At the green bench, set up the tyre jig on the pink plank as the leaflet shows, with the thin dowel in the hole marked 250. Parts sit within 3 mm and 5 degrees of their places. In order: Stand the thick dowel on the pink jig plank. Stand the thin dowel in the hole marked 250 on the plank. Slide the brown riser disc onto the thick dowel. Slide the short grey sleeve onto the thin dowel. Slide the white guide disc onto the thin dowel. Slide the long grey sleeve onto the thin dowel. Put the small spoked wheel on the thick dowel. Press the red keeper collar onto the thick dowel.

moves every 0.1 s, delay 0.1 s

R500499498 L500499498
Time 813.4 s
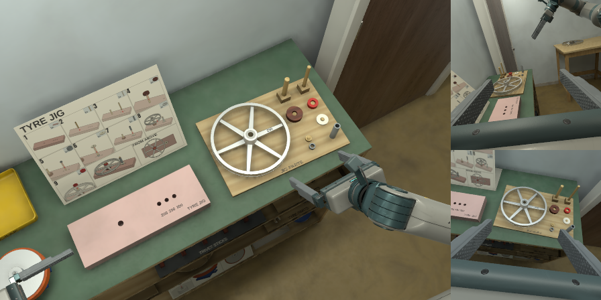C566 R552764355466573559587501549128e653734288 L419770292585507552552505415128e382826202

B503496496
B509485486
R501500501 B517471474
B523461465
B526456461
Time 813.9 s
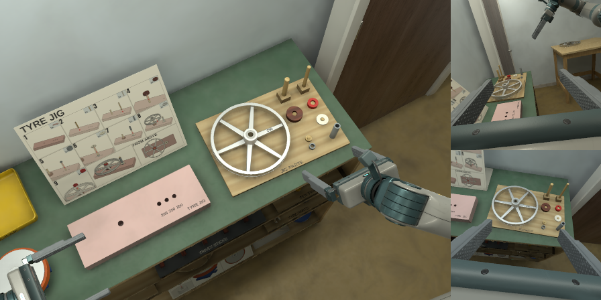C566 R563763361470573561590500544128e659734290 L427770305588507547547505412128e385826214

B525458462
B520466469
B511480481
hold
hold
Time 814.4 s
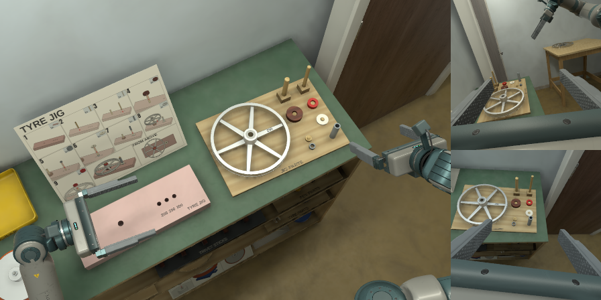C566 R592764375476573563594501534128e679734292 L451770335593508537537505407128e397826250

hold
hold
hold
hold
hold
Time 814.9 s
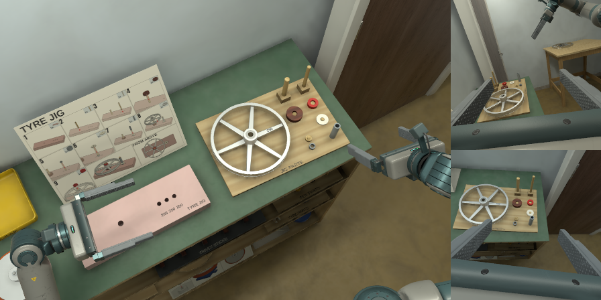C566 R590764374476573564594501534128e678734292 L449770334592507537537505407128e397826250

hold
hold
hold
hold
hold
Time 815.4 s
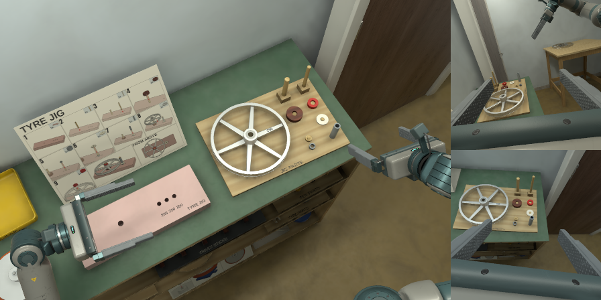C566 R590764374476573564594501534128e679734291 L449770333592507537537505407128e397826250

R494505509500500500493 L489490500501497499500
R486511521499501500481 L478481501503495498500
R478519535 L466472503504492497500
R473523544499502499489 L461468504504491497500
R470526548499502499500 L459465503505490497500
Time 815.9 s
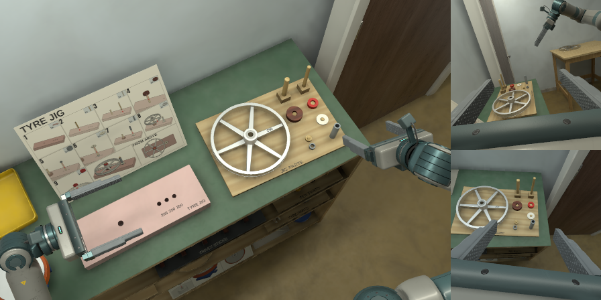C566 R585768383477574563594501534098e676738303 L441763334590504544543507410128e395824250

R470526548499502499488 L459463500506491497500
R470526548499502499500 L459462497506491496500
R470526548499502499488e456551557 L459461495506491496500
R470526549499502499500 L460461493506491496500
R470526549499502499489 L460462491506491496500
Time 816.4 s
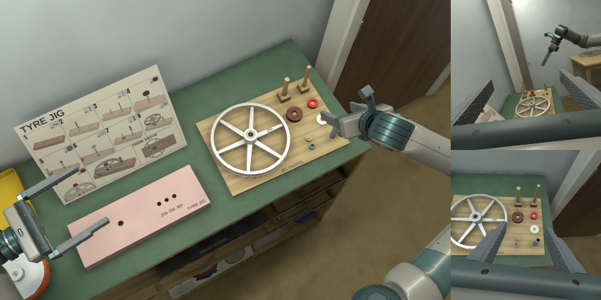C566 R571781406479576561595501531074e660763335 L422747335583495556556511418128e388817248

R470526549499502499500 L461462490506491496500e491488498
R470525549499502499488 L462462488506491496500
R470526550 L463461486507492496500
R471527549500501499491 L464461485507492496500
R474526546500501499500 L468465485507493496500
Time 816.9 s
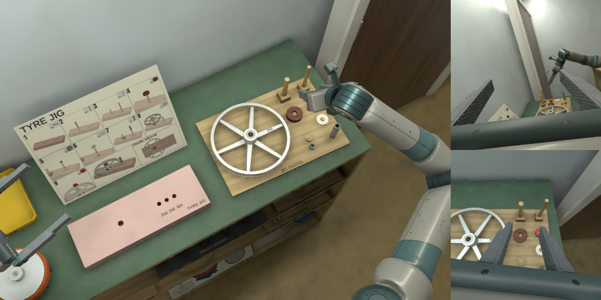C566 R558794429482579559596501529042e639777352 L405729330574485566567515428128e383810246

R477526542500502499500 L474471486506494496500
R481524536 L484482491
R484523531
R489522526501500500500 L499497498
R493520521
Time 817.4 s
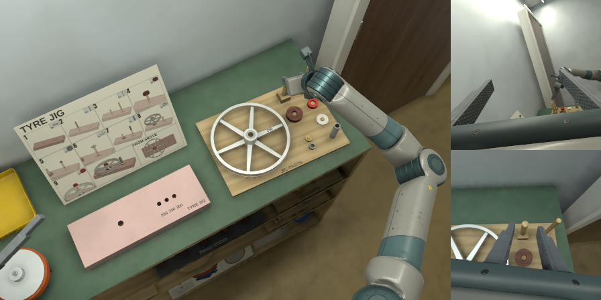C566 R548806446484580558596500527042e623784360 L396720326569478569573516433128e380806245

R497513513
hold
R500500501
hold
hold
hold
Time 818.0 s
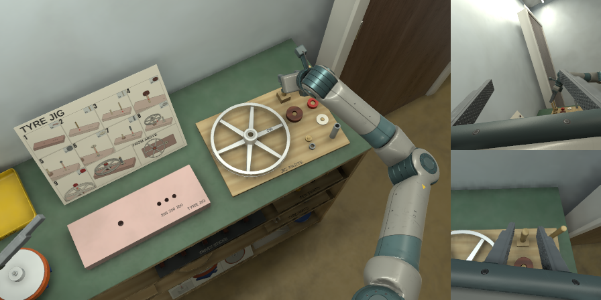C566 R546811451483579558596500527042e620786361 L396720326569478569573517433128e380806245

hold
R501497498 L501498498
hold
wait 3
R499507504
R498516508
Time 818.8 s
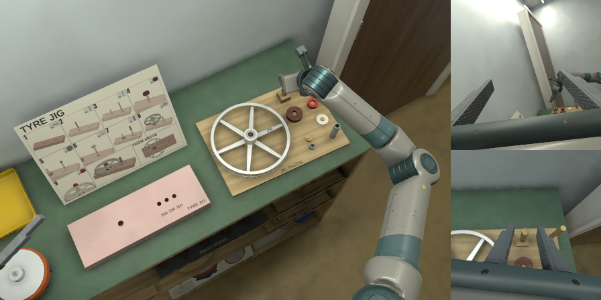C566 R546811451483579559596500527042e620786361 L396720326569478569573516433128e380806245

R498524508
R499525506
R500525503
R500522501
R500514500
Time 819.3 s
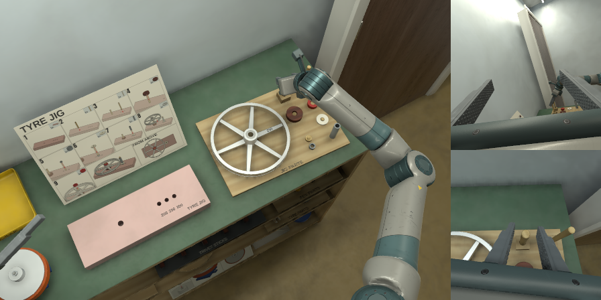C566 R546821454483580558596500527042e618790360 L396720326569478569573516433128e380806245

R500507499
hold
hold
hold
R501498499500500500460
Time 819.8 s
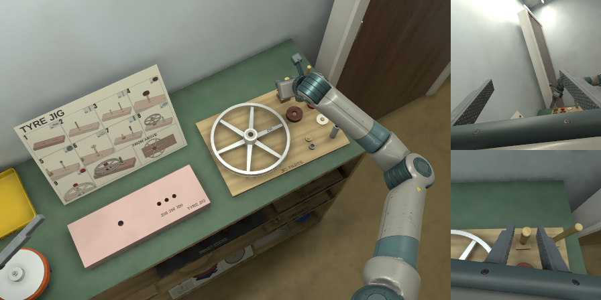C566 R545825454483579559596500527042e618791360 L396720326569478569573516433128e380806245

R501498499500500500460
R501498499501500500476
hold
R500497499
R500484499500500500500
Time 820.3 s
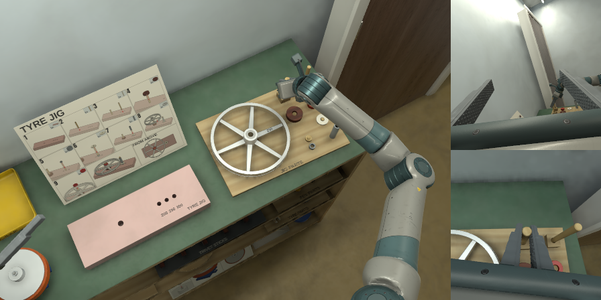C566 R546825454483579559596500527015e619791359 L396720326569478569573516433128e380806245

R499469498
R492455492
R483450483
R469459471500497500500
R458472462500494500500e479499509
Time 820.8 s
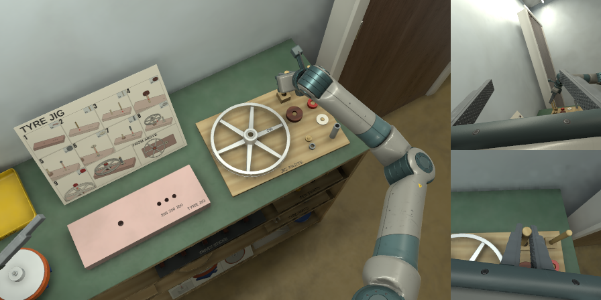C566 R543811452483579559596500527015e617786362 L396720326569478569573517433128e380806245

R451487457499493500500
R450495455499492500500
R449500454500492500500
R449501454500491500500
R449501454500492500500
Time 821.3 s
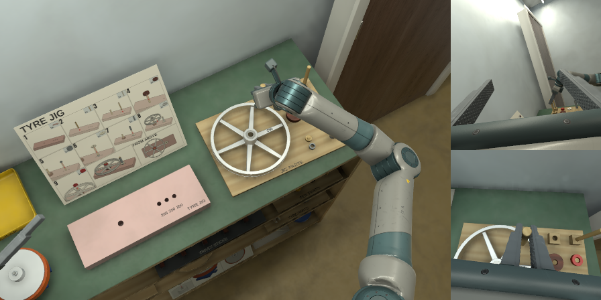C566 R522804434478579557593500537015e608787365 L396720326569478569573516433128e380806245

R449501454499491500500
R449501454499492500500
R449502453499492500500e460510504
R449502453500491500500e458510503
R449502453500491500500e457509502
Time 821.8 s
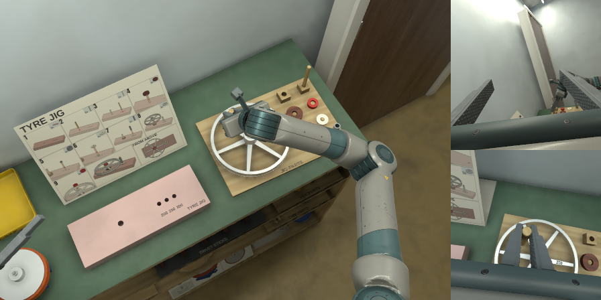C566 R498805413471579554587499549015e593790368 L396720326569477569573516433128e380806245

R449501454500492501500e455507501
R449501454500492501500e454507499
R449501454500491500500e452507497
R450501454500491500500e452504496
R450501453500491500500e451503494
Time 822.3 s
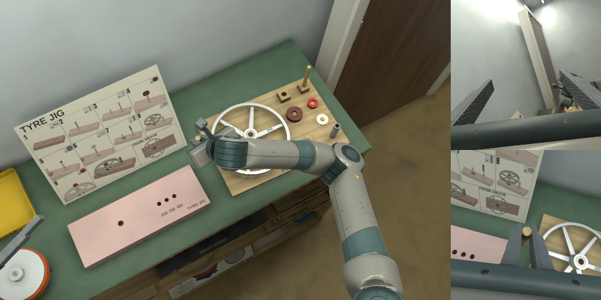C566 R474807392464579549580499560015e573794368 L396720326569477569573516433128e380806245

R450501454499492501500
R450501454499492501500
R450502454500492501500
R450501453500491500500e451501486
R450501453500491500500e451501483
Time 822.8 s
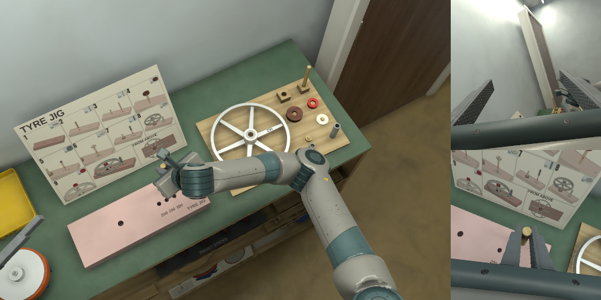C566 R451808372458579544572500570015e550794365 L395720326569477569573516433128e380806245

R450501454500491500500e452500481
R451502455500492501500
R456505458500493501500
R462509463500494501500
R472514472
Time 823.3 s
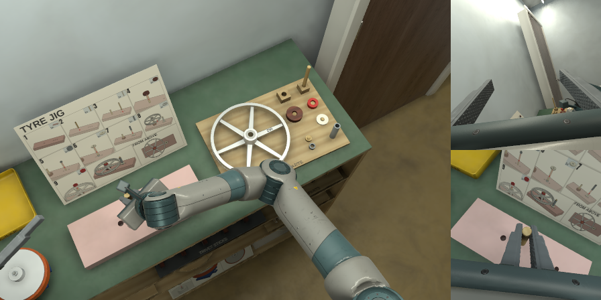C566 R428809351453579538562500578015e529794356 L395720326569477569573516433128e380806245

R481517481
R491513490
hold
hold
R502499499
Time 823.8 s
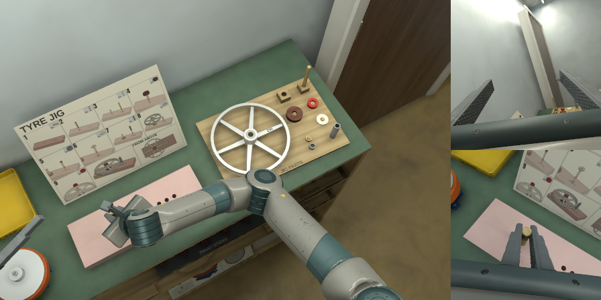C566 R419815343451579537560500580015e522796351 L395720326569477569573516433128e380806245

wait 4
R502499500
hold
hold
hold
R501501501
R501503502
R501505502
R501506501
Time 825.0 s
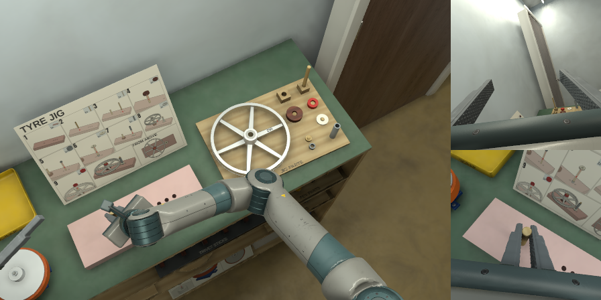C566 R419816344451579537560500580015e523796351 L395720326569477569573516433128e380806245

R501507500
R501507499
R502505499
R502502500
Re499503498
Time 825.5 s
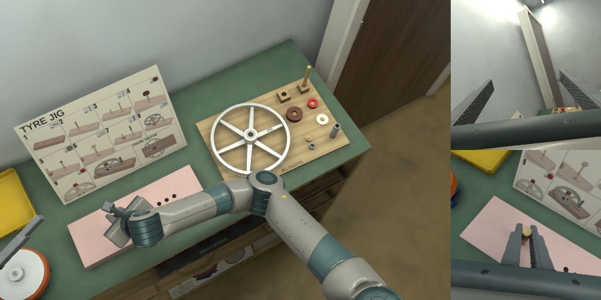C566 R419819344451579537560500580015e523798351 L395720326569477569573516433128e380806245

hold
hold
R502506500
R502513500
R502516500
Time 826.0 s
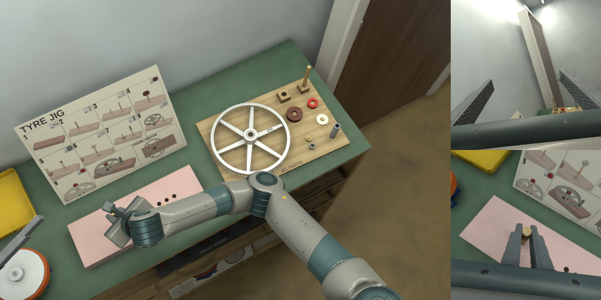C566 R419820344451579536560500580015e524799351 L395720326569477569573516433128e380806245

R502514500
hold
R502503499
hold
hold
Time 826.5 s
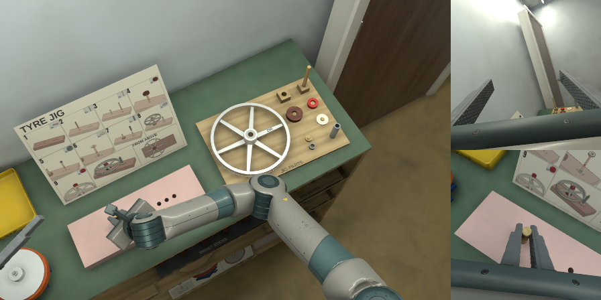C566 R419825344451579537560500580015e525802350 L395720326569477569573517433128e380806245

R502501500500500499527
hold
hold
R501498499
hold
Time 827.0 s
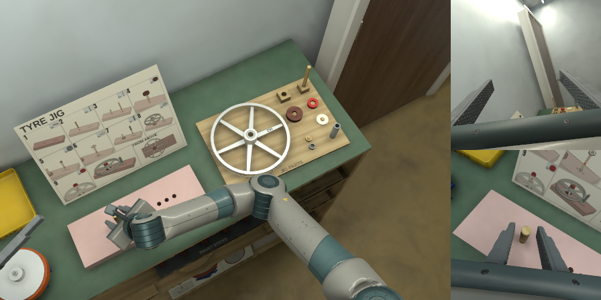C566 R419826344451579537560500580042e525802350 L395720326569477569573516433128e380806245

hold
hold
hold
R510490493
R520480486
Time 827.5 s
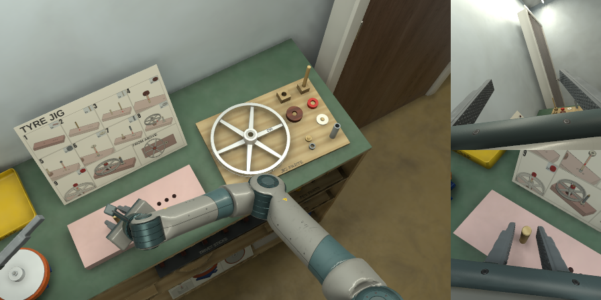C566 R419826344451579537560500580042e525802350 L395720326569477569573516433128e380806245

R531468481
R540464482e509485513
R548468496500502500500e523470527
R554475515500504500500e539455538
R555484532500506499500e551457539
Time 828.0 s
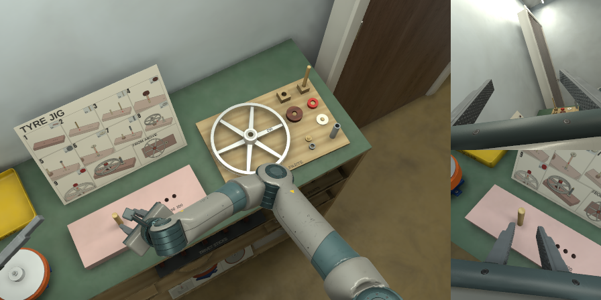C566 R434812339451579538561500580042e529796355 L395720326569477569573516433128e380806245

R555489541499508499500
R553493545499509499500
R551494546500509500500
R550495546500509500500
R550495546500509500500
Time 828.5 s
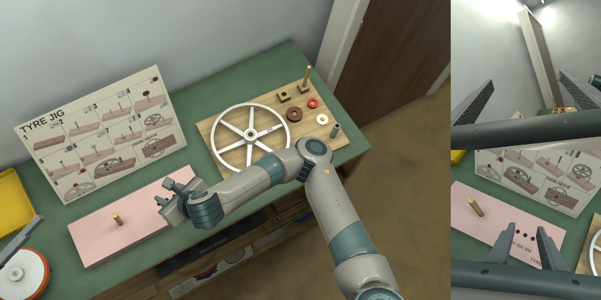C566 R458808358456579543570500571042e553785369 L395720326569477569573516433128e380806245

R551495546500509499500
R551495546500509499500e553498504
R550495546500509500500
R550496546500509500500
R550495547501509500500
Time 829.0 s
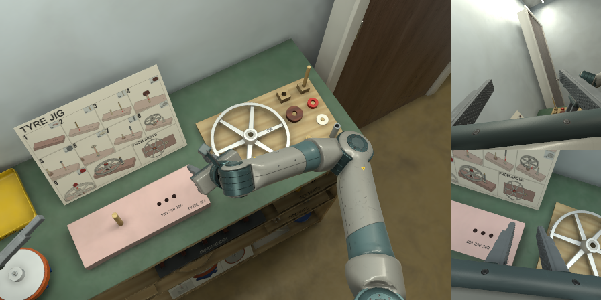C566 R480807379463579548579500561042e578783372 L395720326569477569573516433128e380806245

R550494546501509500500
R551495546500509500500
R550495545500509500497
R551495546500509500497
R550495545501509500500
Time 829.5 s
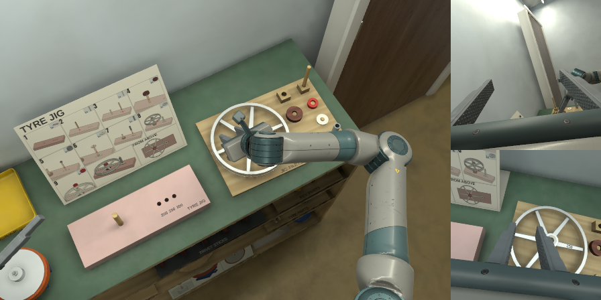C566 R503805400470579553587500550039e601779369 L396720326569477569573516433128e380806245

R550494546501509500500
R550494545501509500500
R550494545500509500500
R550495545500509500500
R550495545500509500500
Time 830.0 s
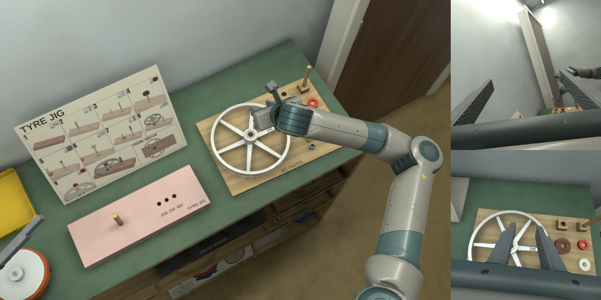C566 R525803421477579557593500537039e618775364 L396720326569477569573516433128e380806245

R550495545501509500500
R550494545501509500500
R550494545501509500500
R549495545501509500500
R548499545501508500500
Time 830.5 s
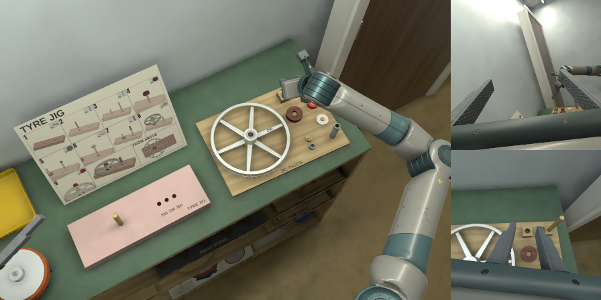C566 R548801442485579559597500524039e627772361 L396720326569478569573516433128e380806245

R542505541501506500500
R534511536501504500500
R520522527
R508531519
R500534511
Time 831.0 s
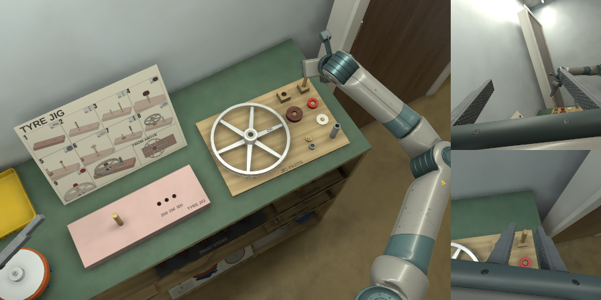C566 R564806460490579561599500517039e629772360 L396720326569478569573517433128e380806245

R498532506
R499528503
R500525501
R500516500
hold
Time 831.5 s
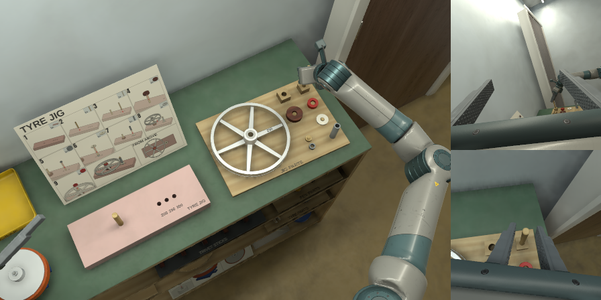C566 R563820462490579561599500516039e628777359 L396720326569478569573516433128e380806245

hold
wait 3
R500498498
R499498498
hold
hold
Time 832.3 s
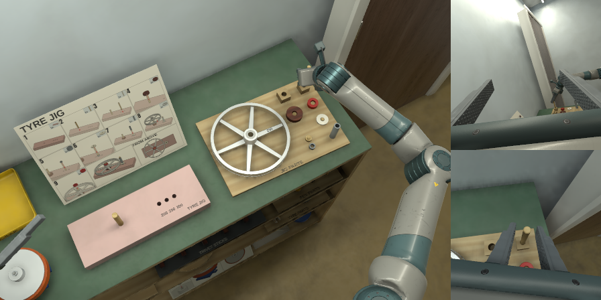C566 R563821462490579561599500517039e628778359 L396720326569478569573516433128e380806245

hold
R500499499500500500462
hold
hold
hold
R500496499
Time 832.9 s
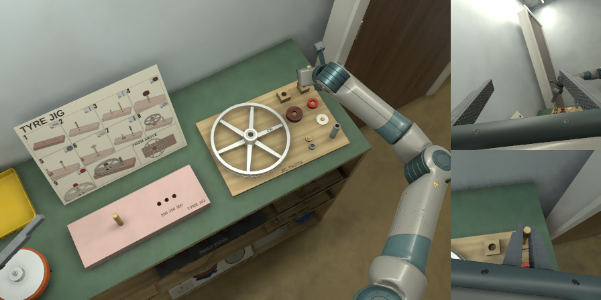C566 R563821462490579561599500516011e627778359 L396720326569478569573516433128e380806245

R500484499
R499469497
R493455491
R484450483
R471458472500498500500
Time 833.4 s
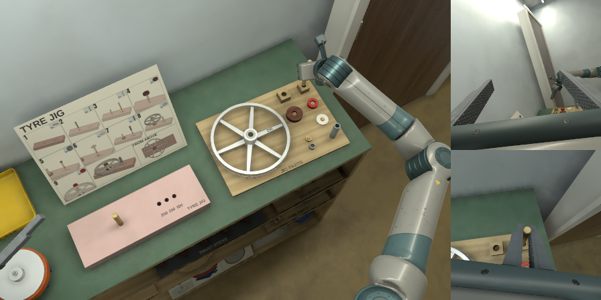C566 R561810461490578561599500516011e627775360 L396720326569478569573517433128e380806245

R460471462500495500500
R452484456500492500500
R450493454499492500500
R449498453499491500500
R449500452499491500500
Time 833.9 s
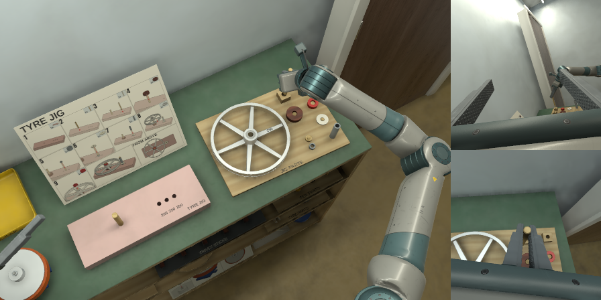C566 R542800444485578560597500525011e624772362 L396720326569478569573516433128e380806245

R449500452499491500500
R450500452499492500500
R450500453499492500500
R450500453500492500500
R450500453500491500500
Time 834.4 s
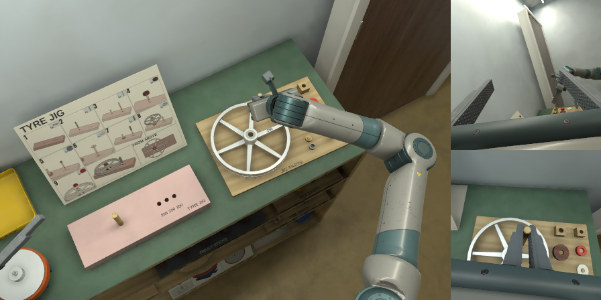C566 R519800422477579557593500537011e614775366 L396720326569477569573516433128e380806245

R450500453500491500500
R450500453499491500500
R450500452499492500500
R450500452500492501500
R450499452500492501500
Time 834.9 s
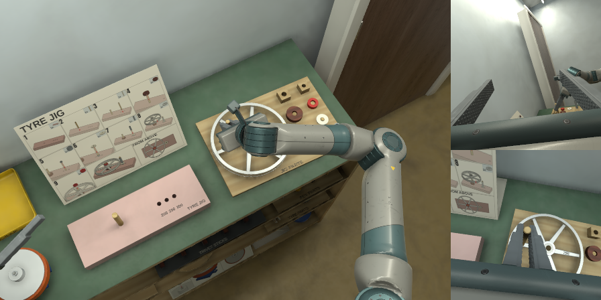C566 R496800401470579554587499550011e597777371 L396720326569477569573516433128e380806245

R451499453500491500500
R451499453500491500500
R451500453500491500500
R450501452499491501500e446506497
R451503453499491500500e445506494
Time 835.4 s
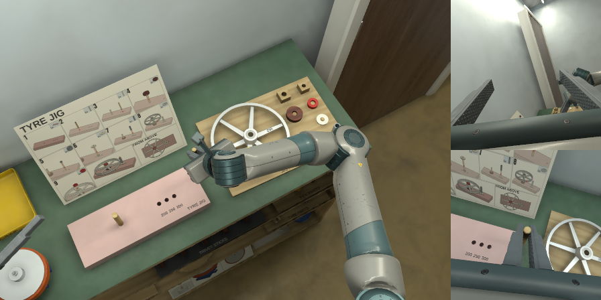C566 R472801380463578550579499561011e575778373 L396720326569477569573516433128e380806245

R454506455500492500500
R462512462500494501500
R471518471500496501500
R482524481
R491525489
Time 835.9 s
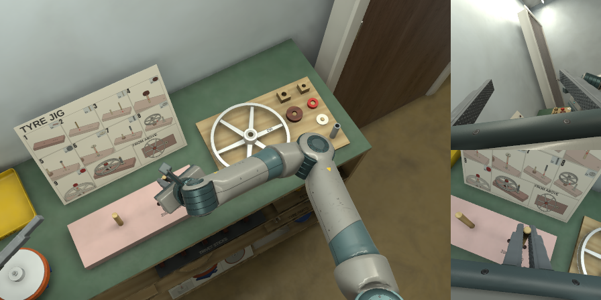C566 R454806363458579545573500568011e554781370 L395720326569477569573516433128e380806245

R497518495
hold
hold
hold
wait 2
R502499500
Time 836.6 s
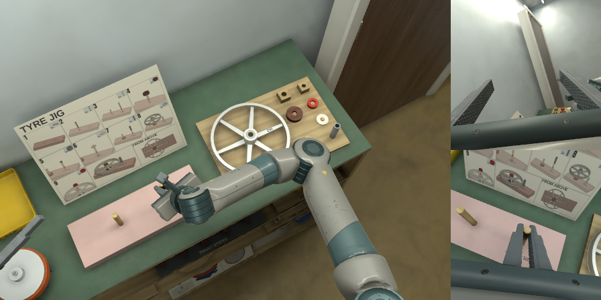C566 R452812361458579545573500568011e552785368 L395720326569477569573516433128e380806245

R503499500
hold
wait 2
R500501501
R499503503
R499505502
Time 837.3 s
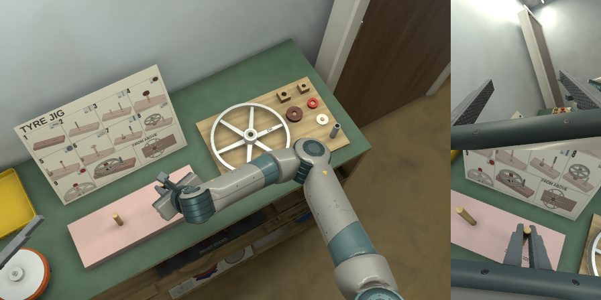C566 R452812362458579545573500568011e552785368 L395720326569477569573516433128e380806245

R500505501
R501506500
R502507500
hold
hold
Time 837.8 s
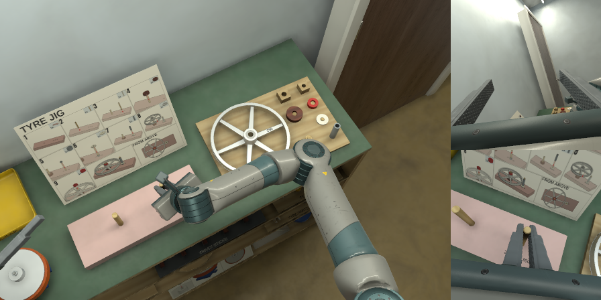C566 R452815362458579545573500568011e553787368 L395720326569477569573516433128e380806245

hold
hold
R502507499
R502514499
R501517499
R501514500
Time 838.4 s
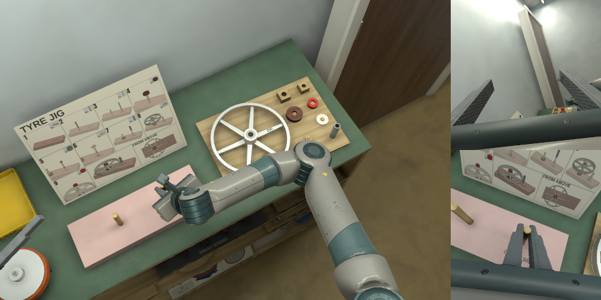C566 R452818362458579545573500568011e554789367 L395720326569477569573516433128e380806245

hold
R502503499
hold
hold
hold
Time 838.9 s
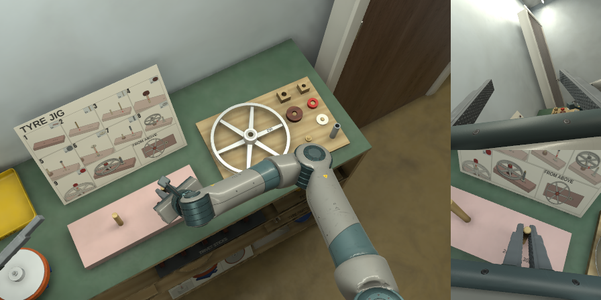C566 R452821362457578545573500568011e554791367 L396720326569477569573517433128e380806245

R501501500500500499527
hold
R501501499
hold
hold
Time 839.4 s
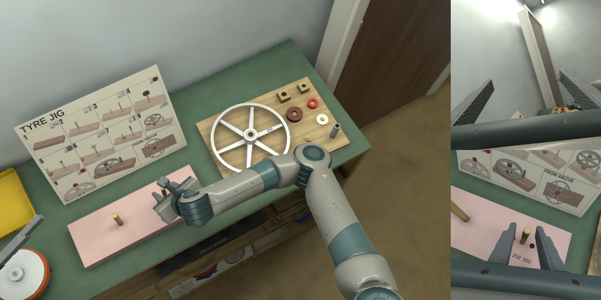C566 R452822362458579545573499568038e554791367 L395720326569477569573516433128e380806245

hold
hold
hold
R508490493
R517480484e502497502
R527469476e504489505
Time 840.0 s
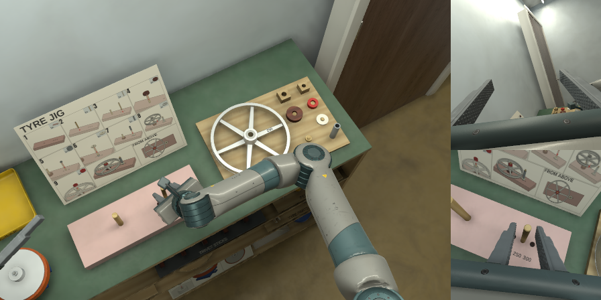C566 R453821361458579545573499568038e554790367 L395720326569477569573516433128e380806245

R535466476500501500503e509470511
R545473492500504500500e527456517
R553485513499509500504e544464516
R555497531498514499500e552472513
R554504541497517499504e553480508
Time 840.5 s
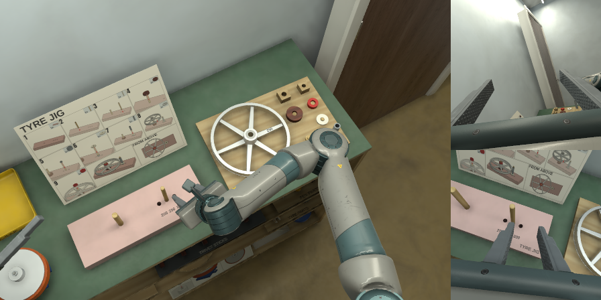C566 R471810358460578548577500564045e563778372 L395720326569477569573516433128e380806245

R552508544497519499500e548488503
R551509545498519499503
R550509544498519499500
R550509545498519500504
R550510545498519500500
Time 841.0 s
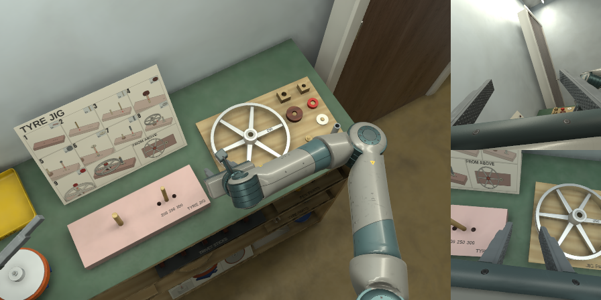C566 R494814378476581554592501539056e585774373 L395720326569477569573516433128e380806245

R550510545499519500504
R550510544499520499500
R550510543499520499504
R550509543498519499500
R550509543498519500504
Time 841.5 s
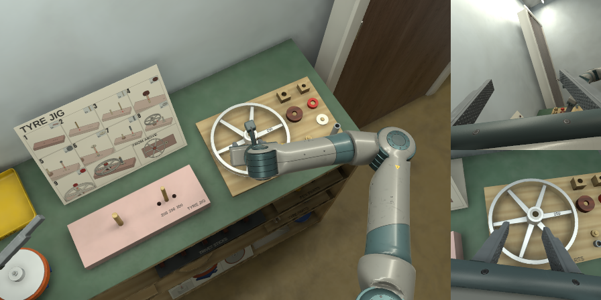C566 R516819398494583556600502509064e603774370 L396720326569477569573516433128e380806245

R550509543499519500500
R550510543499519500504
R550511543499519499500
R549511542498519499500
R545512540499517499500
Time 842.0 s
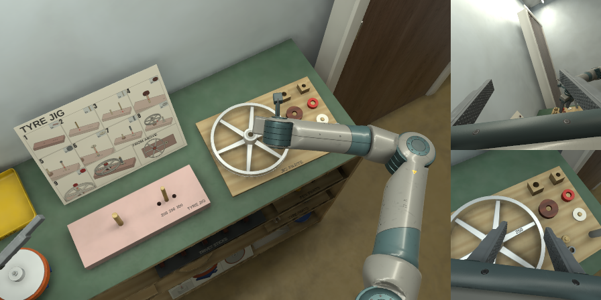C566 R538824418510584553598501479072e614774366 L396720326569478569573516433128e380806245

R541515537499513500500
R532521531500508500500
R524527525501504500503
R514527518501501500500
R508525512
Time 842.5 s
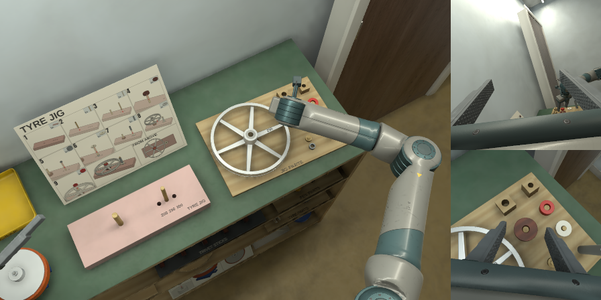C566 R554833434519585549593500464075e618776364 L396720326569478569573516433128e380806245

R503521507
R501517504
R501511501
hold
hold
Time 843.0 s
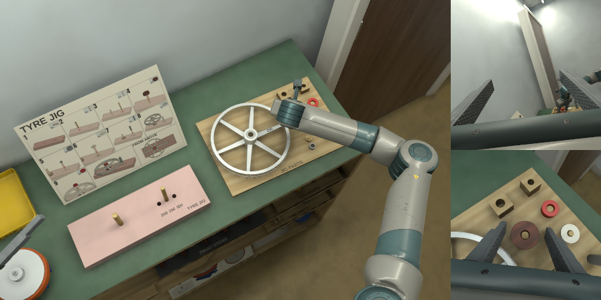C566 R555842437519585549593500464075e618780363 L396720326569478569573516433128e380806245

hold
hold
hold
R500499499
R499499499
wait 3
R501498499500500500460
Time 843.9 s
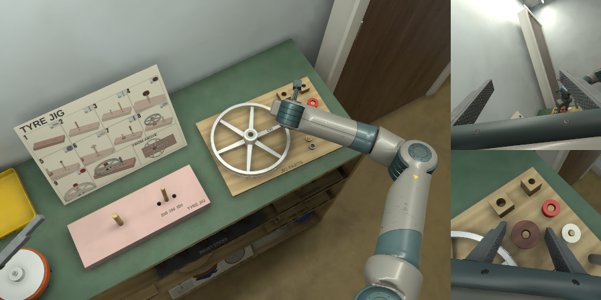C566 R555842437519585549593500464075e618780363 L396720326569478569573516433128e380806245

R501498499500500500460
R501499499500500500460
R500499499500500500490
R500497499500500500490
R500486499500500500490
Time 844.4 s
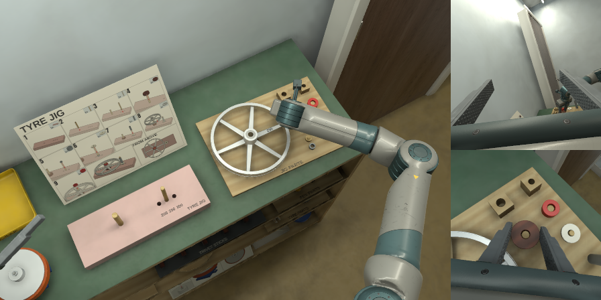C566 R555842437519585549593500464053e618780363 L396720326569478569573516433128e380806245

R498472497
R489461491500499500500
R478458482500498500500
R464462474500494500500e483486510
R455470469500489500500
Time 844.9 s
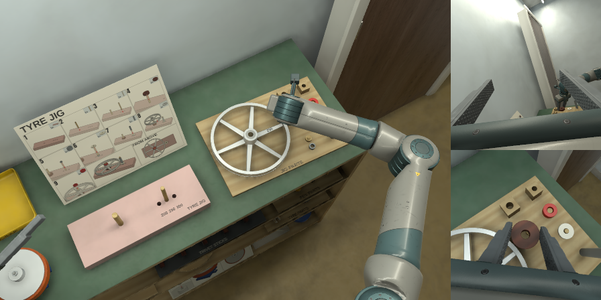C566 R550828433518585550594500466053e617776365 L396720326569478569573517433128e380806245

R450478466500486500500
R449482464500485500500
R448484464500485500500
R448484464500485500500
R447485464499485500500
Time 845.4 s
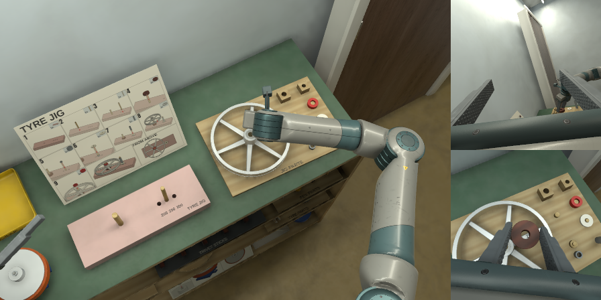C566 R527819418507585553599500487053e607773369 L396720326569477569573516433128e380806245

R447485463499484500500
R448484463500484500500
R448484463500484500500
R448485463500485500500
R448485463500485500500
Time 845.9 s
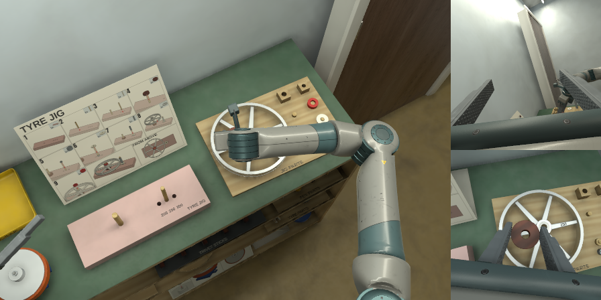C566 R502812401494585553599500512053e592771373 L396720326569477569573516433128e380806245

R448485463500485500500
R448485463500484500500
R448484463499484501500
R448484463499484501500
R448484463500485501500
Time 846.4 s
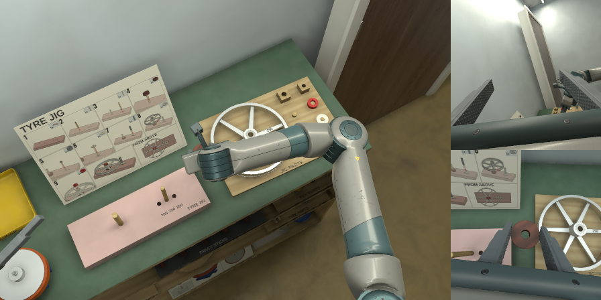C566 R478806385482585550594500535053e572768374 L395720326569477569573516433128e380806245

R449484462500485500500
R449484462500485500500
R449485462500484501500
R449484463500484501500
R449484462500484501500
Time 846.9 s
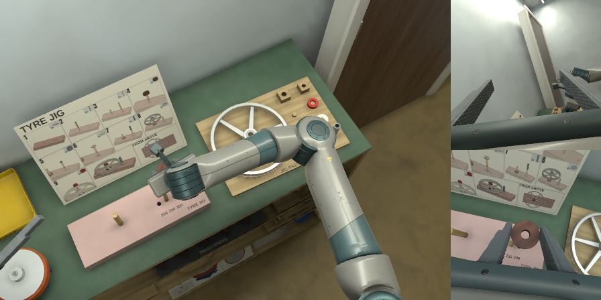C566 R454799368471585544582499557053e551763372 L395720326569477569573516433128e380806245

R449484462500485501500
R449486462500485501500
R450492463500485501500
R453501464500485501500
R463512471500489501500
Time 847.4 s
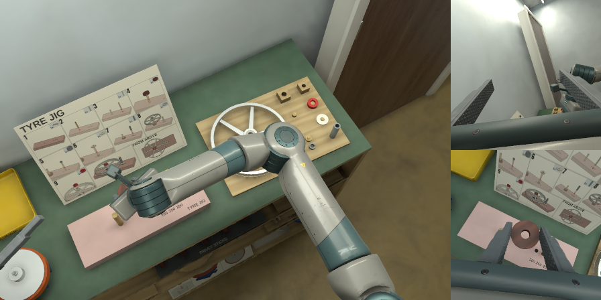C566 R430794351461585535567499575053e531758365 L395720326569477569573516433128e380806245

R474521480500494501500
R484528487500497501500
R491531492
R496531495
R499529498
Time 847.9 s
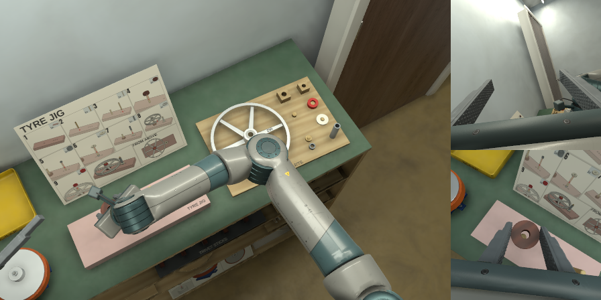C566 R419805344458585532560500580053e522763360 L395720326569477569573516433128e380806245

R500519499
hold
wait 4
R502498500
hold
hold
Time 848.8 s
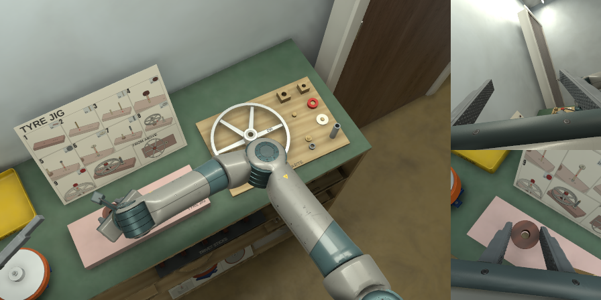C566 R419812343458585532560500580053e522768360 L395720326569477569573516433128e380806245

hold
R503502500
R503505500
R502508500
R501510499
R501517499
R502525499
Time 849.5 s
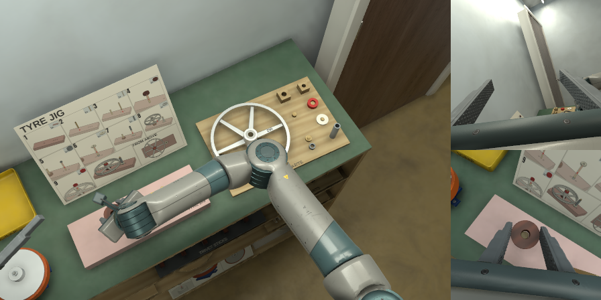C566 R419814344458585532560500580053e523770360 L395720326569477569573516433128e380806245

R502532500
R502534500
R502533499
R501529499
R501522499
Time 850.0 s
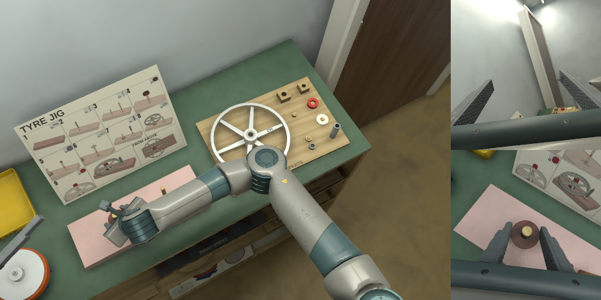C566 R419828344458585532560500580053e524778359 L395720326569477569573516433128e380806245

R501514499
R502507499
hold
hold
R502500500500500500527
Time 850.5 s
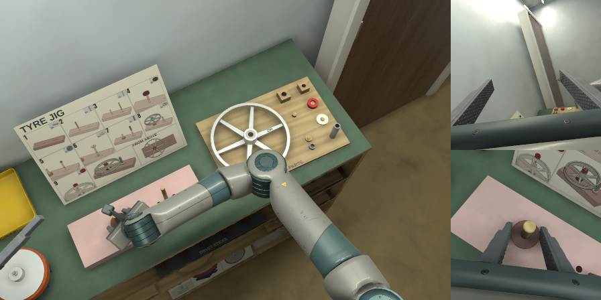C566 R419835344458585532560500580053e525782358 L395720326569477569573516433128e380806245

hold
hold
hold
R501498499
hold
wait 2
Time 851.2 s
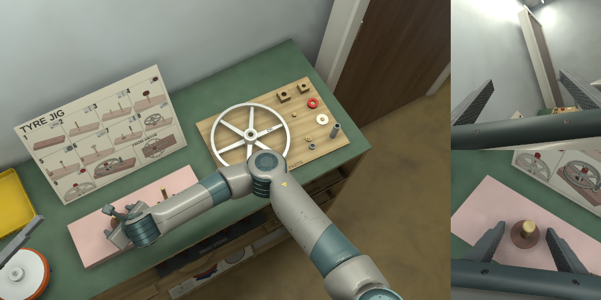C566 R419835344458585532560500580080e525782358 L395720326569477569573516433128e380806245

R510490493
R520479486e505495504
R533468480
R543465479
R553471491500502499500
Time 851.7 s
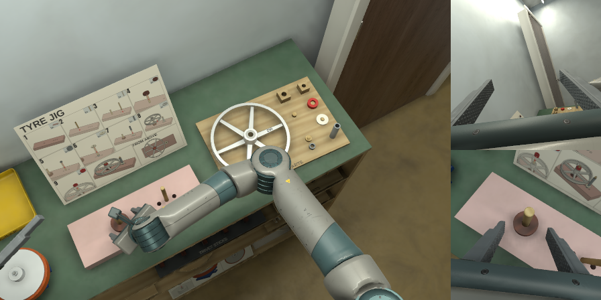C566 R427828339457584532560500580080e527780360 L395720326569477569573516433128e380806245

R560481505500504499496
R563491519500506499500
R564498526500508499496
R564501530500508499500e559505516
R564503531500509500500
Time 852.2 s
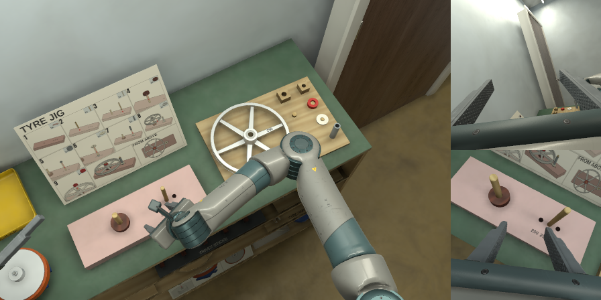C566 R453821343460584535566500575072e545777368 L396720326569477569573516433128e380806245

R563503532500509500500
R563503532500509500494
R563503532500508499500
R562503531500508499500
R562503531500508499500
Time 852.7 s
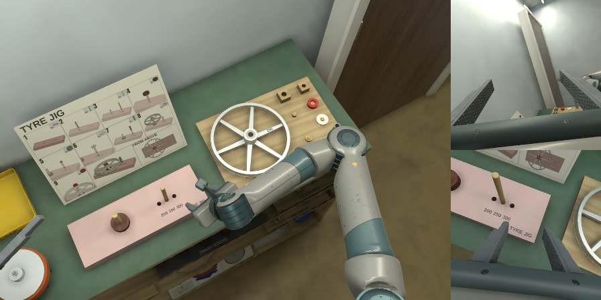C566 R481823358464584540575500566066e575778373 L395720326569477569573516433128e380806245

R562503531500509500495
R562503531500509500500
R562502531500508500496
R562503531500508500500
R562503531500508500500
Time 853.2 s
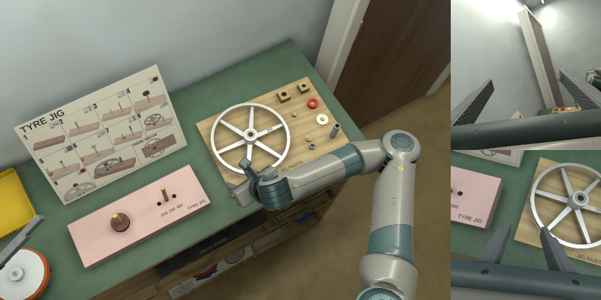C566 R509824372470584544583500556057e606776369 L396720326569477569573516433128e380806245

R562503530501509500500
R562502531501509500494
R562502530501509500500
R562502531500508500500
R562503530500508500500
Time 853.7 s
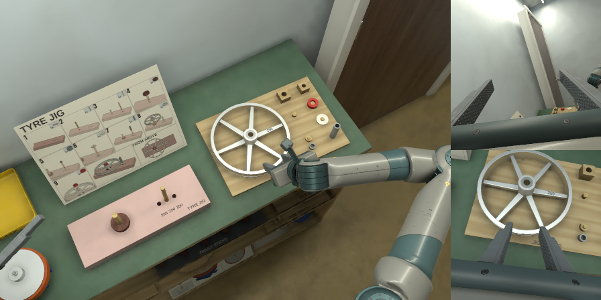C566 R537826387476584549590500544051e636771356 L396720326569477569573516433128e380806245

R561504531500508500495
R558507530501508500500
R553510529501507500500
R541515524
R527518519
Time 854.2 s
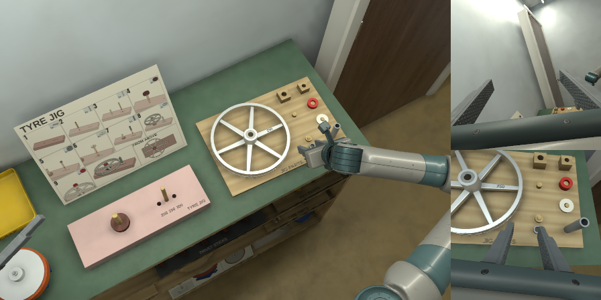C566 R563830401481584551594501534046e655765340 L396720326569478569573517433128e380806245

R514514511
hold
hold
hold
hold
hold
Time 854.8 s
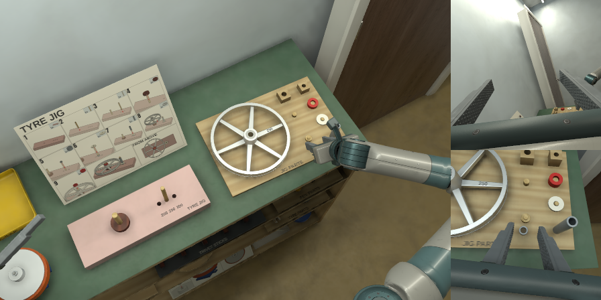C566 R568834405482584551594500533046e658765337 L396720326569478569573517433128e380806245

R499499499
R498500498
hold
hold
hold
R498505502
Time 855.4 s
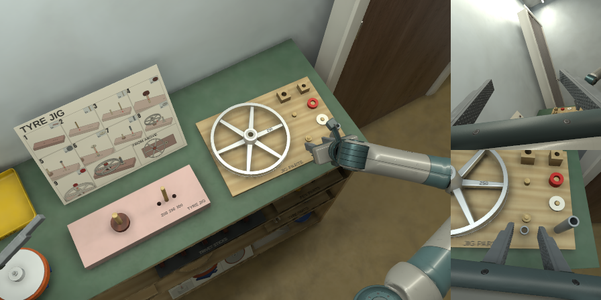C566 R567834404482584551594500533046e657765337 L396720326569478569573516433128e380806245

R496510506
R496514507
R497513506
R498512503
R499510502
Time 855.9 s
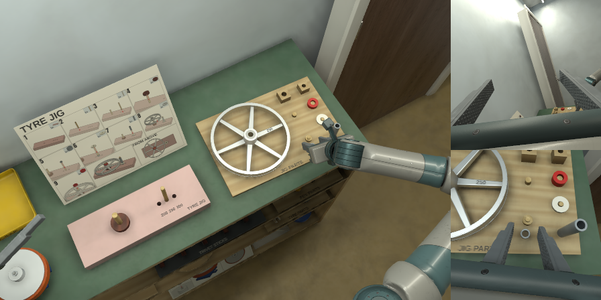C566 R566839407482584551594500533046e655767339 L396720326569478569573516433128e380806245

R500507500
hold
hold
hold
R500498499500500500460
R500498499500500500460
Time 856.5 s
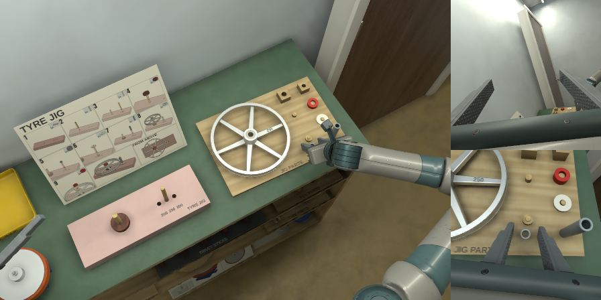C566 R566842407482584551594500533046e655768340 L396720326569478569573517433128e380806245

R500499499500500500466
R500499499
R500497499
R500486499
R498472499
R487461494
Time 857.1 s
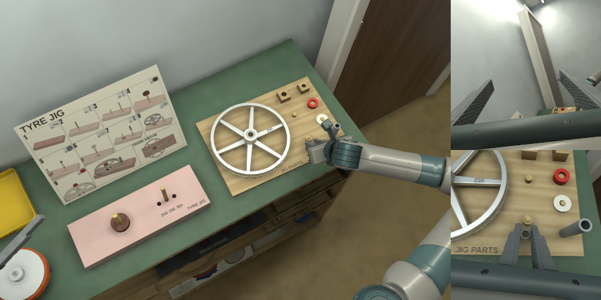C566 R566841407482584551594500533018e655768339 L396720326569478569573516433128e380806245

R474458488
R459464482500497499500e476498525
R450472479500495499500
R444479477500493500500
R442482476500493500500
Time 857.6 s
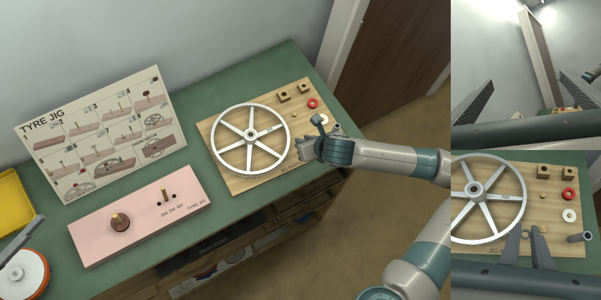C566 R553825402481584551593500536018e648766346 L396720326569478569573516433128e380806245

R442484475500493500500
R442485475500493500500
R442486475500494500500
R442486475500493500500
R442486475500493500500
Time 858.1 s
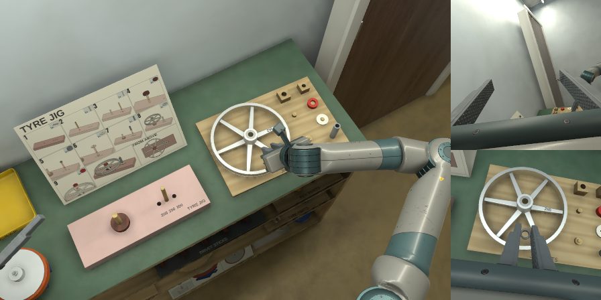C566 R527818392476584549589500545018e627769361 L396720326569478569573516433128e380806245

R442486475500493501500
R442485475500493501500
R442485475500493501500
R442485475500493500500
R442486475500493500500
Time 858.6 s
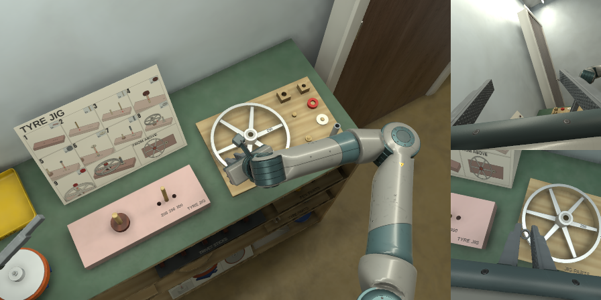C566 R500812381470584546584500555018e601769371 L396720326569477569573516433128e380806245

R443486475500493500500
R443486476500493501500
R443486475500493501500
R444487476500494501500
R447490477500494501500
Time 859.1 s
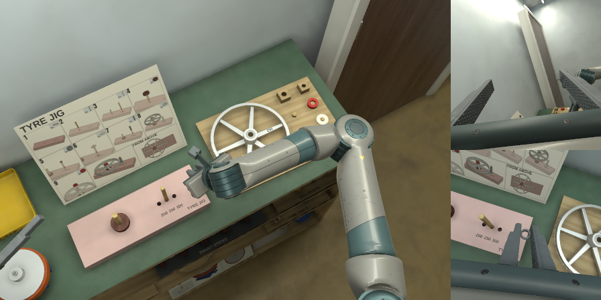C566 R473806370466584542577500563018e572766375 L395720326569477569573516433128e380806245

R453495479500495501500
R465504484
R477510489
R489510495
R497505498
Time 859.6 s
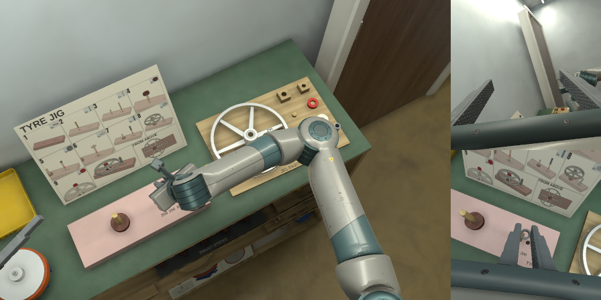C566 R453805362463584540573500568018e552765372 L395720326569477569573516433128e380806245

hold
hold
hold
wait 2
R503499500
hold
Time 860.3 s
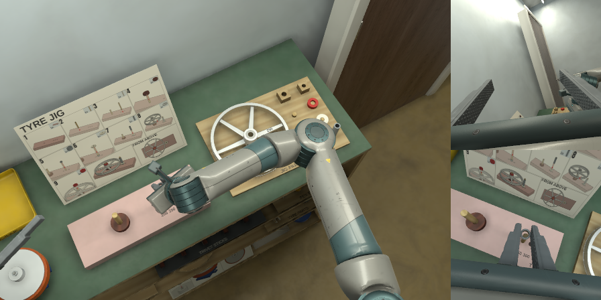C566 R452807361463584540573500568018e552766372 L395720326569477569573516433128e380806245

hold
R502499499500500499500
hold
hold
R502502500
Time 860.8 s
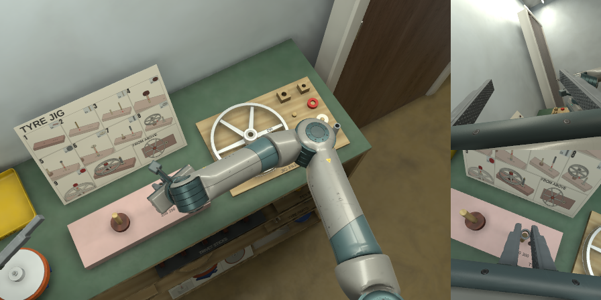C566 R452807361463584540573500568018e552766372 L395720326569477569573516433128e380806245

R502505500
R502508500
R502509499
R502507499
hold
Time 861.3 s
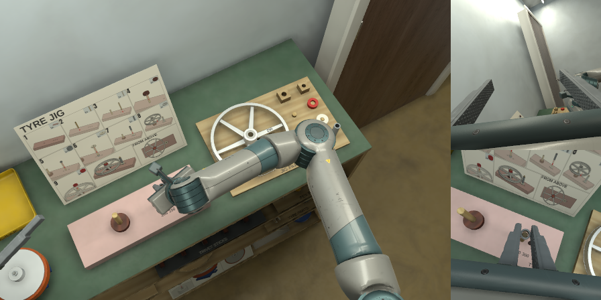C566 R452810362464584540573500568018e552767372 L395720326569477569573516433128e380806245

hold
hold
R501512499
R501526499
R501538499
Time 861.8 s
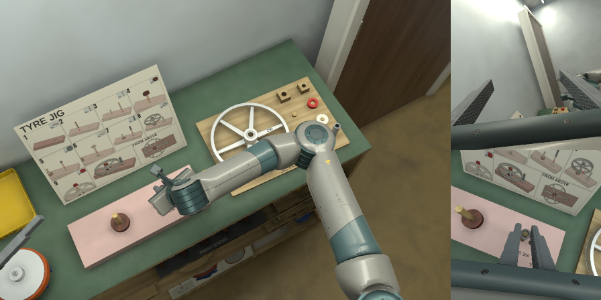C566 R452813361464584539573500568018e552768372 L395720326569477569573516433128e380806245

R501542500
R502542500
R502538499
R502529499
R501519499
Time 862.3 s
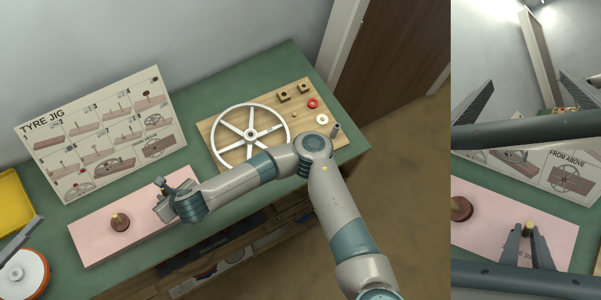C566 R452832361464584540573500568018e554780370 L395720326569477569573516433128e380806245

R501510499
hold
hold
R502501500500500500500
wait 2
R502501499500500500528
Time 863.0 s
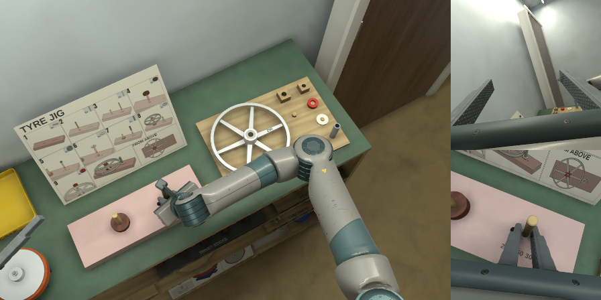C566 R452835361463584540573500568018e554783369 L395720326569477569573516433128e380806245

hold
hold
hold
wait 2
R501499500
hold
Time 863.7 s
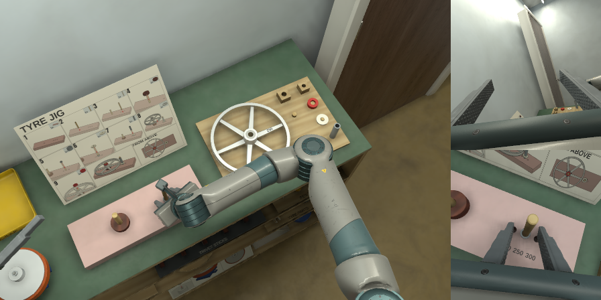C566 R452836361463584540573500568046e555783369 L395720326569477569573516433128e380806245

hold
hold
R506487494
R513476491
R527468495500501500500
R541468503500502500503
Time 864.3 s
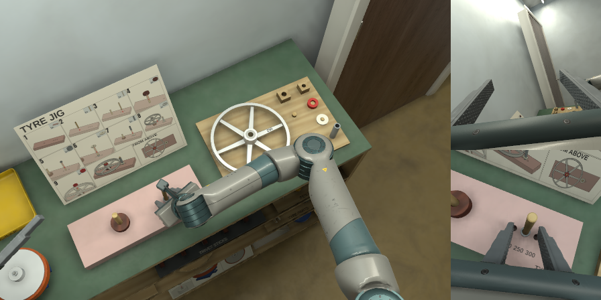C566 R454832360463584540573500568046e555781370 L395720326569477569573516433128e380806245

R552475514499505499500
R557482523499507499500
R558489529498509499500
R558493532498509499503
R557495532498509499500
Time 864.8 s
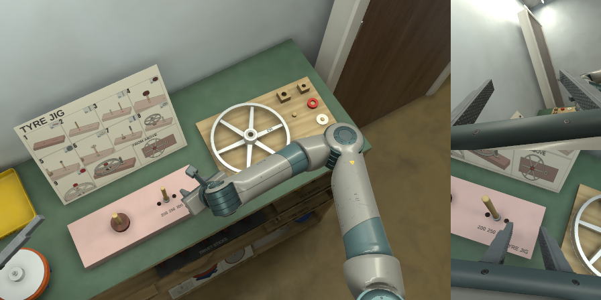C566 R475822366467584542578500562049e574774373 L396720326569477569573516433128e380806245

R557496532499509499500
R558496532499510499500
R558495533499510499503
R557495532499510499500
R557495532499510499500
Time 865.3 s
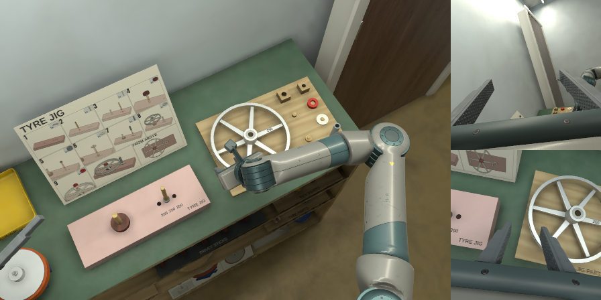C566 R501820382474586544587501550055e601771371 L396720326569477569573516433128e380806245

R557495532499510499500
R557495532499509499504
R557495532499509500500
R557496532499509500500
R557495531499510499500
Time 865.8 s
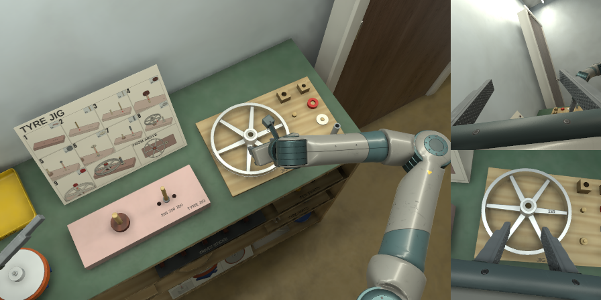C566 R527818396481587546593501537059e624767363 L396720326569477569573516433128e380806245

R557495531499510499504
R556495531499510499500
R557496532499509499500
R556497532499509499500
R555501532499509499503
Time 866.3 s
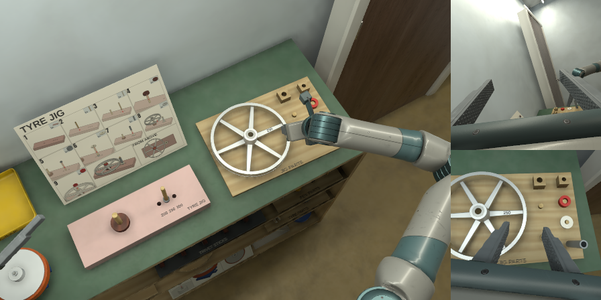C566 R552816411489588546597501522063e640764353 L396720326569478569573516433128e380806245

R550509530499509499500
R544519528500507500500
R533528524500505500500
R523534519
R513535514
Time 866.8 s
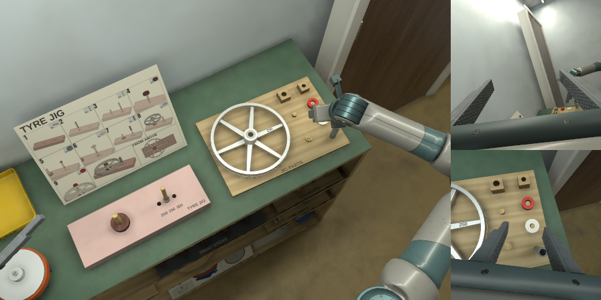C566 R574822425495589545599500511066e648764347 L396720326569478569573516433128e380806245

R507531509
R502520504
hold
hold
hold
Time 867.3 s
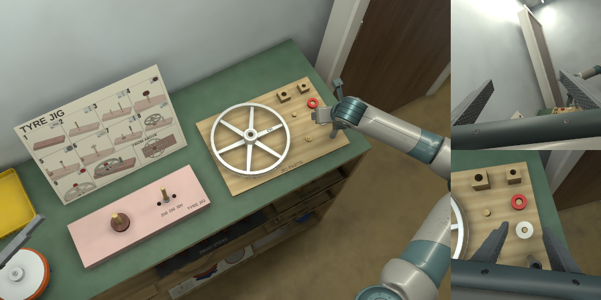C566 R577835429495589545600500510066e648767347 L396720326569478569573516433128e380806245

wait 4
R499498499
hold
R499499499
hold
hold
R500505502
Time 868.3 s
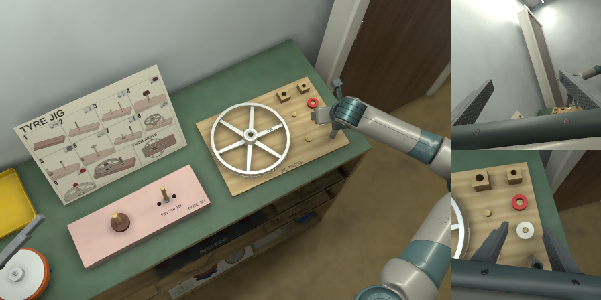C566 R577835429495589545600500510066e648767347 L396720326569478569573516433128e380806245

R499511505e494502505
R499515506
R500514505
R500513503
R501511502
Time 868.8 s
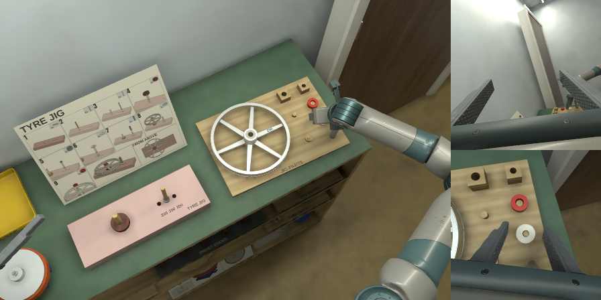C566 R577840432495589545600500510066e646768348 L396720326569478569573516433128e380806245

R500507501
hold
hold
hold
R500498499500500500460
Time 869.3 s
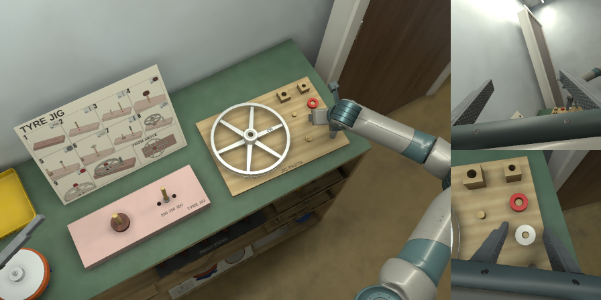C566 R577843432495589545600500510066e645770348 L396720326569478569573516433128e380806245

R500498499500500500460
R500498499500500500460
R500499499500500500490
R500496499500500500490
R500485498500500500490
R498470497
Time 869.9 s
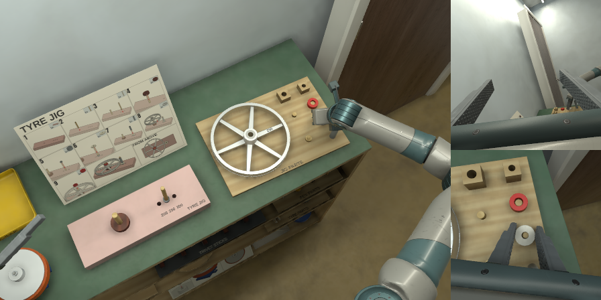C566 R577842432495589545600500510037e645770348 L396720326569478569573516433128e380806245

R486460490500499500500
R472458483500498500500
R457465475500496500500
R448473470500493500500
R443481467500491500500
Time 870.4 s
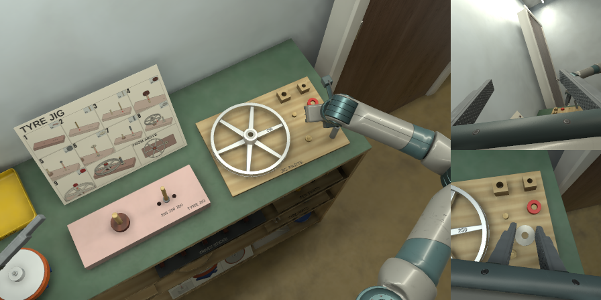C566 R566826426494589545599500513037e644766350 L396720326569478569573517433128e380806245

R443484467500491500500e472500520
R443486466500491500500e467498522
R442486466500491500500
R442488466499490500500
R442487466499490500500
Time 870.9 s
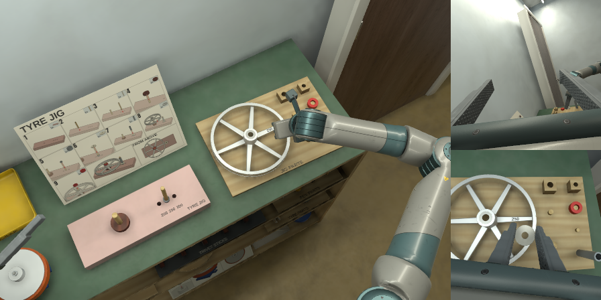C566 R539820411488589545596500527037e632766359 L396720326569478569573516433128e380806245

R442487466500491500500
R442487466500491500500
R442487466500491500500
R443487466500491500500
R443487466500491500500
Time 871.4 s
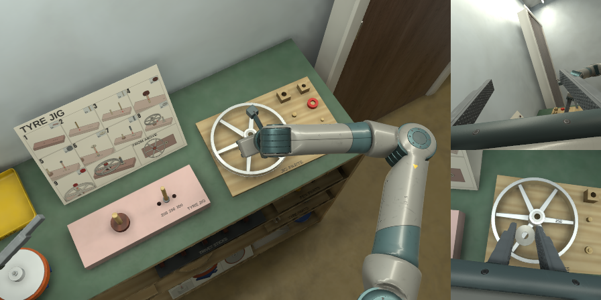C566 R513814396482589542591499541037e612766369 L396720326569477569573516433128e380806245

R443487466500490501500
R443487465499490501500
R443487466500490501500
R443486466500491500500
R443487466500491500500
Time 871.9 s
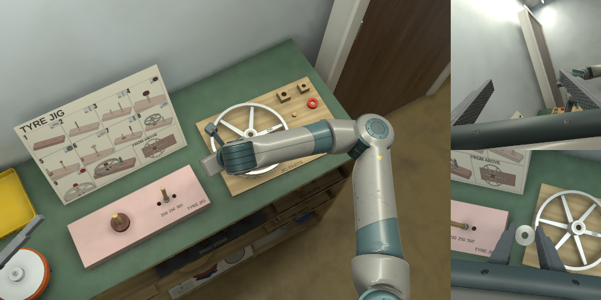C566 R486809381475589539584500554037e587764374 L396720326569477569573516433128e380806245

R443487465500491501500
R444488466500491501500
R448491468500491501500
R454496472500493501500
R465505478500495501500
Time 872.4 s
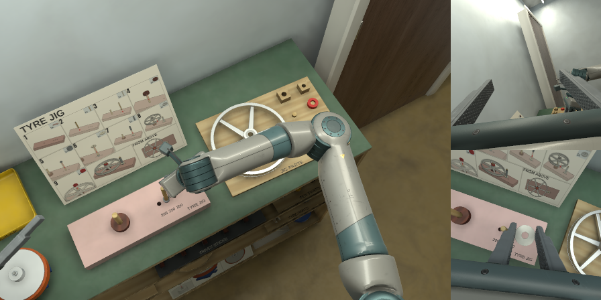C566 R460804366471589535576500565037e560761374 L395720326569477569573516433128e380806245

R476511485
R489511492
hold
hold
hold
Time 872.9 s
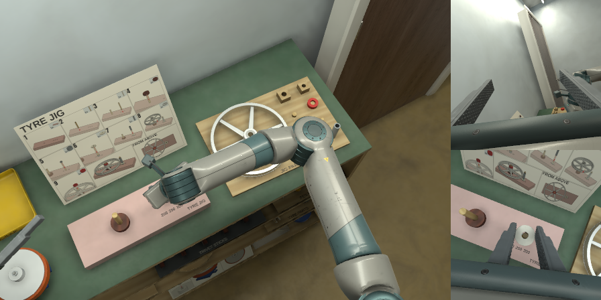C566 R452808362469589534574500567037e550763372 L395720326569477569573516433128e380806245

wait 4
R502499500
hold
hold
hold
R502500500
R502502501
R502504501
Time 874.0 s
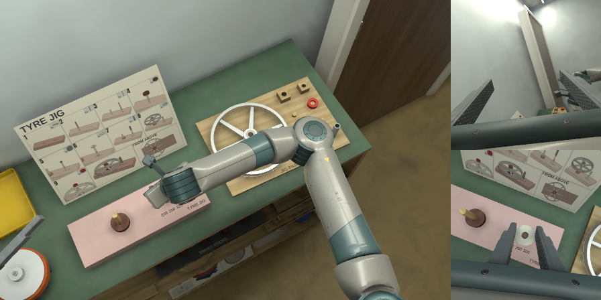C566 R452808362469589534574500567037e550763372 L395720326569477569573516433128e380806245

R502506500
R502507499
R502509499
R502516499
R501525500
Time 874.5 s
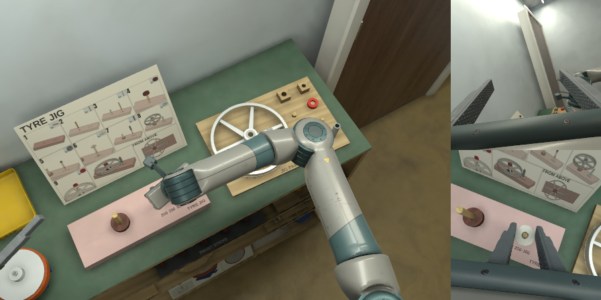C566 R452811362469589534574500567037e550765372 L395720326569477569573516433128e380806245

R501534500
R501538500
R502537499
R502532499
R502524499
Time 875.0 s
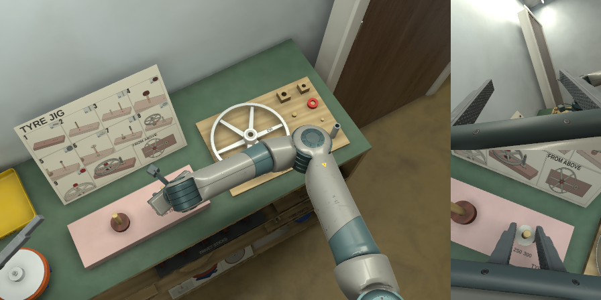C566 R452826362469589534574500567037e551774371 L395720326569477569573516433128e380806245

R501516499
R501509499
hold
hold
hold
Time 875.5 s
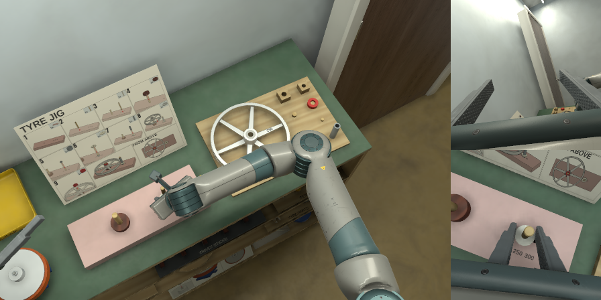C566 R452833362469589534574500567037e552778370 L396720326569477569573517433128e380806245

R502501499500500499529
hold
R501500500
hold
hold
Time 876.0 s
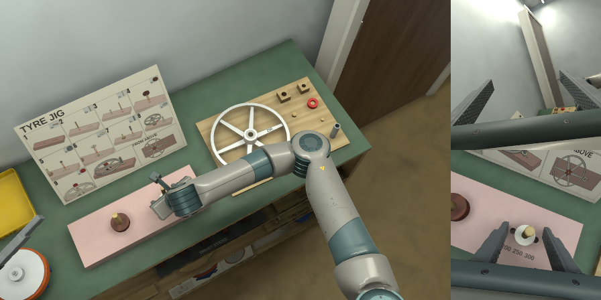C566 R452833362469589534574500567066e552778370 L395720326569477569573516433128e380806245

hold
hold
R507488493
R515477486
R527466483
R539464486500501500500
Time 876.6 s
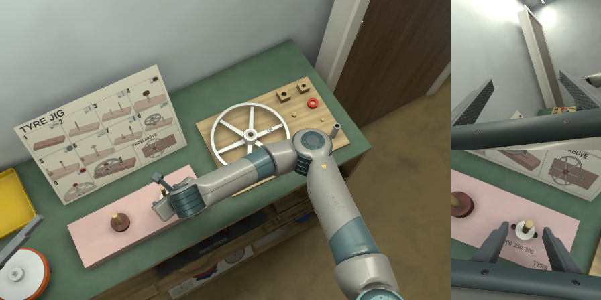C566 R455828359469589534574500567066e553776370 L395720326569477569573516433128e380806245

R550469498500504500500
R558479510501507500497
R562488521501509500500
R563493526501510500500
R562496529501510500500
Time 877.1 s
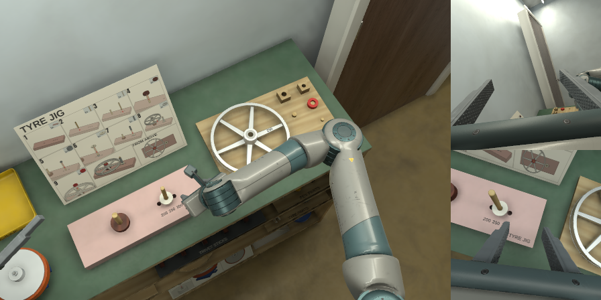C566 R478818362471588538579500561063e570770374 L396720326569477569573516433128e380806245

R562497529501511500496
R562498529502511500500
R561498529502510500500
R561498529502510500500
R561497529502510501496
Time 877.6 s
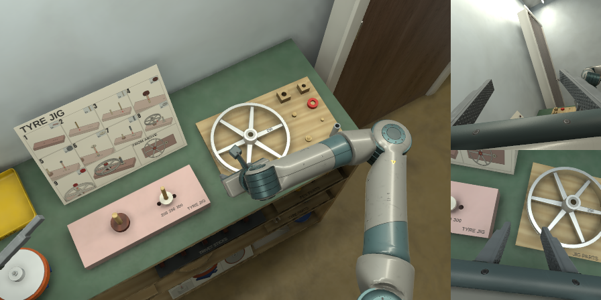C566 R506817375477587544588499548059e598768372 L396720326569477569573516433128e380806245

R562498529502511501500
R561498529502511501500
R561497529501511500500
R561497529501510500496
R561497529502510500500
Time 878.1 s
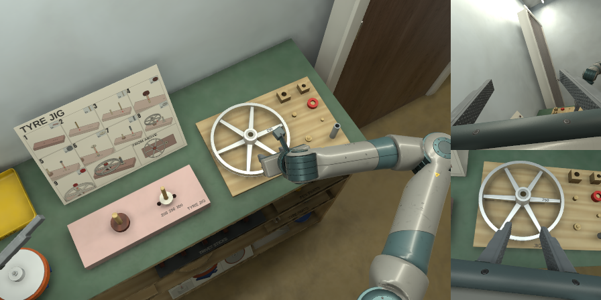C566 R533816389484586549595499532051e626766362 L396720326569477569573517433128e380806245

R561498529502510500500
R561497528502511501500
R561497528502511501496
R561498528502511501500
R559499528502510500500
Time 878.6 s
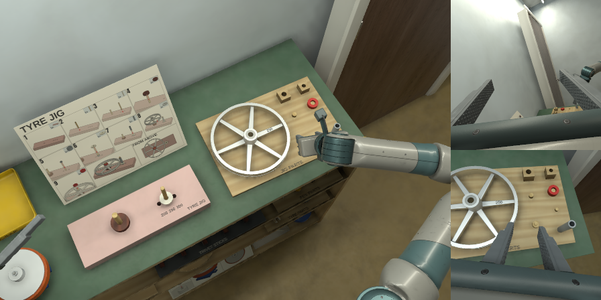C566 R561815402491584553599500517047e648763347 L396720326569478569573517433128e380806245

R555503528502508500500
R549507527502506500500
R536516524501504500500
R522525521
R509529515
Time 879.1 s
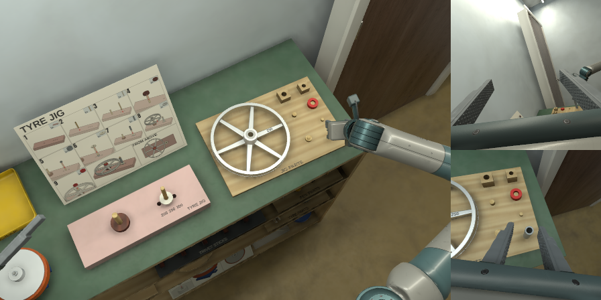C566 R583819414496583555600500506047e659760336 L396720326569478569573517433128e380806245

R503529509
R500527503
R499524501
R500516500
hold
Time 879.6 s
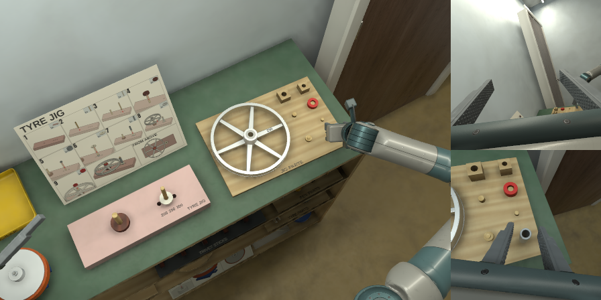C566 R584832418497583555600500506047e658763336 L396720326569478569573517433128e380806245

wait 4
R500499498
R499498498
hold
hold
R500499499
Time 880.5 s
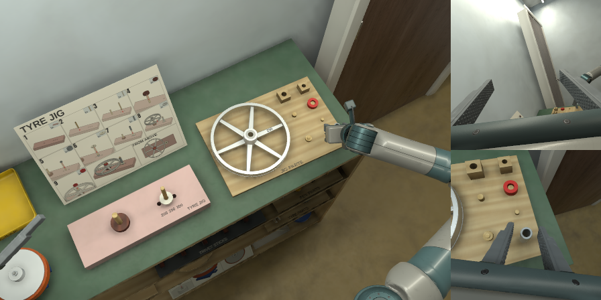C566 R584833418497583555600500506047e658764337 L396720326569478569573516433128e380806245

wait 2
R500499499500500500460
R500499499500500500460
R500499499500500500474
hold
R500491499
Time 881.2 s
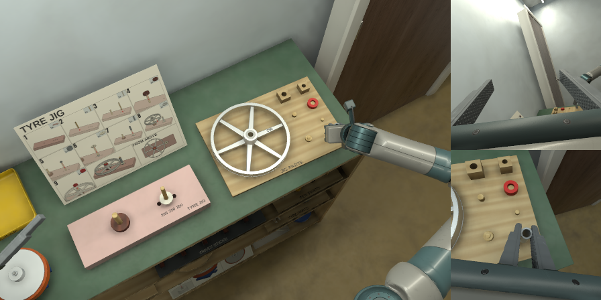C566 R584833418497583555600500506018e658764337 L396720326569478569573516433128e380806245

R500477499
R494463496e499490503
R483453491
R468455485500498500500
R453464479500495500500
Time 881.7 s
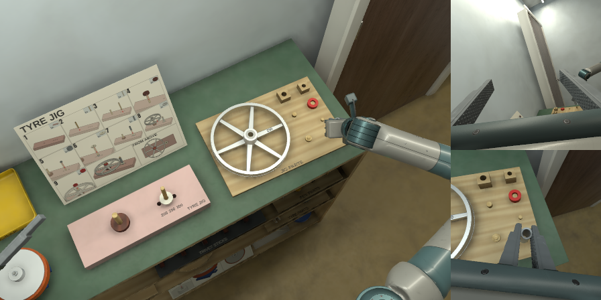C566 R580820417496583556600500506018e658761337 L396720326569478569573517433128e380806245

R444476476500492500500
R439482474500491500500
R438486473500490500500
R438487472500490500500e459502533
R438488472500490500500e455500533
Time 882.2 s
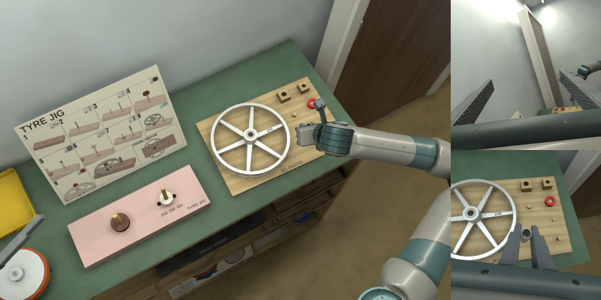C566 R554810406490583555598500519018e646762349 L396720326569478569573516433128e380806245

R438487472500490500500
R438488472500490500500
R437488472500490500500
R437488472500490500500
R438487473500490500500
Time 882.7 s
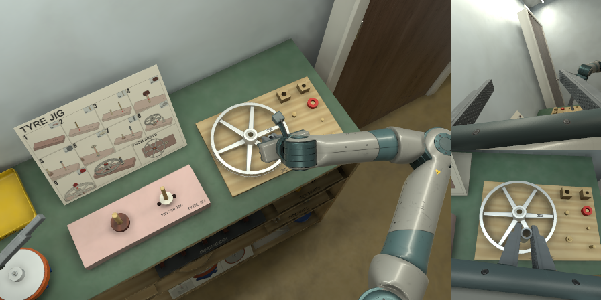C566 R526805394482583553594500534018e624762363 L396720326569478569573516433128e380806245

R438487473500490501500
R438488472500490501500
R439488472500490501500
R439488472500489500500
R439488472500490500500
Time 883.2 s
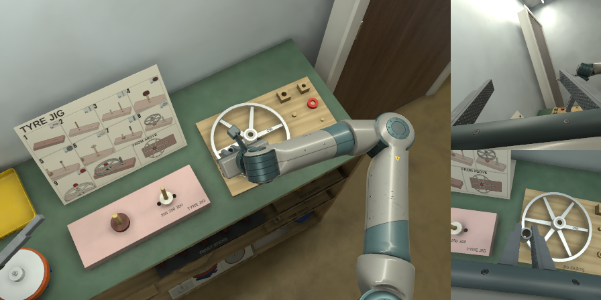C566 R497800382473583549588500548018e597760373 L396720326569477569573516433128e380806245

R439488472500490501500
R439488472500490501500
R439488472500490501500
R441490473500490501500
R445494475500491501500
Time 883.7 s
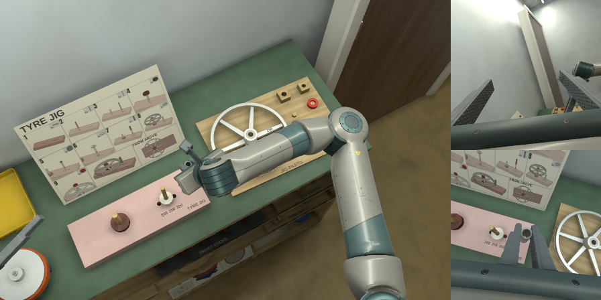C566 R468795369466583544579500561018e569757375 L395720326569477569573516433128e380806245

R456501479500494501500
R469509484
R482512490500499501500
hold
hold
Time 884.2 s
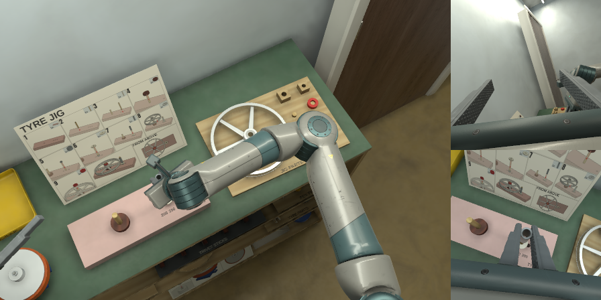C566 R452798362463583541575500566018e551757372 L395720326569477569573516433128e380806245

R501499500
hold
hold
hold
hold
R503499500
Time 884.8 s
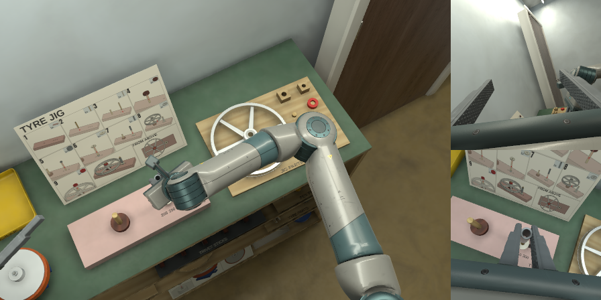C566 R451798362463583541575500566018e550758372 L395720326569477569573516433128e380806245

hold
R503499500
hold
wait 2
R502502500
R502505500
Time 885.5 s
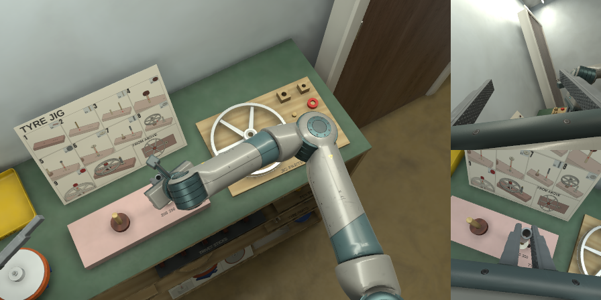C566 R452798362463583541575500566018e551758372 L395720326569477569573516433128e380806245

R502509500
R501511499
R501518499
R502525499
R502532499
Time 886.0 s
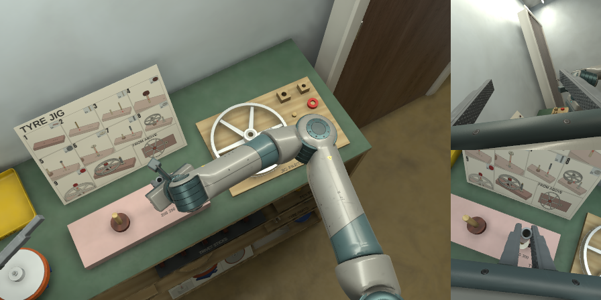C566 R452804362463583541575500566018e551761372 L395720326569477569573516433128e380806245

R502535499
R502534499
R501530499
R502522499
R502515499
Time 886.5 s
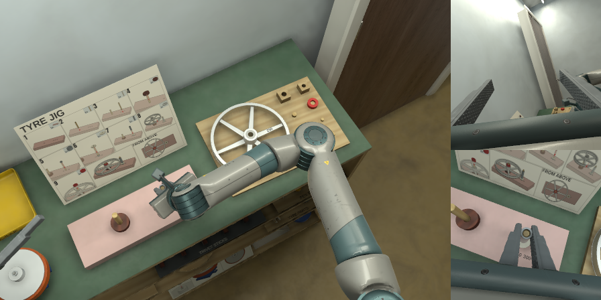C566 R452819362463583541575500566018e553770372 L395720326569477569573516433128e380806245

R501507500
hold
hold
hold
R502500499500500500528
hold
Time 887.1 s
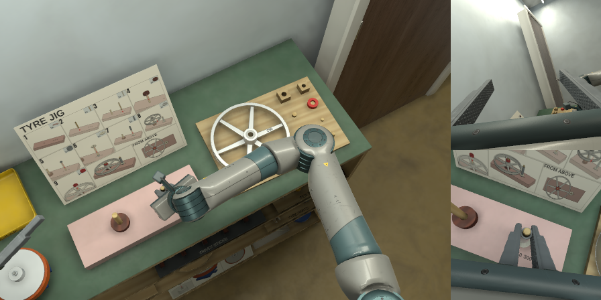C566 R452822362463583541575500566018e553773371 L395720326569477569573516433128e380806245

hold
hold
hold
R501499500
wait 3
R505488495
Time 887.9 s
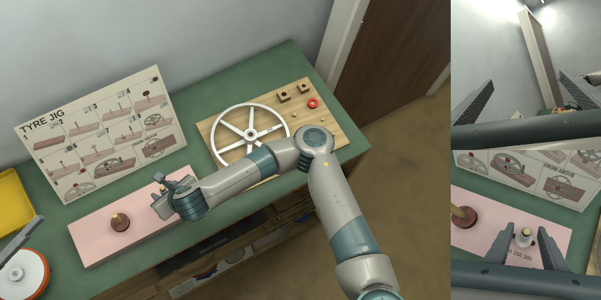C566 R452822362463583541575500566046e553773371 L395720326569477569573516433128e380806245

R510475491
R518461488
R526456491500500500503
R537465504
R545479520500499499504
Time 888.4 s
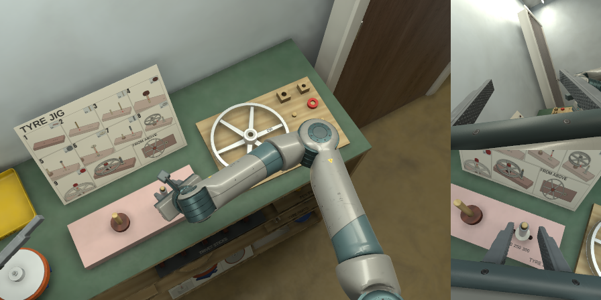C566 R457811359463583542575500566049e555766373 L395720326569477569573516433128e380806245

R550494533500498500500
R549504538500497500504
R548510540
R546511540500498500503
R546512540501498500500
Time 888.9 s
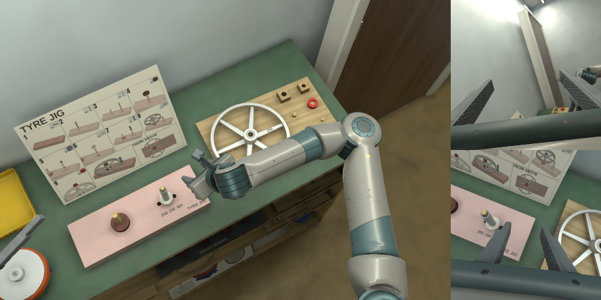C566 R478808372462583541573500569057e582764375 L396720326569477569573516433128e380806245

R546512540501497500504
R546512540
R546512540500498500504
R545513540500498501500
R545513541500497501500
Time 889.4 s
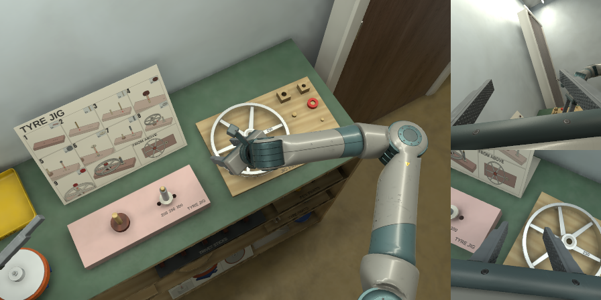C566 R498814391460583539570500571068e609766369 L396720326569477569573516433128e380806245

R542515539
R538517537501498500500
R527523530
R516528524501500500503
R505531516
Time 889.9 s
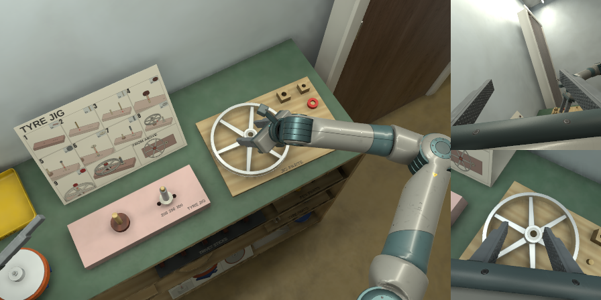C566 R516822408458582538567500574068e626768362 L396720326569478569573517433128e380806245

R498530511
R495528506
R497524502
R498515500
hold
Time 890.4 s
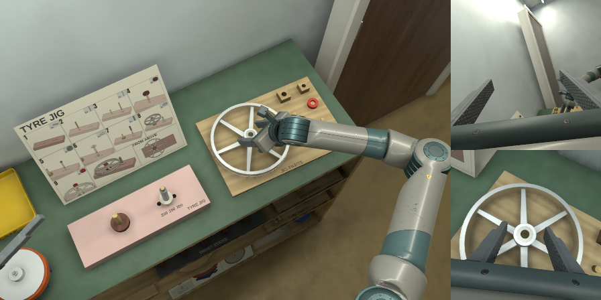C566 R516835414458582538568500574071e625774361 L396720326569478569573516433128e380806245

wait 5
R500499499
hold
hold
R500499499
hold
hold
R501499499500500500460
R501499499500500500460
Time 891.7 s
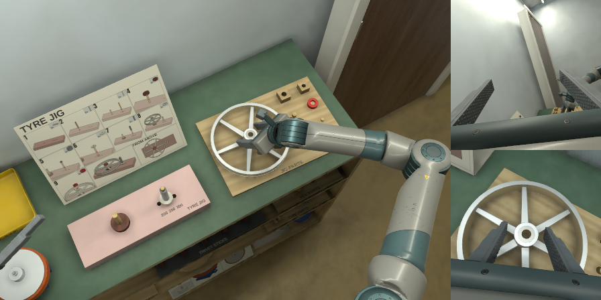C566 R515837414458582539568500573071e624775362 L396720326569478569573516433128e380806245

R501499499500500500460
R500499499500500500490
R500491499500500500490
R500477499500500500490
R499458498
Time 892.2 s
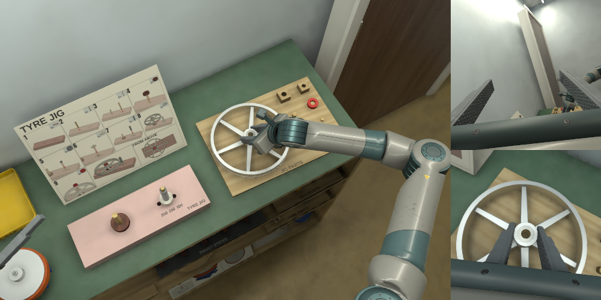C566 R515837414459583538568500573041e624775362 L396720326569478569573516433128e380806245

R498440497
R494430492
R488429489
R479434484e480472512
R469443477501499501500e473475514
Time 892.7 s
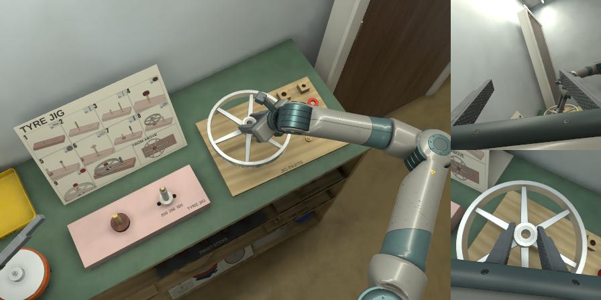C566 R513811411459583538568500573041e623765364 L396720326569478569573517433128e380806245

R460455470e463481516
R453469464501498501500e458487516
R448482460e451492517
R446489459500498501500e448493514
R447495459e445499513
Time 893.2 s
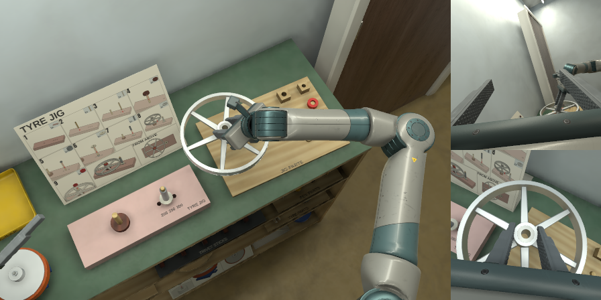C566 R493797397458583538567500574041e607757371 L396720326569478569573517433128e380806245

R446494460500498501500e442497511
R447497458
R447496458500498501500
R448495459500498501500
R448495459
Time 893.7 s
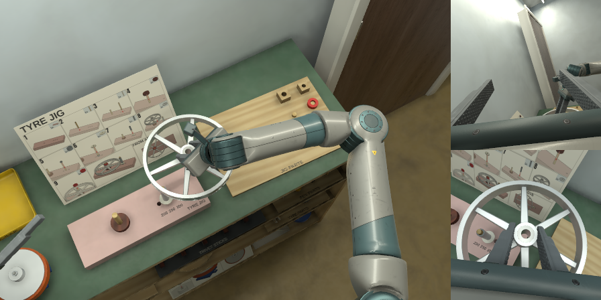C566 R468796379458583537566500575041e580755375 L395720326569477569573516433128e379806245

R448495459501498501500
R448496459
R448496459500498500500
R448496459500498500500
R448497459500498501500
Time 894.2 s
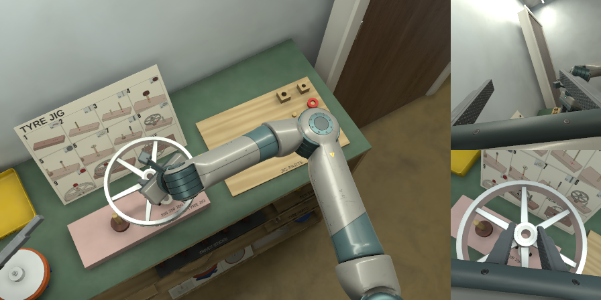C566 R443796362457583536564500577041e551753372 L395720326569477569573516433128e379806245

R450500460
R456505464500498501500
R464511470
R476517479
R486523487
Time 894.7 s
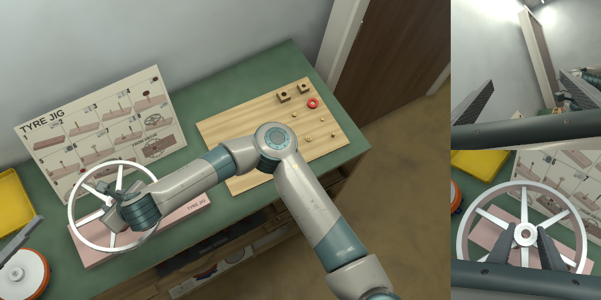C566 R422800346456583535563500578041e527754363 L395720326569477569573516433128e379806245

R495520494
R500511497
R502501499
hold
hold
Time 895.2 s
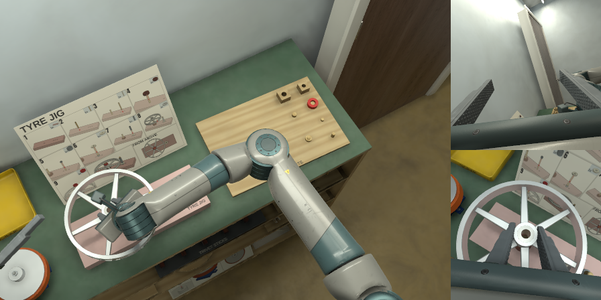C566 R419807344456582535562500578041e523758361 L395720326569477569573516433128e379806245

hold
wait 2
R504496499
hold
R503496499501501500500
hold
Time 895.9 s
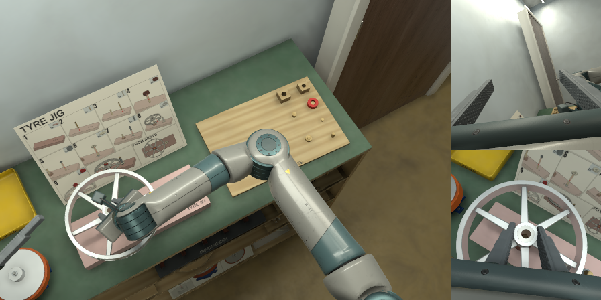C566 R419807344456583535562500578041e523759361 L395720326569477569573516433128e379806245

hold
hold
R502499500
R503502500
R503505500
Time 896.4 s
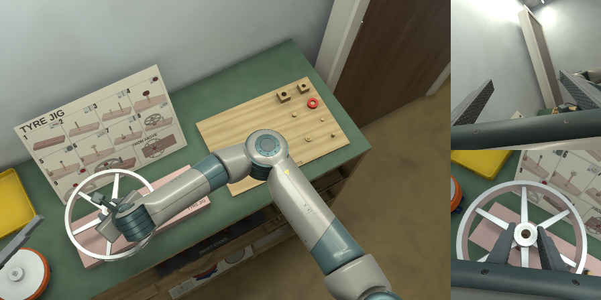C566 R419807344456582536563500578041e522758361 L395720326569477569573516433128e379806245

R502508499
R502516499
R502525498
R502531498
R502532499
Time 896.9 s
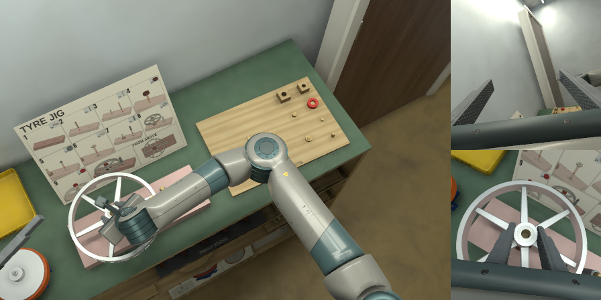C566 R419816344456582536563500578041e523763361 L395720326569477569573516433128e379806245

R502525499
R503516499
R502506498
hold
hold
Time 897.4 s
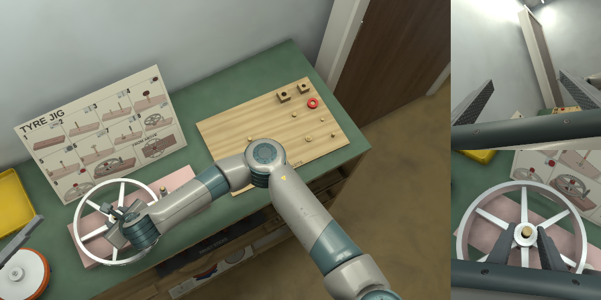C566 R419826344456582536563500578041e523770360 L395720326569477569573516433128e379806245

R502497499
hold
R502499499500500500529
hold
R502500499
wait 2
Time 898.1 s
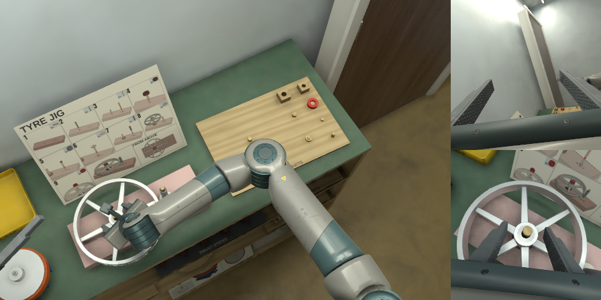C566 R419826344456582536563500578070e523770360 L396720326569477569573517433128e379806245

hold
hold
hold
R506486496
R511471492
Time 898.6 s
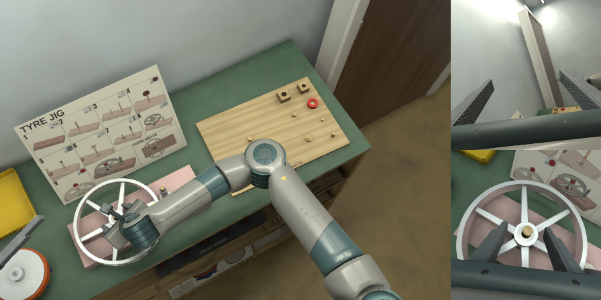C566 R419826344456582536563499578070e523770360 L395720326569477569573516433128e379806245

R516454488
R520445485
R526441487
R532443493
R542456506500502500500
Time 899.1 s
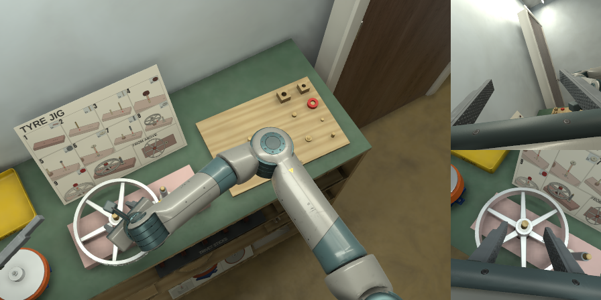C566 R427805338456582536563500578070e525759362 L395720326569477569573516433128e379806245

R551471519500504500500e540488518
R557488530500507500500
R557500536500508500500
R556509540500509500500
R555512541500509499500
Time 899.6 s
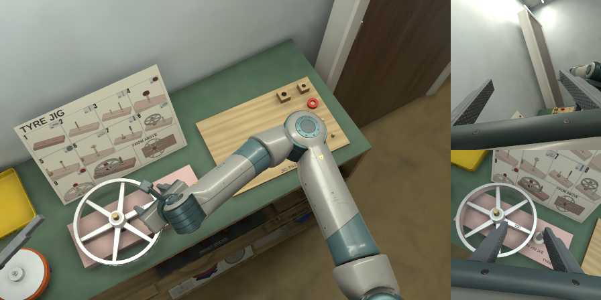C566 R450796349458582540569500572070e543753370 L396720326569477569573517433128e380806245

R555513541500509499500
R554513540500509500497
R555513540500509500500
R555513540501508500500
R555513541501508500500
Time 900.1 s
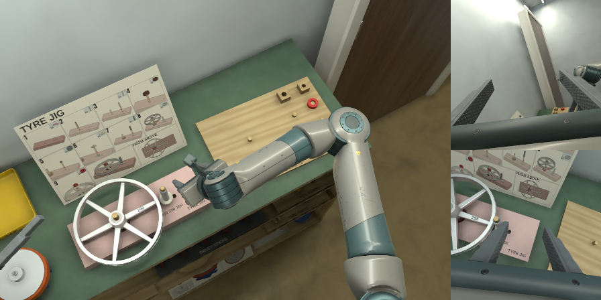C566 R474802368464582545578500562067e571757375 L395720326569477569573516433128e380806245

R554513540501509500500
R554513540500509500500
R554513540500509500500
R554512541501509500500
R555513540501509500500
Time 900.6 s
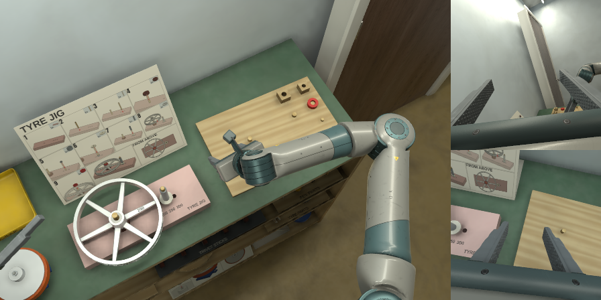C566 R498809386470581550586500551067e598761373 L396720326569477569573516433128e380806245

R555513540501508500500
R554512540500508500497
R554512540501509500500
R554512540501509500500
R554513539501509500500
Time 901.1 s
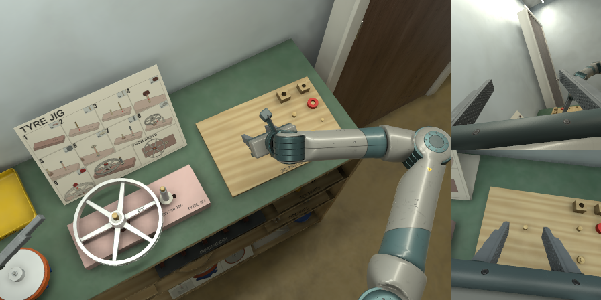C566 R523815405477581554592500539064e621764365 L396720326569478569573516433128e380806245

R554513539501509500500
R554512539501508500500
R554512539501508500500
R553512540501508500500
R553513540501509500500
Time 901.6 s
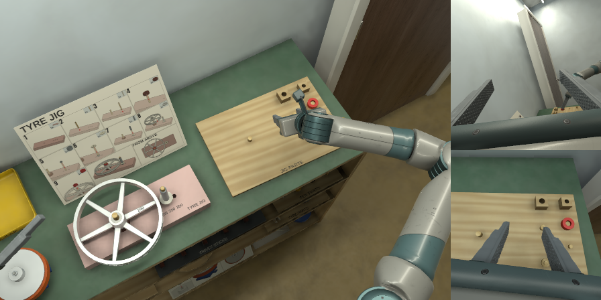C566 R547821424484581557596500527064e636765356 L396720326569478569573516433128e380806245

R552515539501509500500
R548516537501508501500
R539521532
R528525528
R516528521
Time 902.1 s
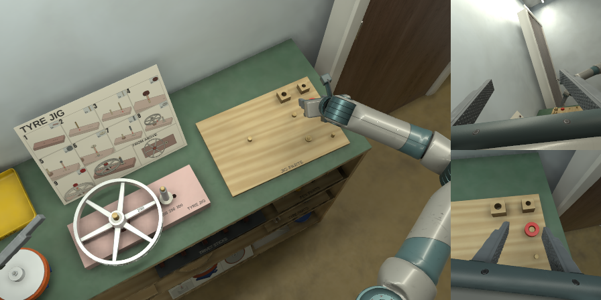C566 R568829441490580559599500516064e643766351 L396720326569478569573517433128e380806245

R506528515e490508507
R500524509
R498518505
R499510501
R500504499
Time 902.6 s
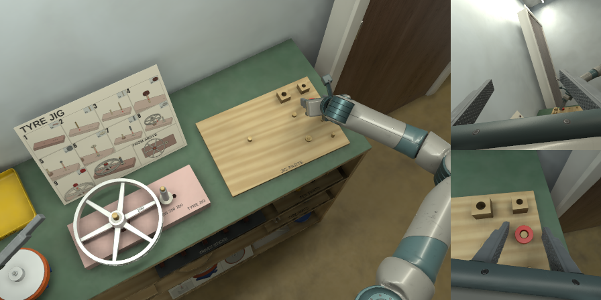C566 R570841447490580559599500516064e641769352 L396720326569478569573516433128e380806245

hold
R500499499
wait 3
R499499499
R498499498
hold
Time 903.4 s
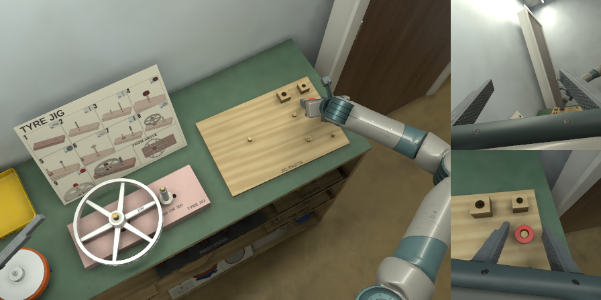C566 R570842447490580559599500516064e640770352 L396720326569478569573516433128e380806245

hold
R500498499
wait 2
R500499499500501500460
R500499499500501500460
R500499499500500500460
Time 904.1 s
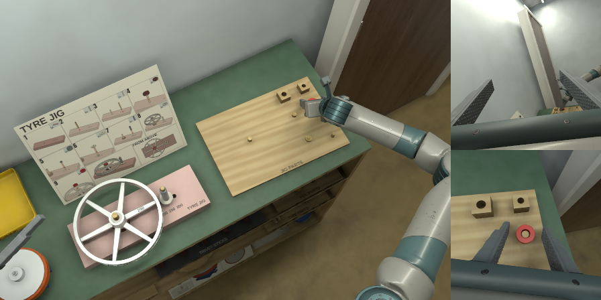C566 R570842447490580559599500516049e640770353 L396720326569478569573516433128e380806245

R500499499500500500490
R500491499500500500490
R500478499500500500490
R495464496
R487455489
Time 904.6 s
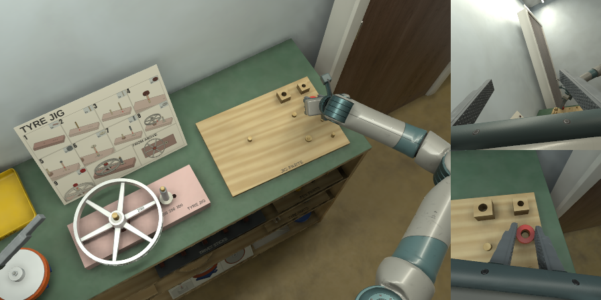C566 R570837447490580559599500516033e640769353 L396720326569478569573516433128e380806245

R474455480500498499500
R462463472500496499500
R453473467500494500500
R449481465500493500500
R447486463499492500500e478497515
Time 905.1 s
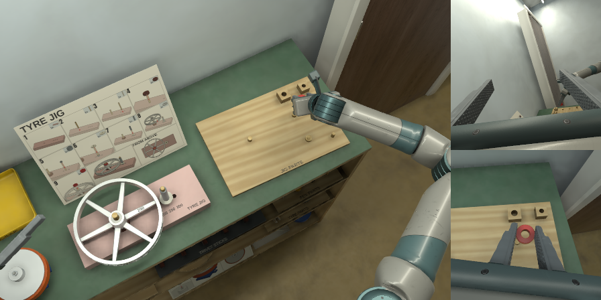C566 R555821436488580559598500521033e638765355 L396720326569478569573516433128e380806245

R447487463499491500500e475498516
R446488462500491500500e472498517
R447489462500492500500
R447489463500492500500
R447488463499492500500
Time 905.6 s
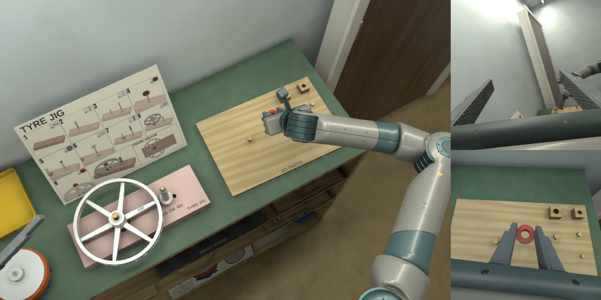C566 R530816420481580557594499533033e628764361 L396720326569478569573516433128e380806245

R447489462499492500500
R447489462500492500500
R447489462500492501500
R447488462500492501500
R447489462500492500500
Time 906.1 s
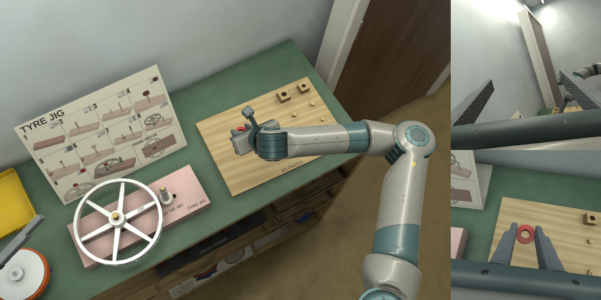C566 R506811403473580554589500545033e611764369 L396720326569477569573516433128e380806245

R448489462500491500500
R448489462500491500500e450492510
R448488463500491501500e447492507
R447488463500492501500
R448489462499492500500
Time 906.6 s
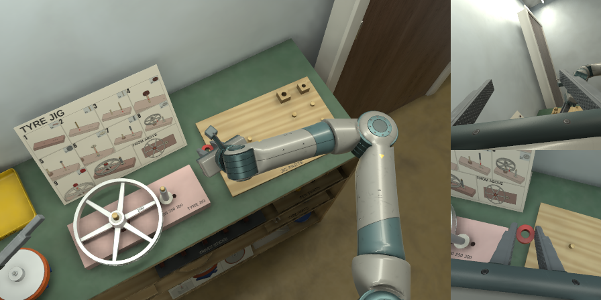C566 R481806386467580550583500556033e588761374 L396720326569477569573516433128e380806245

R448488462500492500500
R448488462500492500500
R448488462500492501500
R448488462500492501500
R448488462500491501500
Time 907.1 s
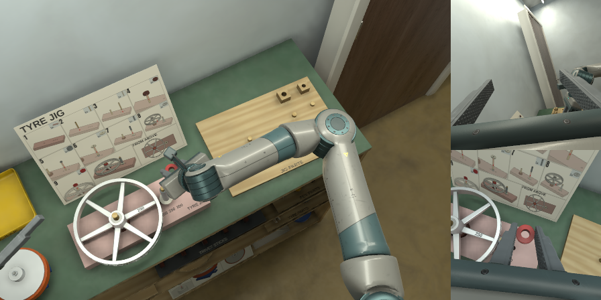C566 R457801370461580545575500566033e562758374 L395720326569477569573516433128e380806245

R449489462500491501500
R449490462500492501500
R449491462500492501500
R451497464500492501500
R457505468500493501500
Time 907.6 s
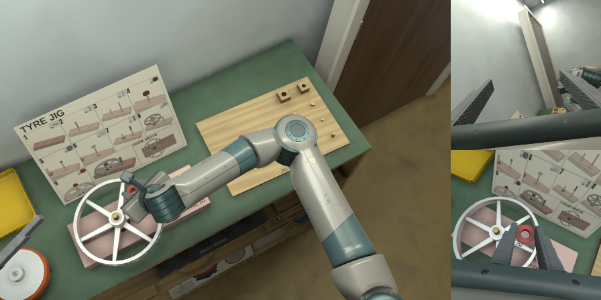C566 R433797353455580539566500575033e538755368 L395720326569477569573516433128e380806245

R467515475500495501500
R477523482
R487528489
R493530494
R498524497
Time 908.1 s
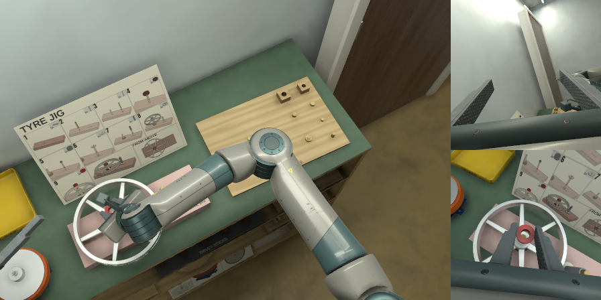C566 R420806343453580537562500579033e525759362 L395720326569477569573516433128e380806245

hold
hold
R502499499
hold
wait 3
R503499500
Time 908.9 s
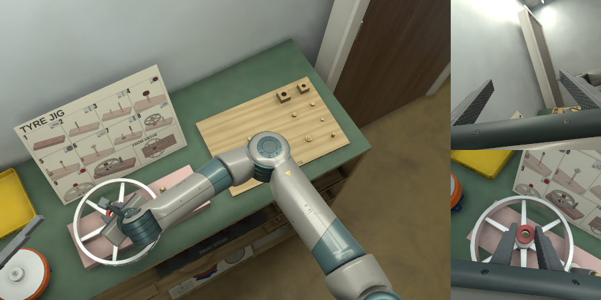C566 R419811343453580537562500579033e524763362 L395720326569477569573516433128e380806245

hold
hold
hold
hold
R501502500
R501505500
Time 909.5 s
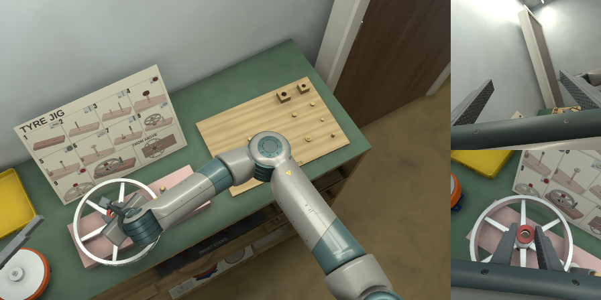C566 R419812343453580537562500579033e524763362 L395720326569477569573516433128e380806245

R502508500
R502510500
R502512500
R502512499
R501512499
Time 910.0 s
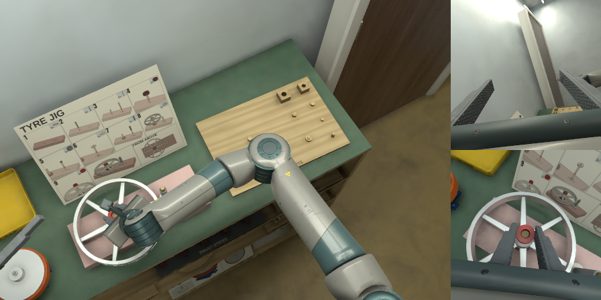C566 R419816343453580537562500579033e525765362 L395720326569477569573516433128e380806245

R501511499
hold
R502503500
hold
hold
R502501500500500499529
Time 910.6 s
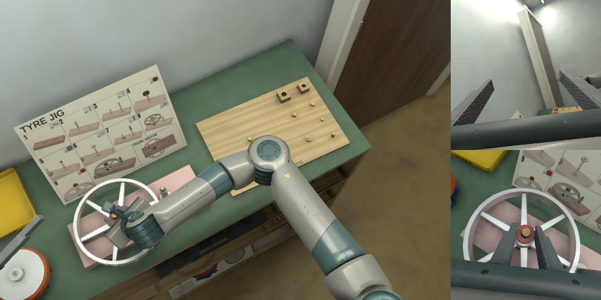C566 R419820343452580537562500579033e525768361 L395720326569477569573516433128e380806245

hold
hold
hold
R501498499
hold
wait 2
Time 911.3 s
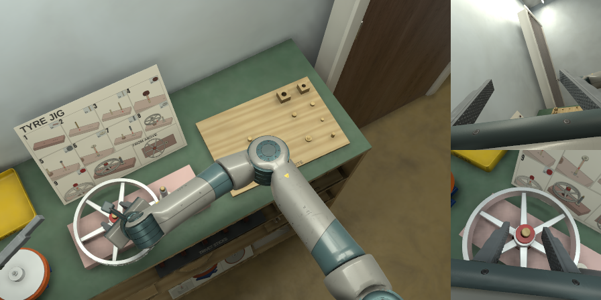C566 R419820343453580537562500579062e525768361 L395720326569477569573516433128e380806245

R506489496500500500509
R512478491500500500525
R519465486
R524458482500500500516
R528455479
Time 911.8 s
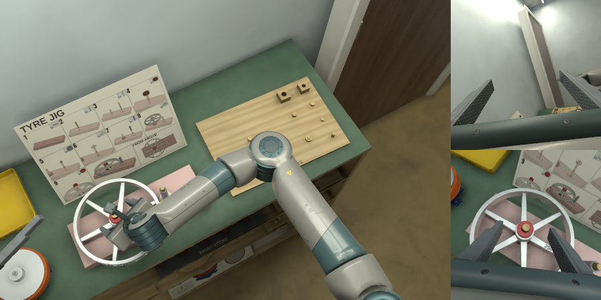C566 R424812340453580537562500579101e525764362 L395720326569477569573516433128e380806245

R531456476500500500516e503477502
R532458475
R532460475500501500509
R528465479
R523473483
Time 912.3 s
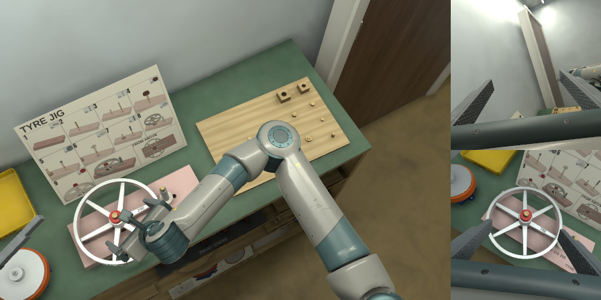C566 R437793330453580537562500579128e528753364 L395720326569477569573516433128e380806245

R514484490500500499500
hold
hold
hold
hold
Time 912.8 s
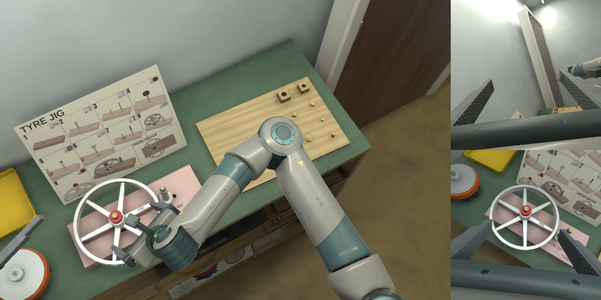C566 R441788326453580537562500579128e528748364 L395720326569477569573516433128e380806245

hold
hold
hold
hold
hold
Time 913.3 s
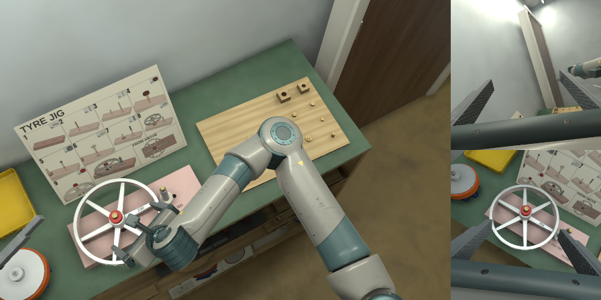C566 R441788326453580537562500579128e528747364 L395720326569477569573516433128e380806245

hold
hold
hold
hold
hold
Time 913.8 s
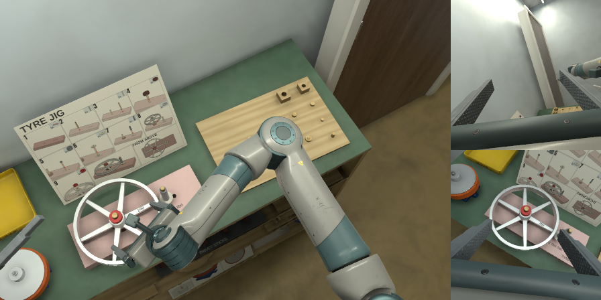C566 R441788326453580537562500579128e528747364 L395720326569477569573516433128e380806245

done
